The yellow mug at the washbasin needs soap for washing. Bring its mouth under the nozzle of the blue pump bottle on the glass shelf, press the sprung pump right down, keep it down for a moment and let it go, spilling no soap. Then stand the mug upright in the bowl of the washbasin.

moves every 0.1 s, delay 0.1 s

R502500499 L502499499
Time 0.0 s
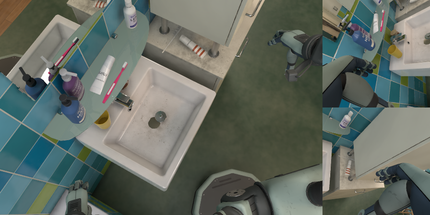C570 R579658341500600499473501596081t513490603i518589604m503590605r489590602e635664296 L451708255501600499528499404081t513510603i518411604m503411605r489410602e520675225

L500504499502500500500
L498511499504499501500
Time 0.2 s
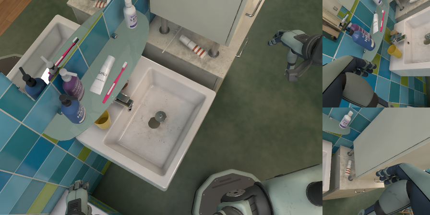C570 R579658342500600499473501596081t513490603i518589604m503590605r489590602e635664296 L451708255501600499528499404081t513510603i518411604m503411605r489410602e520675225

L495522498508497501500
L492532497512495501500
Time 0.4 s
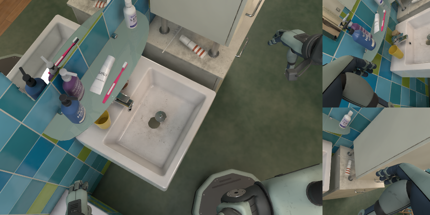C570 R579658342500600499473501596081t513490603i518589604m503590605r489590602e635664296 L450711255500600504529503404081t513510603i518411604m503411605r489410602e520677222

L490536500514493500500
L490535505514491498500e491550466
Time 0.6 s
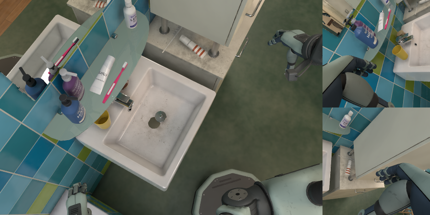C570 R579658341500600499473501596081t513490603i518589604m503590605r489590602e635664296 L448719255499599514533513407081t513510603i518411604m503411605r489410602e518686213

L492532510513489497500
L494528514513488496500
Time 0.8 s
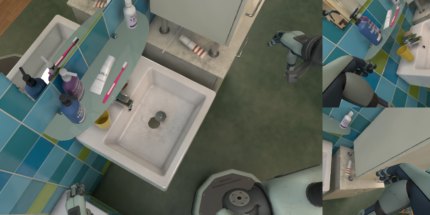C570 R579658341500600499473501596081t513490603i518589604m503590605r489590602e635664296 L445727257500597524541522411081t513510603i518411604m503411605r489410602e516697205

L496526516512487495500
L497524515511487494500
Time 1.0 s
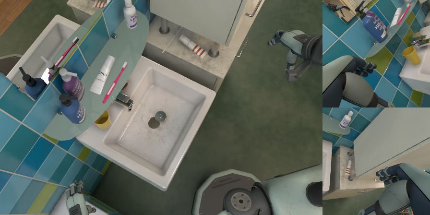C570 R579658341500600499473501596081t513490603i518589604m503590605r489590602e635664296 L443733261500594533550529418081t513510603i518411604m503411605r489410602e514708200

L497524516511487494500
L498524518512487494500
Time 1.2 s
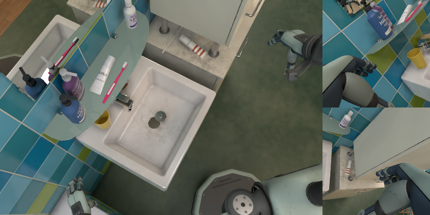C570 R579658342500600499473501596081t513490603i518589604m503590605r489590602e635664296 L443738265501591541559533426081t513510603i518411604m503411605r489410602e514717198

L500524519512487493500
L501524520511487493500
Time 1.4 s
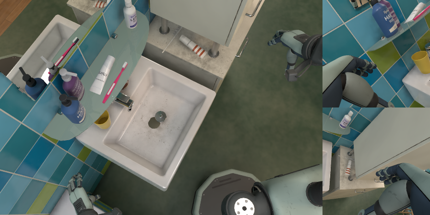C570 R579658341500600499473501596081t513490603i518589604m503590605r489590602e635664296 L442744270501587549567536436081t513510603i518411604m503411605r489410602e514725196

L503524522511487493500
L504523523511487494500
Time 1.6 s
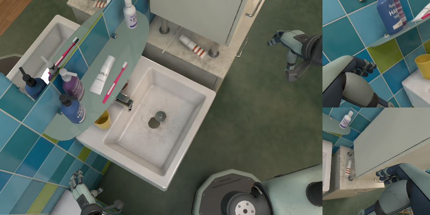C570 R579658341500600499473501596081t513490603i518589604m503590605r489590602e635664296 L442749275500583556575537446081t513510603i518411604m503411605r489410602e514733196

L504521523511487494500
L504520524511487494500
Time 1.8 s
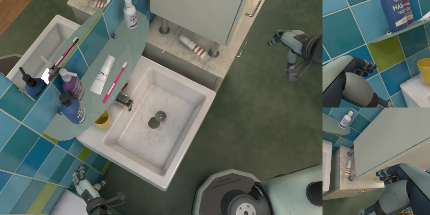C570 R579658341500600499473501596081t513490603i518589604m503590605r489590602e635664296 L442754280498578563582537457081t513510603i518411604m503411605r489410602e516739195

L504519524510487493500
L504517524509487493500
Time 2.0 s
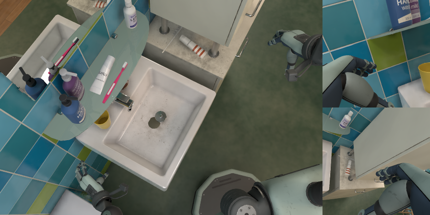C570 R579658341500600499473501596081t513490603i518589604m503590605r489590602e635664296 L443758286495572569588536469081t513510603i518411604m503410605r489410602e516744196

L504516524509486493500
L504515524508485493500
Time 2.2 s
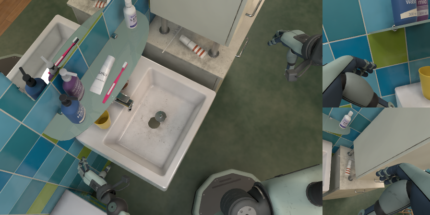C570 R579658341500600499473501596081t513490603i518589604m503590605r489590602e635664296 L443762292492568573592533480081t513510603i518411604m503410605r489410602e516748198

L503514524507485493500
L503514524506485493500
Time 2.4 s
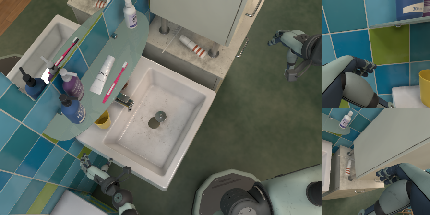C570 R579658341500600499473501596081t513490603i518589604m503590605r489590602e635664296 L444765297487564576596528493081t513510603i518411604m503410605r489410602e514750200

L504515525506485492500
L505515526505484492500
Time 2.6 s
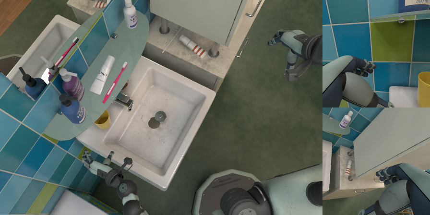C570 R579658341500600499473501596081t513490603i518589604m503590605r489590602e635664296 L444769303482561577597523505081t513510603i518411604m503410605r489410602e512751203

L505514527505484492500
L507513529505484493500
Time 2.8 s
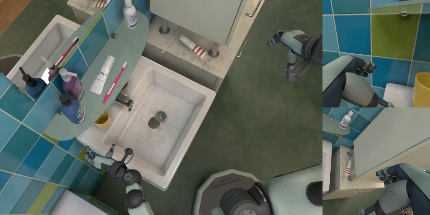C570 R579658341500600499473501596081t513490603i518589604m503590605r489590602e635664296 L444772309476559577597516518081t513510603i518411604m503410605r489410602e507750208

L507512529506485494500
L507511526507487494500
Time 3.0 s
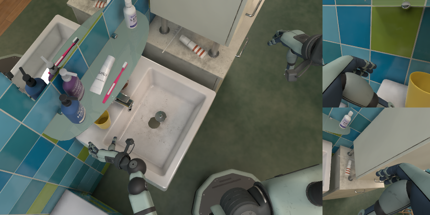C570 R579658341500600499473501596081t513490603i518589604m503590605r489590602e635664296 L446775315470558576595510530081t513510603i518411604m503410605r489410602e502748215

L507508519507490495500
L505504511505493496500e490489521
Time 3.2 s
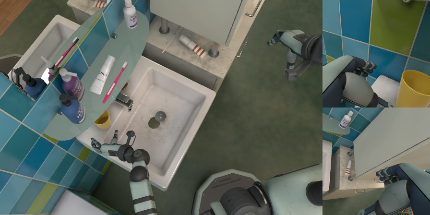C570 R579658342500600499473501596081t513490603i518589604m503590605r489590602e635664296 L447778321465555576592504539081t513510603i518411604m503410605r489410602e497744223

L503501505503496498500
hold
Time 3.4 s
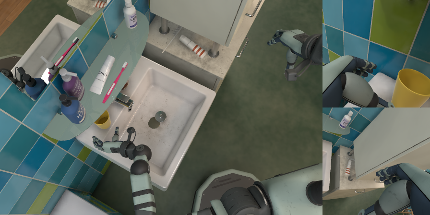C570 R579658342500600499473501596081t513490603i518589604m503590605r489590602e635664296 L447779323463553576590500543081t513510603i518411604m503410605r489410602e495741227

L501499499
hold
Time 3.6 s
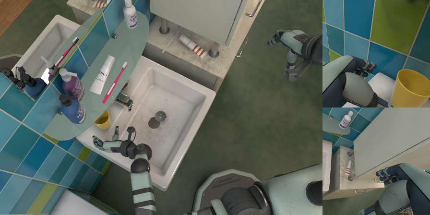C570 R579658341500600499473501596081t513490603i518589604m503590605r489590602e635664296 L447779323462552576590500544081t513510603i518411604m503410605r489410602e494741229

hold
hold
hold
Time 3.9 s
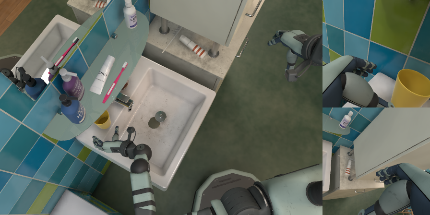C570 R579658342500600499473501596081t513490603i518589604m503590605r489590602e635664296 L447779323463553576590500544081t513510603i518411604m503410605r489410602e494741229

L503498498
hold
hold
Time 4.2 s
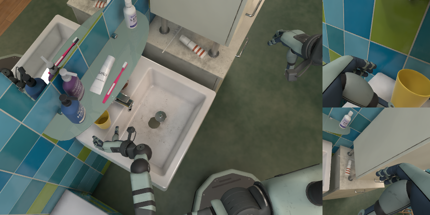C570 R579658342500600499473501596081t513490603i518589604m503590605r489590602e635664296 L447779323463553576590500544081t513510603i518411604m503410605r489410602e495741228

hold
L500501507
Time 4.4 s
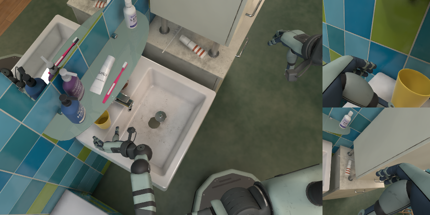C570 R579658341500600499473501596081t513490603i518589604m503590605r489590602e635664296 L447779323463553576590500544081t513510603i518411604m503410605r489410602e495741228

L497503514
L494504518
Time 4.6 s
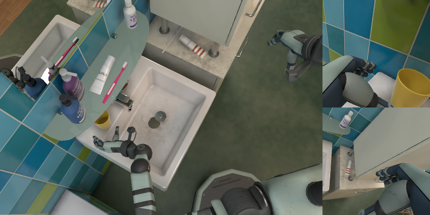C570 R579658341500600499473501596081t513490603i518589604m503590605r489590602e635664296 L447779324463553576590500544081t513510603i518411604m503410605r489410602e494739230

L492504520
R503500499 L491505521
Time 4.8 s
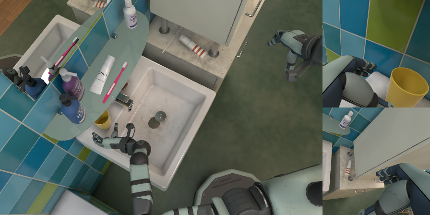C570 R579658341500600499473501596081t513490603i518589604m503590605r489590602e635664296 L445780328463552577590500544081t513510603i518411604m503410605r489410602e491729239

L492505522
L493504519
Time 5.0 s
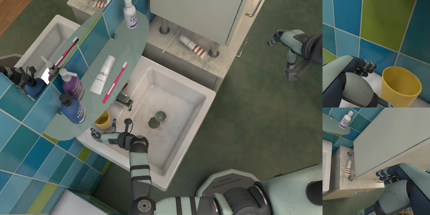C570 R579658342500600499473501596081t513490603i518589604m503590605r489590602e635664296 L443782333462553576590501544081t513510603i518411604m503410605r489410602e491720249

L494503516
L497501510
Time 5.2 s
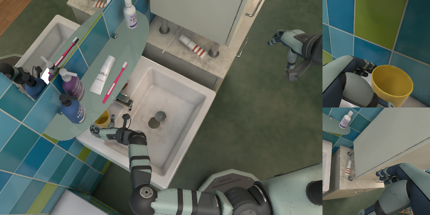C570 R579658342500600499473501596081t513490603i518589604m503590605r489590602e635664296 L441783338463553576590500544081t513510603i518411604m503410605r489410602e491718257

hold
hold
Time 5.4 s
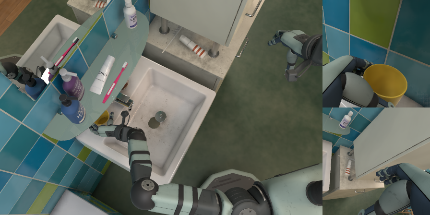C570 R579658341500600499473501596081t513490603i518589604m503590605r489590602e635664296 L440784341463553576590500544081t513510603i518411604m503410605r489410602e492718261

L501498499
hold
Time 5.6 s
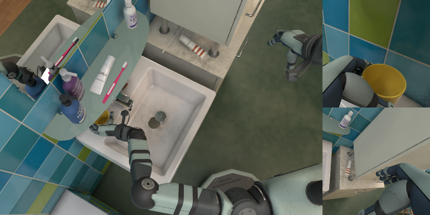C570 R579658341500600499473501596081t513490603i518589604m503590605r489590602e635664296 L440784341463553576590500544081t513510603i518411604m503410605r489410602e492718261

hold
hold
Lt500498501i500502501m500502500r500502500
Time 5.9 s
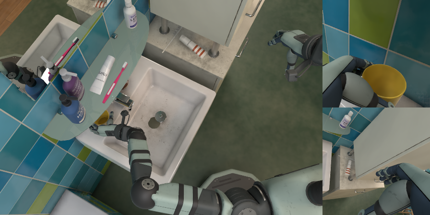C570 R579658341500600499473501596081t513490603i518589604m503590605r489590602e635664296 L440784341463553576590500544081t513510603i518411604m503410605r489410602e492718261

Lt500496501i500505501m500505500r500505500
Lt500496501m500505500r500505500
Lt500495500i500505500m500505500r500505500
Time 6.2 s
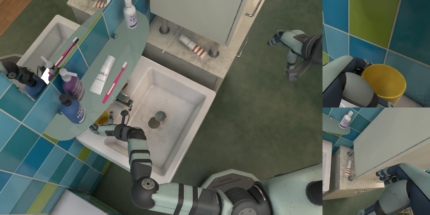C570 R579658342500600499473501596081t513490603i518589604m503590605r489590602e635664296 L440784341463553576590500544081t513508604i518414605m503413605r490412602e492718261

Lt500494500i500505500m500505500r500505500
Lt500495500i500505500m500505500r500505500
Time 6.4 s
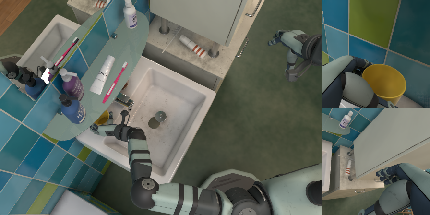C570 R579658341500600499473501596081t513490603i518589604m503590605r489590602e635664296 L440784341463553576590500544076t513505604i518417605m503416605r490416602e492718261

Lt500494500i500505500m500505500r500505500
Lt500494500i500505500m500505500r500505500
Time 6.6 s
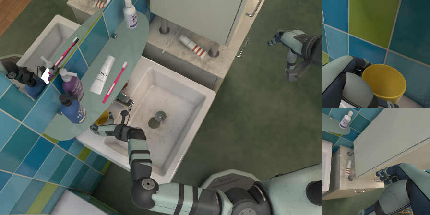C570 R579658341500600499473501596081t513490603i518589604m503590605r489590602e635664296 L440784341463553576590500544069t513502604i518420605m503419605r490419602e492718261

Lt500499500i500499500m500505500r500505500
Lt500497500i500501500m500501500r500505500
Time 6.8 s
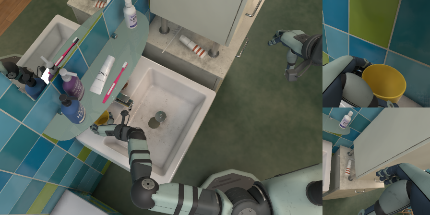C570 R579658341500600499473501596081t513490603i518589604m503590605r489590602e635664296 L440784341463553576590500544066t513500604i518422605m503422605r490422602e492718261

Lt500489501i500506501m500501500r500504500
Lt500481501i500510501m500503500
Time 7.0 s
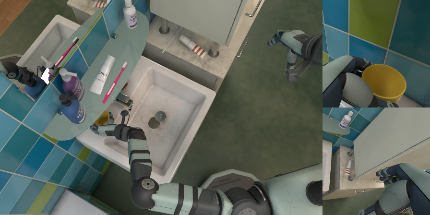C570 R579658341500600499473501596081t513490603i518589604m503590605r489590602e635664296 L440784341463553576590500544066t513501604i518421605m503422605r490426602e492718261

L502497498t501477500i500512501m500506500r500503500
L505491497500499500500t501479499i500512500
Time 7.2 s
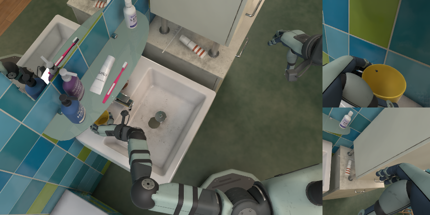C570 R579658341500600499473501596081t513490603i518589604m503590605r489590602e635664296 L440784341463553576590500544064t513499605i518422605m503422605r490426602e492718261

L510484494
L519477488500497500500
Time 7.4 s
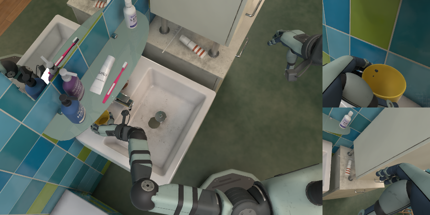C570 R579658342500600499473501596081t513490603i518589604m503590605r489590602e635664296 L441782340462553576590500544064t513499605i518422605m503423605r489426602e492718260

L529473483500494500500
L536471480500493500500
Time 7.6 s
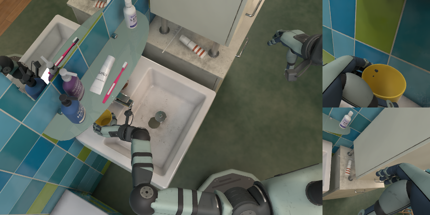C570 R579658341500600499473501596081t513490603i518589604m503590605r489590602e635664296 L446777337460553575588500547064t513499604i518422605m503423605r489426602e492717256

L536470480500492500500e506480517
L531471485500493500500e513464529
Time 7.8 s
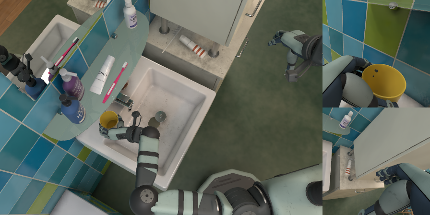C570 R579658341500600499473501596081t513490603i518589604m503590605r489590602e635664296 L453771333457553573586499551064t513499604i518422605m503423605r489426602e492716255

L524472489500493500500e523448533
L519472489500492500500e531443531
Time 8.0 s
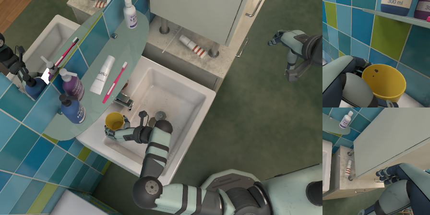C570 R579658342500600499473501596081t513490603i518589604m503590605r489590602e635664296 L459765330454553571584499555064t513499604i518422605m503423605r489426602e494709261

L515463487499490501500e536445523
L514454487499489501500e539448514
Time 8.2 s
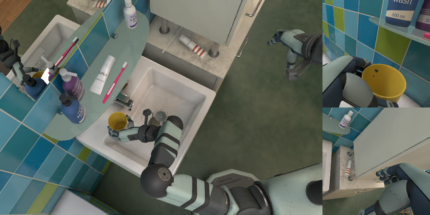C570 R579658342500600499473501596081t513490603i518589604m503590605r489590602e635664296 L463758328449553568580499560064t513499604i518422605m503423605r489426602e500696267

L510449490500488500500e541452507
L505447494500488500500e543457503
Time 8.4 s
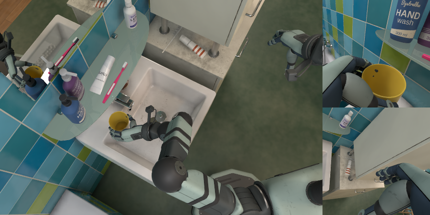C570 R579658341500600499473501596081t513490603i518589604m503590605r489590602e635664296 L465748325444553564575500566064t513499604i518422605m503423605r489426602e509685270

L502447497500489500500e545463502
L501447497500489500500e546469502
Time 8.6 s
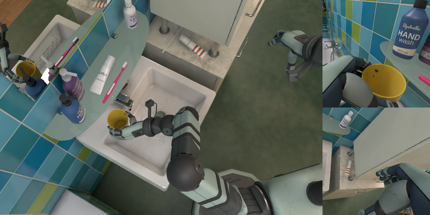C570 R579658341500600499473501596081t513490603i518589604m503590605r489590602e635664296 L465736324438553558569500573064t513499604i518422605m503423605r489426602e518675271

L498448498500488500500e546476508
L494451500500486500500e543485517
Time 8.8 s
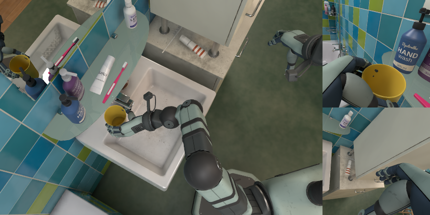C570 R579658341500600499473501596081t513490603i518589604m503590605r489590602e635664296 L464725323433553553562500578064t513499604i518422605m503423605r489426602e528668271

L486463504500485500500e532499530
L479477507499485500500e520511540
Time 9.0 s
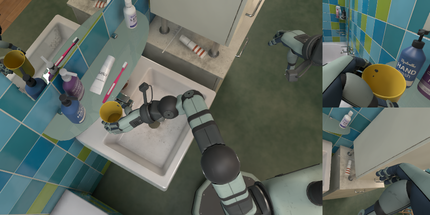C570 R579658341500600499473501596081t513490603i518589604m503590605r489590602e635664296 L462715323428552545553500585064t513499604i518422605m503423605r489426602e538664274

L480490508499489500500e509515536
L486496506500493500500e503514526
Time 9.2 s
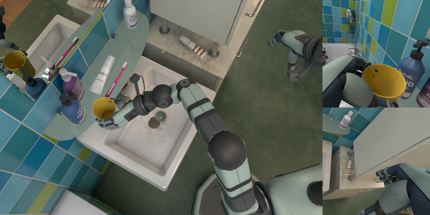C570 R579658341500600499473501596081t513490603i518589604m503590605r489590602e635664296 L457711325424553537544501590064t513499604i518422605m503423605r489426602e542666283

L494497501501496500500
hold
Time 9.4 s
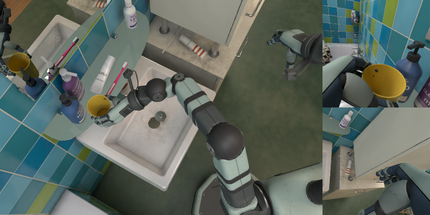C570 R579658342500600499473501596081t513490603i518589604m503590605r489590602e635664296 L454711327422554533540500592064t513499604i518422605m503423605r489426602e543669288

L503498497500500501500
hold
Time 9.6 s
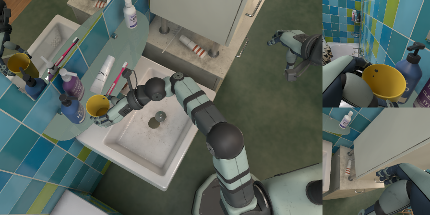C570 R579658341500600499473501596081t513490603i518589604m503590605r489590602e635664296 L454711326422553533539500592064t513499604i518422605m503423605r489426602e543670289

L501500500
L496503503
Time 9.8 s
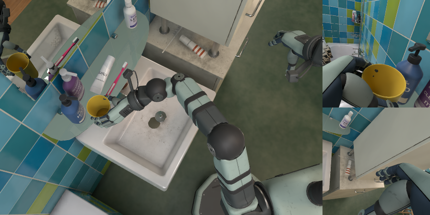C570 R579658341500600499473501596081t513490603i518589604m503590605r489590602e635664296 L454710326422553533539500592064t513499604i518422605m503423605r489426602e543670289

L492506505
L487510507
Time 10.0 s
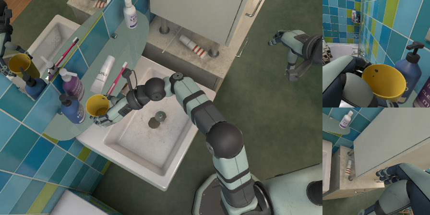C570 R579658342500600499473501596081t513490603i518589604m503590605r489590602e635664296 L453712327422553533539500592064t513499604i518422605m503423605r489426602e543670290

L485512508499500500500
L489512505
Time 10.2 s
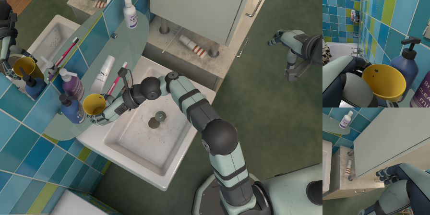C570 R579658341500600499473501596081t513490603i518589604m503590605r489590602e635664296 L449714329422553533539501592064t513499604i518422605m503423605r489426602e540673292

L495510502
L499504500
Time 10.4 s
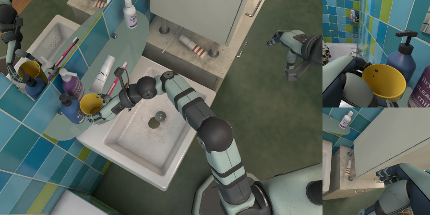C570 R579658342500600499473501596081t513490603i518589604m503590605r489590602e635664296 L446717330422554532539501592064t513499604i518422605m503423605r489426602e538676294

L502501499t499479500
hold
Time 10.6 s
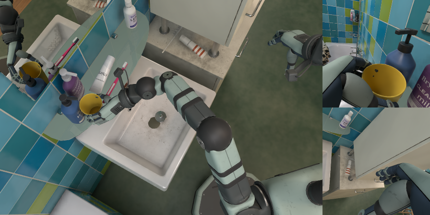C570 R579658341500600499473501596081t513490603i518589604m503590605r489590602e635664296 L446718330422553532539501592064t514499604i518422605m504423605r489426602e538676295

hold
Lt499483500i499509501m500504500
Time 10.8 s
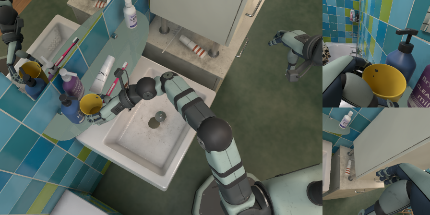C570 R579658341500600499473501596081t513490603i518589604m503590605r489590602e635664296 L446718330422553533539501592064t514499605i518422605m504423605r489426602e538676295

Lt499494500i500504500m500502500r500501500
Lt500501500i500499500m500499500r500499500
hold
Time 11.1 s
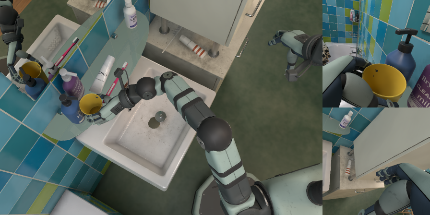C570 R579658341500600499473501596081t513490603i518589604m503590605r489590602e635664296 L446718330422553533539501592064t514499605i518422605m504422605r489426602e538676295

Li500499500m500499500r500499500
Lt500501500i500499500m500499500r500498500
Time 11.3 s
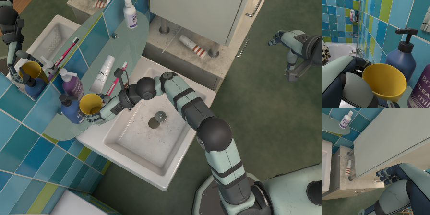C570 R579658341500600499473501596081t513490603i518589604m503590605r489590602e635664296 L446718330422553533539501592067t514501604i518421605m504422605r489425602e538676295

Lt500502500i500498500m500497500r500497500
Lt500506500i500494500m500494500r500492500
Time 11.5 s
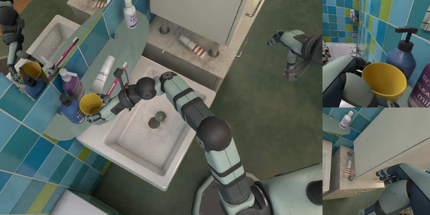C570 R579658341500600499473501596081t513490603i518589604m503590605r489590602e635664296 L446718330422554533539501592068t514501605i518420605m504421605r489424602e538676295

Lt499508499m500491500r500489500
Lt499507499i500494500m500492500r500492500
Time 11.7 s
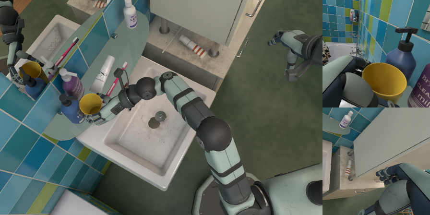C570 R579658341500600499473501596081t513490603i518589604m503590605r489590602e635664296 L446718330422553533539501592077t514505605i518416605m504417605r489419602e538676295

Li499496499r500494500
Lr500496500
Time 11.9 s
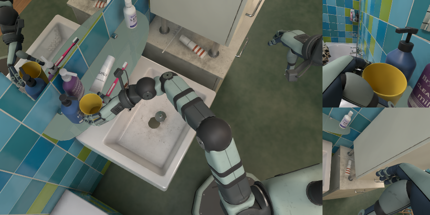C570 R579658341500600499473501596081t513490603i518589604m503590605r489590602e635664296 L446718330422553533539501592081t513509604i518412605m504411605r489413602e538676295

hold
hold
hold
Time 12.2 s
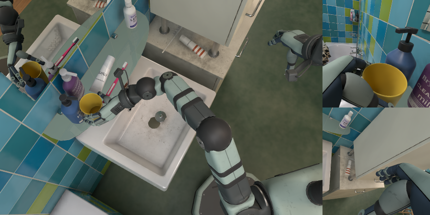C570 R579658341500600499473501596081t513490603i518589604m503590605r489590602e635664296 L446718330422553533539501592081t513511603i517413605m504410605r489410602e538676295

hold
L502498499
L504493498
L507485496
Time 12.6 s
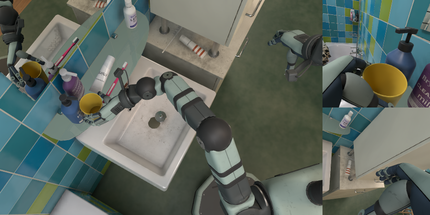C570 R579658341500600499473501596081t513490603i518589604m503590605r489590602e635664296 L446718330422554533539501592081t513511603i517413605m504410605r489410602e538676295

L511473493500502500500
L514464492500504500500
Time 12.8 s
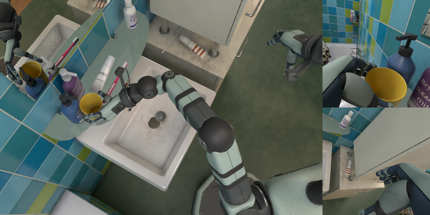C570 R579658342500600499473501596081t513490603i518589604m503590605r489590602e635664296 L448714330422553533540501592081t513511603i517413605m504410605r489410602e539675294

L509460494499509499500
L502460498499514498500
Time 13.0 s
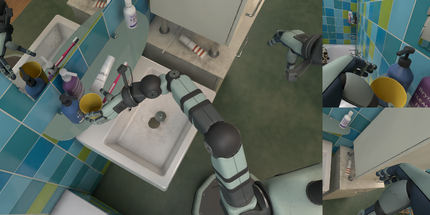C570 R579658341500600499473501596081t513490603i518589604m503590605r489590602e635664296 L451706328424554536544501590081t513511603i517413605m504410605r489410602e542671290

L498462499499517497500
L496464500498518498500
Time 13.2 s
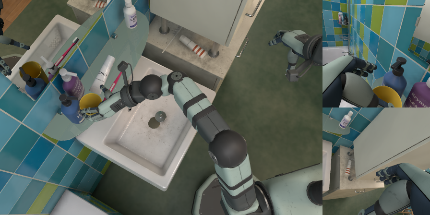C570 R579658341500600499473501596081t513490603i518589604m503590605r489590602e635664296 L451697328430556544554501584081t513511603i517413605m504410605r489410602e543666283

L494467503498518498500
L491471506499518498500
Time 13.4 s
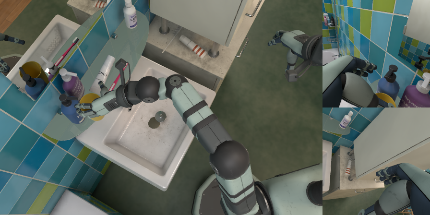C570 R579658341500600499473501596081t513490603i518589604m503590605r489590602e635664296 L449689329437558552565502576081t513511603i517413605m504410605r489410602e543663277

L484482511499517498500
L477494516499515498500
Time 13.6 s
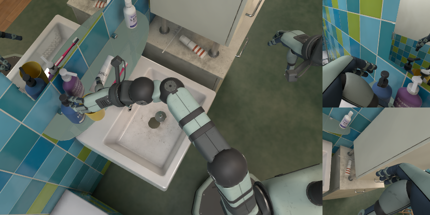C570 R579658341500600499473501596081t513490603i518589604m503590605r489590602e635664296 L447684331446559560575501566081t513511603i517413605m504410605r489410602e541662272

L478501515499512499500
L484502511500508499500
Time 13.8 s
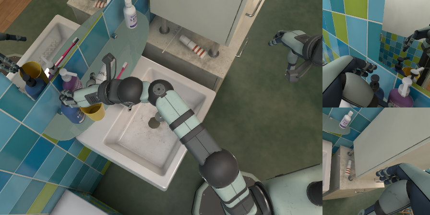C570 R579658341500600499473501596081t513490603i518589604m503590605r489590602e635664296 L441684335454561564581500558081t513511603i517413605m504410605r489410602e536664272

L493500505500504500500
hold
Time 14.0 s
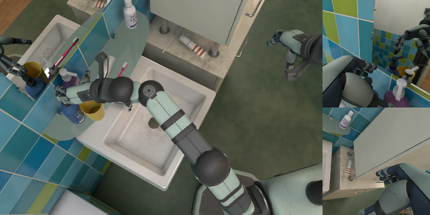C570 R578658342501600499473501596081t513490603i518589604m503590605r489590602e635664296 L438685338458562566584500554081t513511603i517413605m504410605r489410602e533666273

hold
hold
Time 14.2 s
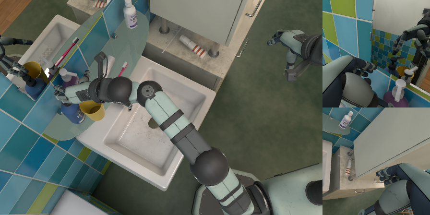C570 R579658341500600499473501596081t513490603i518589604m503590605r489590602e635664296 L438684337458562566585500553081t513511603i517413605m504410605r489410602e532667273

hold
hold
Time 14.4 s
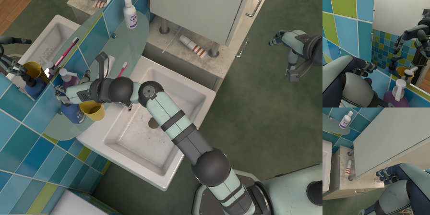C570 R579658341500600499473501596081t513490603i518589604m503590605r489590602e635664296 L438684337458561567585500553081t513511603i517413605m504410605r489410602e532666273

L500500500
L501500500
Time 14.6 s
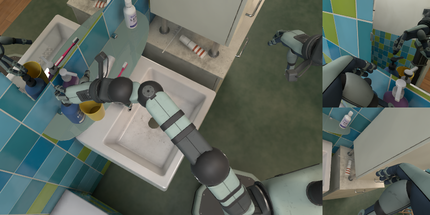C570 R579658341500600499473501596081t513490603i518589604m503590605r489590602e635664296 L438684337458562567585500553081t513511603i517413605m504410605r489410602e532667273

hold
hold
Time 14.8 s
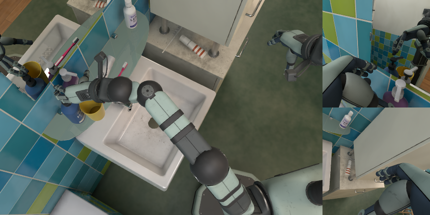C570 R579658342500600499473501596081t513490603i518589604m503590605r489590602e635664296 L438685338458562567585500553081t513511603i517413605m504410605r489410602e532667273

hold
hold
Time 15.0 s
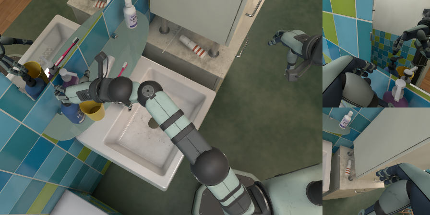C570 R579658341500600499473501596081t513490603i518589604m503590605r489590602e635664296 L438684338458561567585500553081t513511603i517413605m504410605r489410602e532667273

L501505499
L501511499
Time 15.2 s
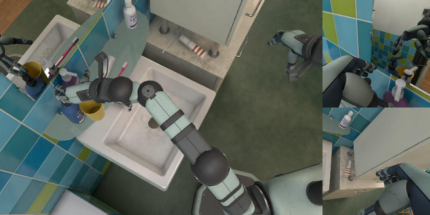C570 R579658341500600499473501596081t513490603i518589604m503590605r489590602e635664296 L438685338458561567584500553081t513511603i517413605m504410605r489410602e532667273

L502512499
L502510499
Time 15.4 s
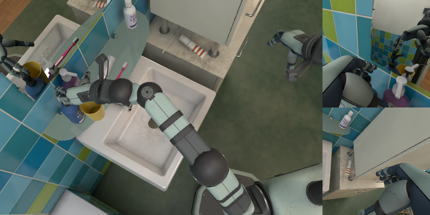C570 R579658341500600499473501596081t513490603i518589604m503590605r489590602e635664296 L438688338458561567584500553081t513511603i517413605m504410605r489410602e532667273

L502510499
L501511499
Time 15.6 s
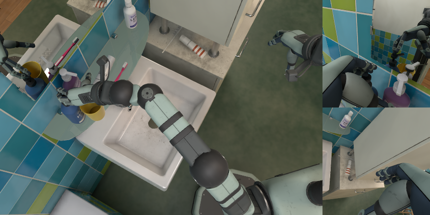C570 R579658341500600499473501596081t513490603i518589604m503590605r489590602e635664296 L438689338457561567585501553081t513511603i517413605m504410605r491409602e531667272

L500512499
L500512500
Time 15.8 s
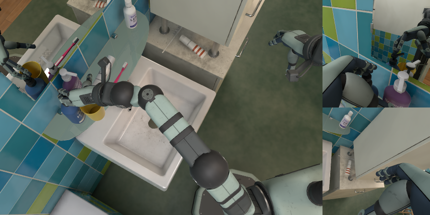C570 R579658341500600499473501596081t513490603i518589604m503590605r489590602e635664296 L438691338457561567585501553081t513511603i517413605m504410605r493409602e531667272

L500509500r497502501
Lr494503501
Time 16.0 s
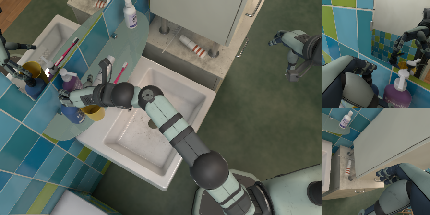C570 R579658341500600499473501596081t513490603i518589604m503590605r489590602e635664296 L438692338457561566584502553081t513511603i517413605m504410605r494408601e531667271

hold
L499507500r493504501
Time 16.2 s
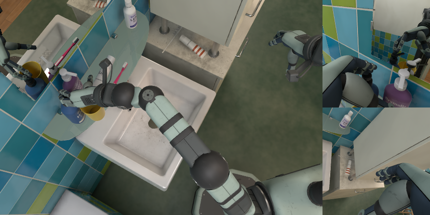C570 R579658341500600499473501596081t513490603i518589604m503590605r489590602e635664296 L438692338456561566584502554081t513511603i517413605m504410605r494408601e531667272

Lr492504502
hold
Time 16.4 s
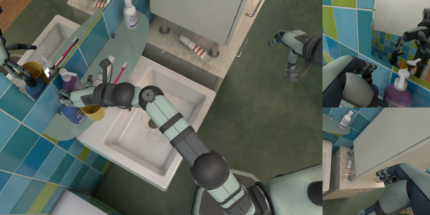C570 R579658341500600499473501596081t513490603i518589604m503590605r489590602e635664296 L438692338456561566584502554081t513511603i517413605m504410605r494408601e531667272

Lr491505502
hold
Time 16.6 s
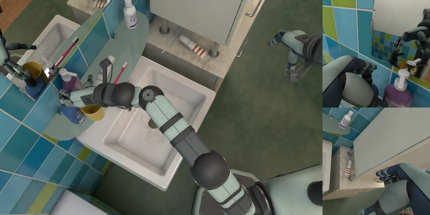C570 R580658341500600499473501596081t513490603i518589604m503590605r489590602e635664296 L438692338456561566584503554081t513511603i517413605m504410605r493408601e531667272

Lr491506502
Lr492506502
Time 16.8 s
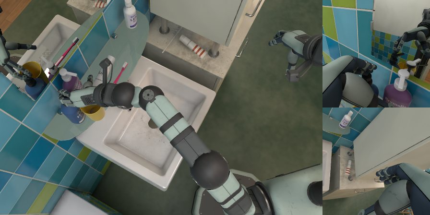C570 R579658341500600499473501596081t513490603i518589604m503590605r489590602e635664296 L438692338456561566584503553081t513511603i517413605m504410605r493409601e531667272

Lr491506502
hold
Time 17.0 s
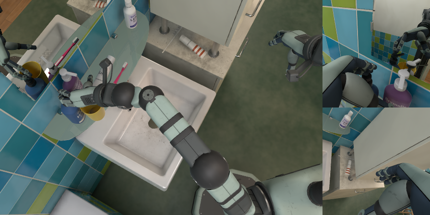C570 R579658341500600499473501596081t513490603i518589604m503590605r489590602e635664296 L438692338456561566584503553081t513511603i517413605m504410605r493409601e531667272

L499506500
L499501499r490507502
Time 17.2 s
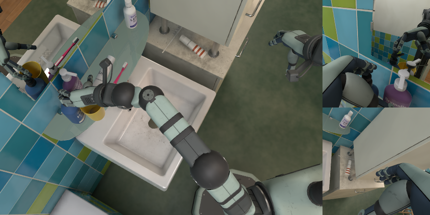C570 R579658341500600499473501596081t513490603i518589604m503590605r489590602e635664296 L438692338456561566584503553081t513511603i517413605m504410605r493409601e531667272

L500493499r490507502
L501485499501500497500r491506502
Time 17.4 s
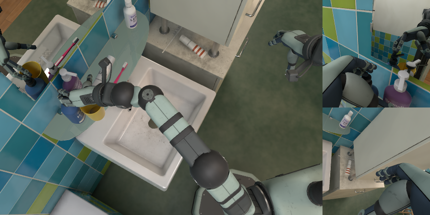C570 R579658341500600499473501596081t513490603i518589604m503590605r489590602e635664296 L438691338456561566585503553081t513511603i517413605m504410605r489410602e531667272

L504481497501499497500
L512484491500494497500r494504501
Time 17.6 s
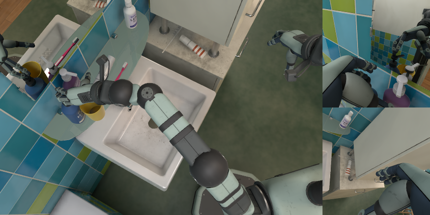C570 R579658341500600499473501596081t513490603i518589604m503590605r489590602e635664296 L438687338457562566585501553081t513511603i517413605m504410605r485413603e531667272

L521490485499489497500r498502500
L527497481498486498500r504496499
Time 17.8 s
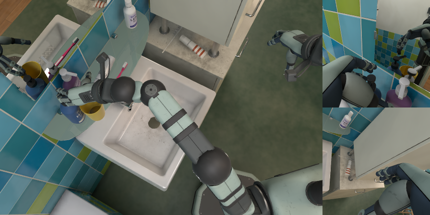C570 R579658341501600499473501596081t513490603i518589604m503590605r489590602e635664296 L440685335455563563581500558081t513511603i517413605m504410605r481415604e534666273

L528505480498485497500r506495499
L522521484498485497500r505496499
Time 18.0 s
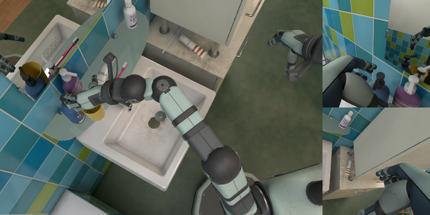C570 R579658341500600499473501596081t513490603i518589604m503590605r489590602e635664296 L446685331449564557574500567081t513511603i517412605m504410605r484413603e538664274

L513535489497486497500r504498499
L507543494497488498500
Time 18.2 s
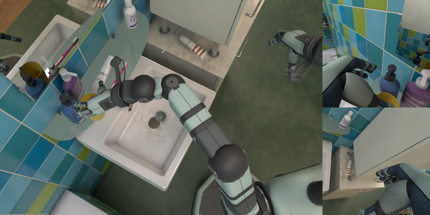C570 R580658341500600499473501596081t513490603i518589604m503590605r489590602e635664296 L450690328444566550566499575081t513511603i517412605m504410605r487411603e542663275

L505543497498490498500
L502538499498492498500
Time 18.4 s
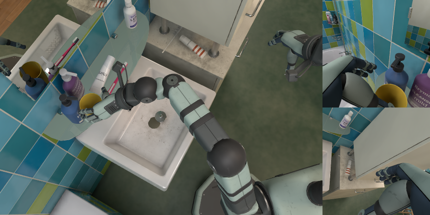C570 R579658341500600499473501596081t513490603i518589604m503590605r489590602e635664296 L451701327441568544560500580081t513511603i517412605m504410605r489410602e542664278

L498531501499495499500
L495524503500497500500
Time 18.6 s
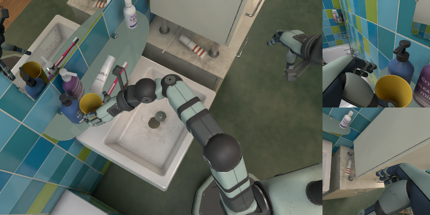C570 R579658342501600499473501596081t513490603i518589604m503590605r489590602e635664296 L450709327440569540555500583081t513511603i517412605m504410605r489410602e540666281

L493517505
L492514505
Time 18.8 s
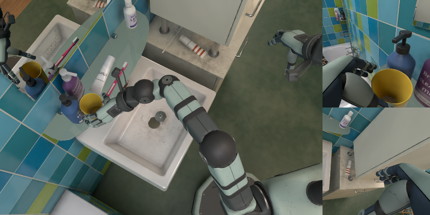C570 R579658341500600499473501596081t513490603i518589604m503590605r489590602e635664296 L449714328439569539554500584081t513511603i517412605m504410605r489410602e538669284

L493511504
L497506502
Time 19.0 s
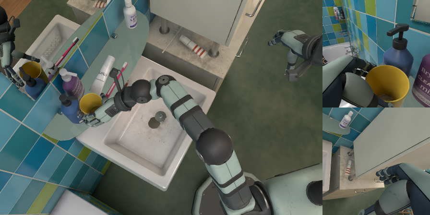C570 R579658341500600499473501596081t513490603i518589604m503590605r489590602e635664296 L447717329439569539554500584081t513511603i517412605m504410605r489410602e536671286

hold
hold
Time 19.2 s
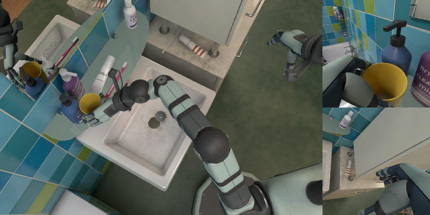C570 R579658342500600499473501596081t513490603i518589604m503590605r489590602e635664296 L446718330439569539554500584081t513511603i517412605m504410605r489410602e535672287

hold
hold
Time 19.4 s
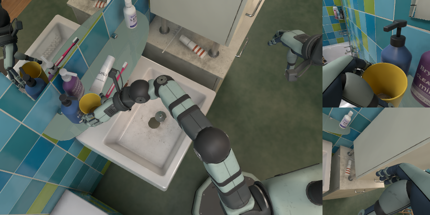C570 R579658341500600499473501596081t513490603i518589604m503590605r489590602e635664296 L446718329439569539554500584081t513511603i517412605m504410605r489410602e535672287

hold
L501498499
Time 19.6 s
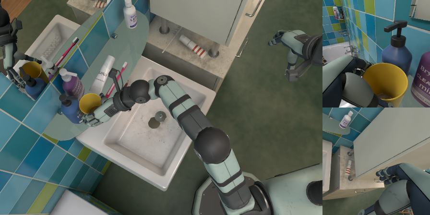C570 R579658341500600499473501596081t513490603i518589604m503590605r489590602e635664296 L446718329439569539554500584081t513511603i517412605m504410605r489410602e535672287

hold
hold
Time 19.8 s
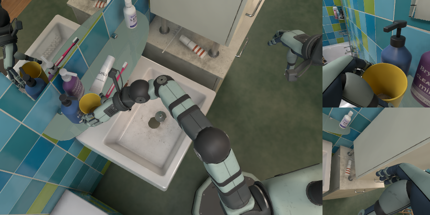C570 R579658341500600499473501596081t513490603i518589604m503590605r489590602e635664296 L446718329439569539554500584081t513511603i517412605m504410605r489410602e535672287

L503498498
hold
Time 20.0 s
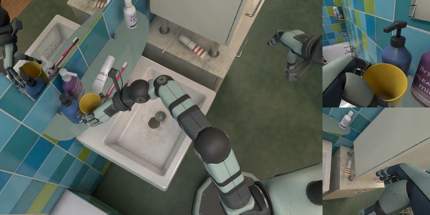C570 R579658341500600499473501596081t513490603i518589604m503590605r489590602e635664296 L446718329439569539554500584081t513511603i517412605m504410605r489410602e535672287

L502499499
Lt500492502i500504501m500504500r501504500
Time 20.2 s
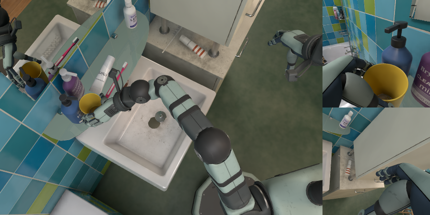C570 R579658341500600499473501596081t513490603i518589604m503590605r489590602e635664296 L446717329439569539554500584081t513511603i517412605m504410605r489410602e535671286

Lt500491502i500505501m500505500r501505500
Lt500492501m500505500r500505500
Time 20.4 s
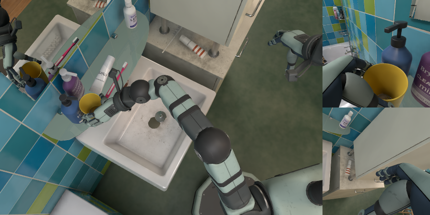C570 R579658341500600499473501596081t513490603i518589604m503590605r489590602e635664296 L446718329439569539554500584080t513507604i517416606m504412605r490413602e535671287

Lt499500500i501495499m500505500r500505500
Lm500505500r500505500
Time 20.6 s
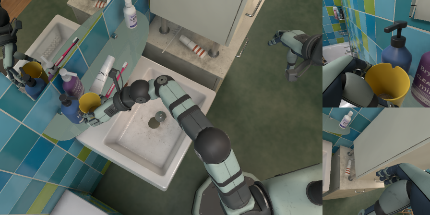C570 R579658341500600499473501596081t513490603i518589604m503590605r489590602e635664296 L446718329439569539554500584074t513504605i517419607m504415605r490416602e535672287

Lt500501500m500505500r500505500
Li500497499m500505500r500505500
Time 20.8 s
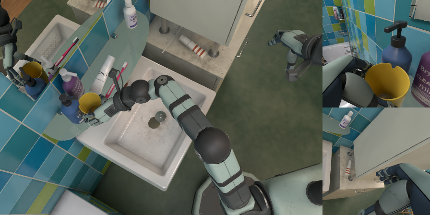C570 R579658341500600499473501596081t513490603i518589604m503590605r489590602e635664296 L446718329439569539554500584076t512506604i518415606m504419605r490419602e535672287

Lm500505500r500505500
Lm500505500r500505500
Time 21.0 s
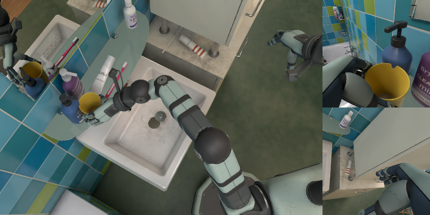C570 R579658341500600499473501596081t513490603i518589604m503590605r489590602e635664296 L446718329439569539554500584075t512505604i518414605m504422605r490422602e535671286

Lm500505500r500505500
Lm500505500r500505500
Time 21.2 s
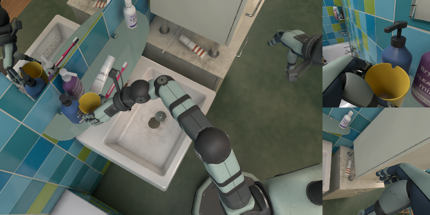C570 R579658341500600499473501596081t513490603i518589604m503590605r489590602e635664296 L446718329439569539554500584073t513505604i518414605m504425605r490425602e535671286

Lm500505500r500505500
Lt500495501i500501500m500501500r500497500
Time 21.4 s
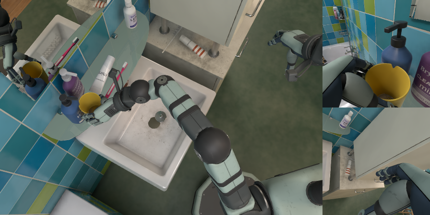C570 R579658341500600499473501596081t513490603i518589604m503590605r489590602e635664296 L446718329439569539554500584072t513506604i518414605m504427605r490429602e535672286

Lt500486502i500505501m500501499
Lt501479502i500508502m500504499
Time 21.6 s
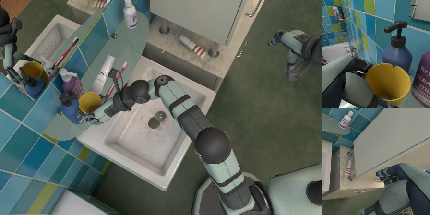C570 R579658341500600499473501596081t513490603i518589604m503590605r489590602e635664296 L446718329439569539554500584070t513505605i518417606m504427605r490427602e535672286

Li500506501m500507499
L504496499
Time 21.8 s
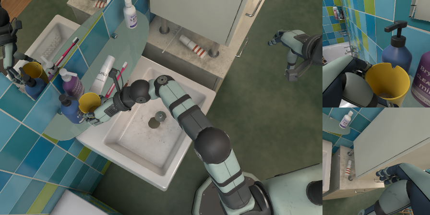C570 R579658341500600499473501596081t513490603i518589604m503590605r489590602e635664296 L446718329439569539554500584066t512501605i518420607m504426605r490425602e535671287

L508490498m500508499
L519488498500503500500m500509499
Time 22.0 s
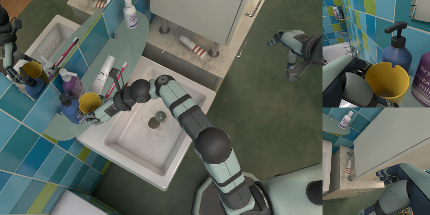C570 R579658341500600499473501596081t513490603i518589604m503590605r489590602e635664296 L447717329439569539554500584064t513500606i517421607m504426605r490425602e536671286

L534490499500509500500t500484500
L543495500500513500500e521479474
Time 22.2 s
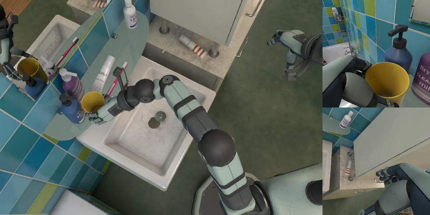C570 R579658342501600499473501596081t513490603i518589604m503590605r489590602e635664296 L452715329441569541557500582064t513500606i517421607m503426605r490425602e538669284

L547502501500515500500e519481472
L544513503500517500500
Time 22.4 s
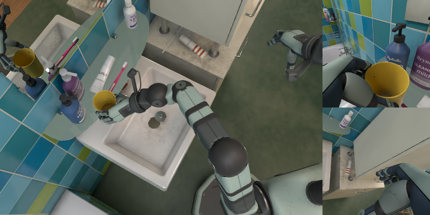C570 R579658341500600499473501596081t513490603i518589604m503590605r489590602e635664296 L462714330446569547566500575064t513500605i517421607m503426605r490425602e543664278

L536526506500517500500i500505501m500510499r500501500
L527537507500516500500
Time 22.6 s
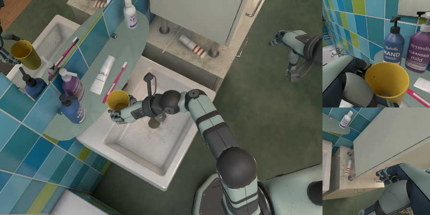C570 R580658341500600499473501596081t513490603i518589604m503590605r489590602e635664296 L471718331452569554575500566064t513500605i517421607m503426605r490425602e546661271

L520543508500516500500
L518546508500516500500
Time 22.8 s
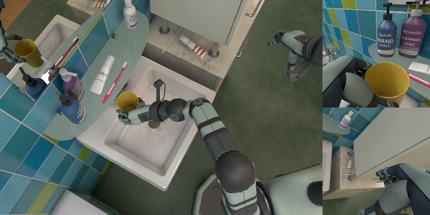C570 R579658341500600499473501596081t513490603i518589604m503590605r489590602e635664296 L476727333459569559583500557064t513500605i517421607m503426605r490426602e545660269

L518546508500516500500
L518545507500515500500
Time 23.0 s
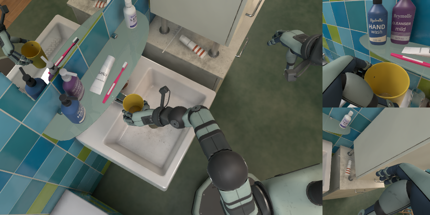C570 R579658342501600499473501596081t513490603i518589604m503590605r489590602e635664296 L480738335467569564589500546064t513500605i517421607m503426605r490426602e541661270

L517545507500514500500
L515546507500514500500
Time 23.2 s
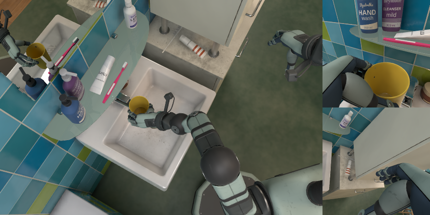C570 R579658341500600499473501596081t513490603i518589604m503590605r489590602e635664296 L484748337474569567593500536064t513500605i517421607m503426605r490426602e538664273

L513548506500513500500t499484500
L511548505500512500500
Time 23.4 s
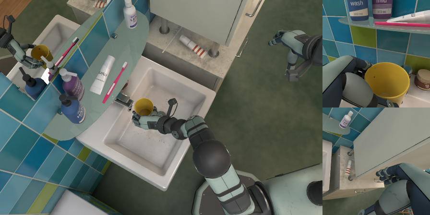C570 R579658341500600499473501596081t513490603i518589604m503590605r489590602e635664296 L487759339481569570597500525064t513500605i517421607m503426605r490426602e533668278

L510549504500511500500
L508549503500509500500
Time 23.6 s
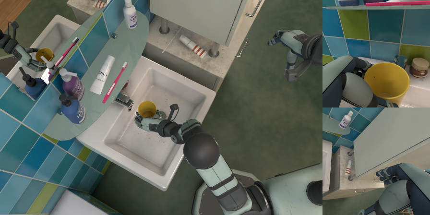C570 R579658342500600499473501596081t513490603i518589604m503590605r489590602e635664296 L490770340488570571599500517064t512500605i517421607m503426605r490426602e529673284

L506549502500508500500
L504547501500507500500
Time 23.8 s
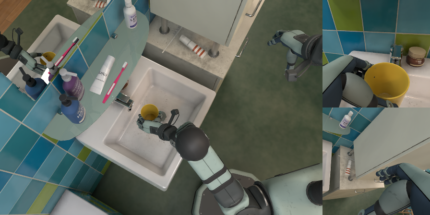C570 R579658341500600499473501596081t513490603i518589604m503590605r489590602e635664296 L491781341493570571599500510064t512500605i517421607m503426605r490426602e524681290

L502544499500505500500
L501537499500504500500
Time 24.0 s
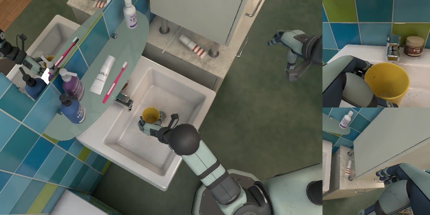C570 R579658341500600499473501596081t513490603i518589604m503590605r489590602e635664296 L492792341496570571600500505064t512500605i517421607m503426605r490426602e520689294

L502525499
L502513499
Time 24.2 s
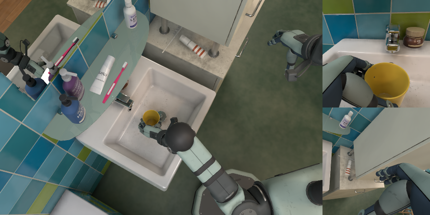C570 R579658341500600499473501596081t513490603i518589604m503590605r489590602e635664296 L492799341498570572600500503064t512500605i517421607m503426605r490426602e517697298

L502504499
L502500499500501500500
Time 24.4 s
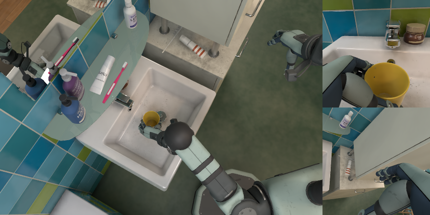C570 R579658341500600499473501596081t513490603i518589604m503590605r489590602e635664296 L492802341498570572600500503064t512500605i517421607m503426605r490426602e517700299

hold
hold
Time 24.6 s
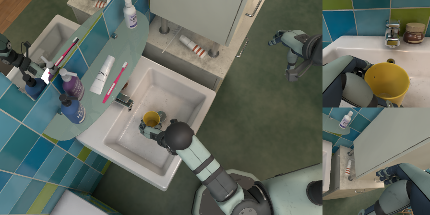C570 R579658341500600499473501596081t513490603i518589604m503590605r489590602e635664296 L492802341499570572600500502064t512500605i517421607m503426605r490426602e517700299

hold
L500504499
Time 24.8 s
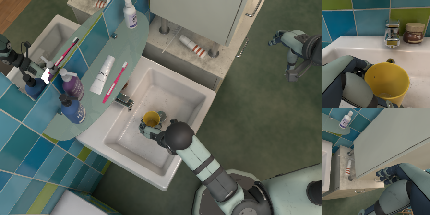C570 R579658341500600499473501596081t513490603i518589604m503590605r489590602e635664296 L492802341499570572600500502064t512500605i517421607m503426605r490426602e517700299

L500511497
L501515496
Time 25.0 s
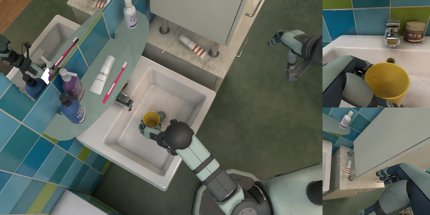C570 R579658341500600499473501596081t513490603i518589604m503590605r489590602e635664296 L492803341499570572600500502064t512500605i517421607m503426605r490426602e517701299

L501516497
L501513497
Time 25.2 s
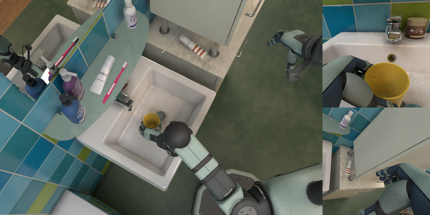C570 R579658341500600499473501596081t513490603i518589604m503590605r489590602e635664296 L492807340499570572600500502064t512500605i517421607m503426605r490426602e516704301

L501509498
L501504499
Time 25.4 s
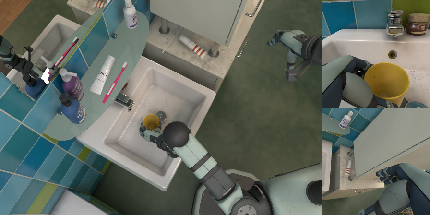C570 R579658342500600499473501596081t513490603i518589604m503590605r489590602e635664296 L492810340499570571600500502064t512500605i517421607m503426605r490426602e515708302

hold
L501500500500499500500
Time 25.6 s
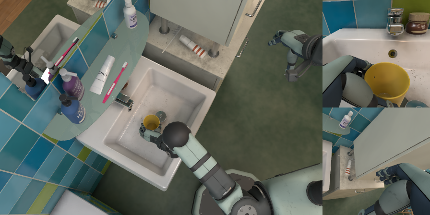C570 R579658341500600499473501596081t513490603i518589604m503590605r489590602e635664296 L492811340499570572600500502064t512500605i518421607m503426605r490426602e515709302

L501500500t500483501i499504501m501509500r500501500
hold
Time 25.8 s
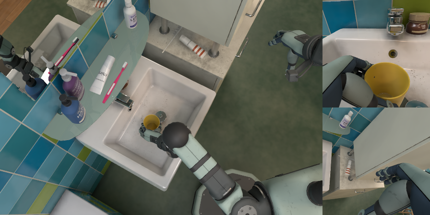C570 R579658341500600499473501596081t513490603i518589604m503590605r489590602e635664296 L492811340498570572600500503064t512500605i518421607m503426605r490426602e515709302

Lt500487501i499503501m500507500
Lt500495500i500502500m500502499
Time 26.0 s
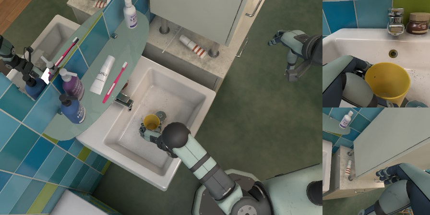C570 R579658341500600499473501596081t513490603i518589604m503590605r489590602e635664296 L492811340498570572600500503065t512501605i517420607m504426606r490426602e515709302

Lt500500499i501500500m499500500r500499500
Lt500499500m500499500r500498500
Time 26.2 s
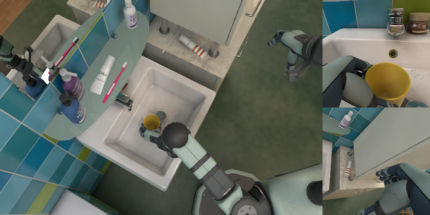C570 R579658341500600499473501596081t513490603i518589604m503590605r489590602e635664296 L492811340498570572600500503066t512502604i517421607m504427605r490427602e515709302

Lt500499501i500499500m500498500
Lt500499501i500498500m500498500r500498500
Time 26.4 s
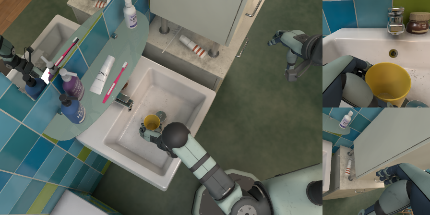C570 R579658341500600499473501596081t513490603i518589604m503590605r489590602e635664296 L492811340498570572600500503068t512504604i518421607m504426605r490425602e515709302

Lt500501501i500497500m500496500r500496500
Lt501506499i500494499m500491500r500491500
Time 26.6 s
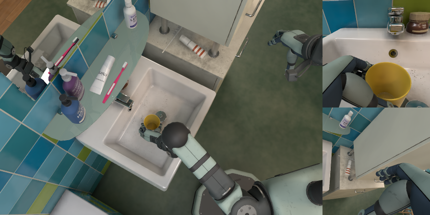C570 R579658341500600499473501596081t513490603i518589604m503590605r489590602e635664296 L492811340498570572600500503069t512504605i518420607m504425605r490424602e515709302

Lt501507498i500493498m500488500r500488500
Lm500489500r500492500
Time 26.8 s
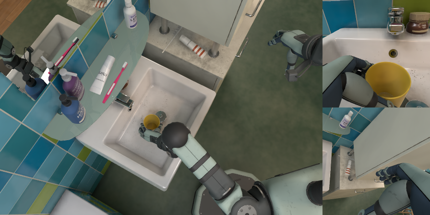C570 R579658341500600499473501596081t513490603i518589604m503590605r489590602e635664296 L492811340498570572600500503077t512507604i518416606m504419605r490418602e515709302

Li500496499r500494500
Lt500501500
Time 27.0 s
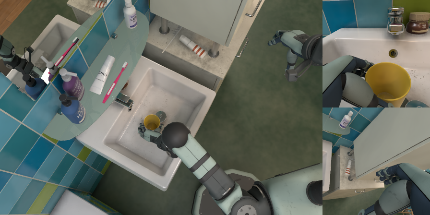C570 R579658341500600499473501596081t513490603i518589604m503590605r489590602e635664296 L492811340498570572600500503081t513510603i518413605m504412606r490412602e515709302

hold
Li500499500
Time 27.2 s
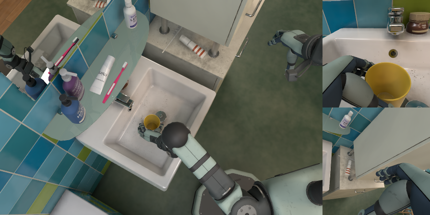C570 R579658341500600499473501596081t513490603i518589604m503590605r489590602e635664296 L492811340498570572600500503081t513511603i518412605m504410605r490410602e515709302

hold
hold
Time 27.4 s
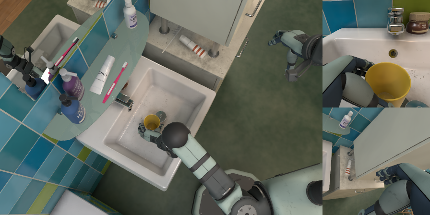C570 R579658341500600499473501596081t513490603i518589604m503590605r489590602e635664296 L492811340498570572600500503081t513511603i518411604m504410605r490410602e515709302

L501498499
L501492497
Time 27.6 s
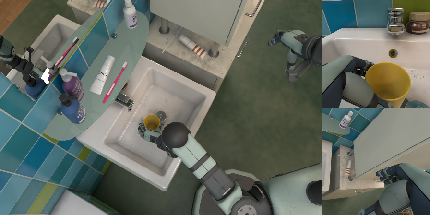C570 R579658341500600499473501596081t513490603i518589604m503590605r489590602e635664296 L492811340498570572600500503081t513511603i518412605m504410605r490410602e515709302

L501483495
L502472492
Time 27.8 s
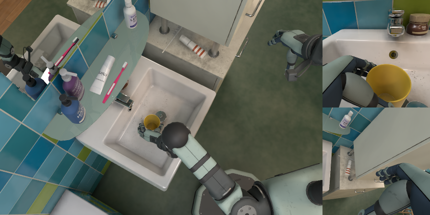C570 R579658342500600499473501596081t513490603i518589604m503590605r489590602e635664296 L492809339498570572600500503081t513511603i518412605m504410605r490410602e515708301

L502463489
L502457483e509458480
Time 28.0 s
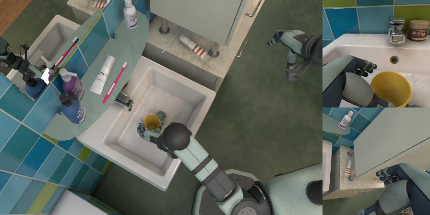C570 R579658342500600499473501596081t513490603i518589604m503590605r489590602e635664296 L492802338498570572600500503081t513511603i518412605m504410605r490410602e515702299

L502455479e511456474
L502456478500501500500e509458467
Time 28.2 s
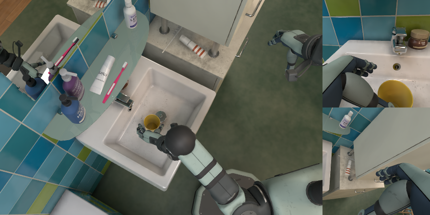C570 R579658341500600499473501596081t513490603i518589604m503590605r489590602e635664296 L492792334498570572600500503081t513511603i518412605m504410605r490410602e517693294

L502461479
L501470483
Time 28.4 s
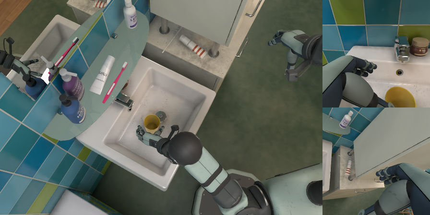C570 R579658341500600499473501596081t513490603i518589604m503590605r489590602e635664296 L492783329498570572600500502081t513511603i518412605m504410605r490410602e519683287

L501481489
L501490495
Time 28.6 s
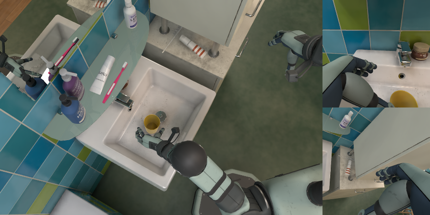C570 R579658341500600499473501596081t513490603i518589604m503590605r489590602e635664296 L492777325498570572600500502081t513511603i518412605m504410605r490410602e521677280

hold
hold
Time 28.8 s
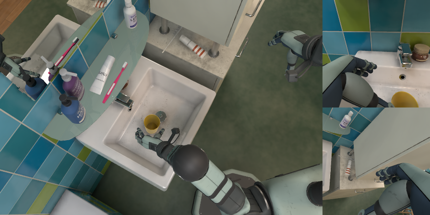C570 R579658341500600499473501596081t513490603i518589604m503590605r489590602e635664296 L492776325499570572600500502081t513511603i518412605m504410605r490410602e521675277

hold
hold
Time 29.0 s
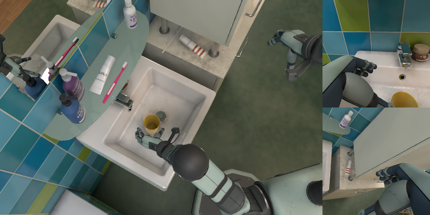C570 R579658342500600499473501596081t513490603i518589604m503590605r489590602e635664296 L492776325499570572600500502081t513511603i518412605m504410605r490410602e521675277

hold
hold
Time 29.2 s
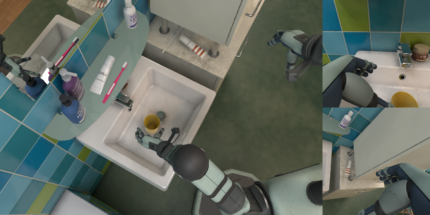C570 R579658341500600499473501596081t513490603i518589604m503590605r489590602e635664296 L492776325499570572600500502081t513511603i518412605m504410605r490410602e521675277

hold
hold
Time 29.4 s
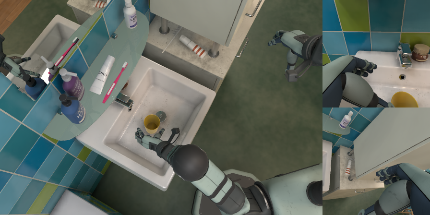C570 R579658341500600499473501596081t513490603i518589604m503590605r489590602e635664296 L492776325499570572600500502081t513511603i518412605m504410605r490410602e521675277

hold
hold
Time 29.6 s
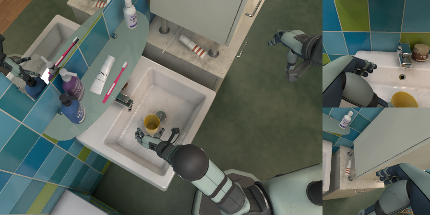C570 R579658341500600499473501596081t513490603i518589604m503590605r489590602e635664296 L492776325499570572600500502081t513511603i518412605m504410605r490410602e521675277

hold
hold
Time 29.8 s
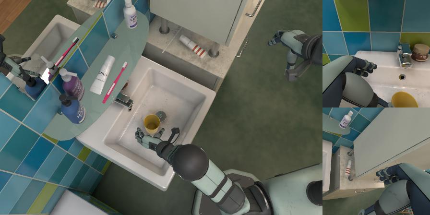C570 R579658341500600499473501596081t513490603i518589604m503590605r489590602e635664296 L492776325499570572600500502081t513511603i518412605m504410605r490410602e521675277

hold
hold
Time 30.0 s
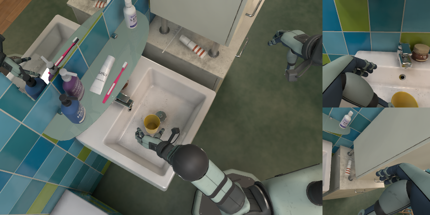C570 R579658341500600499473501596081t513490603i518589604m503590605r489590602e635664296 L492776325499570572600500502081t513511603i518412605m504410605r490410602e521675277

hold
hold
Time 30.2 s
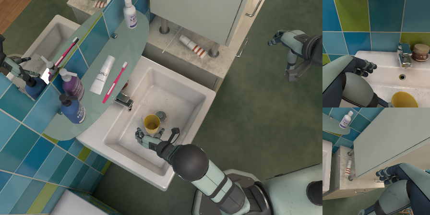C570 R579658341500600499473501596081t513490603i518589604m503590605r489590602e635664296 L492776325499570572600500502081t513511603i518412605m504410605r490410602e521675277

done
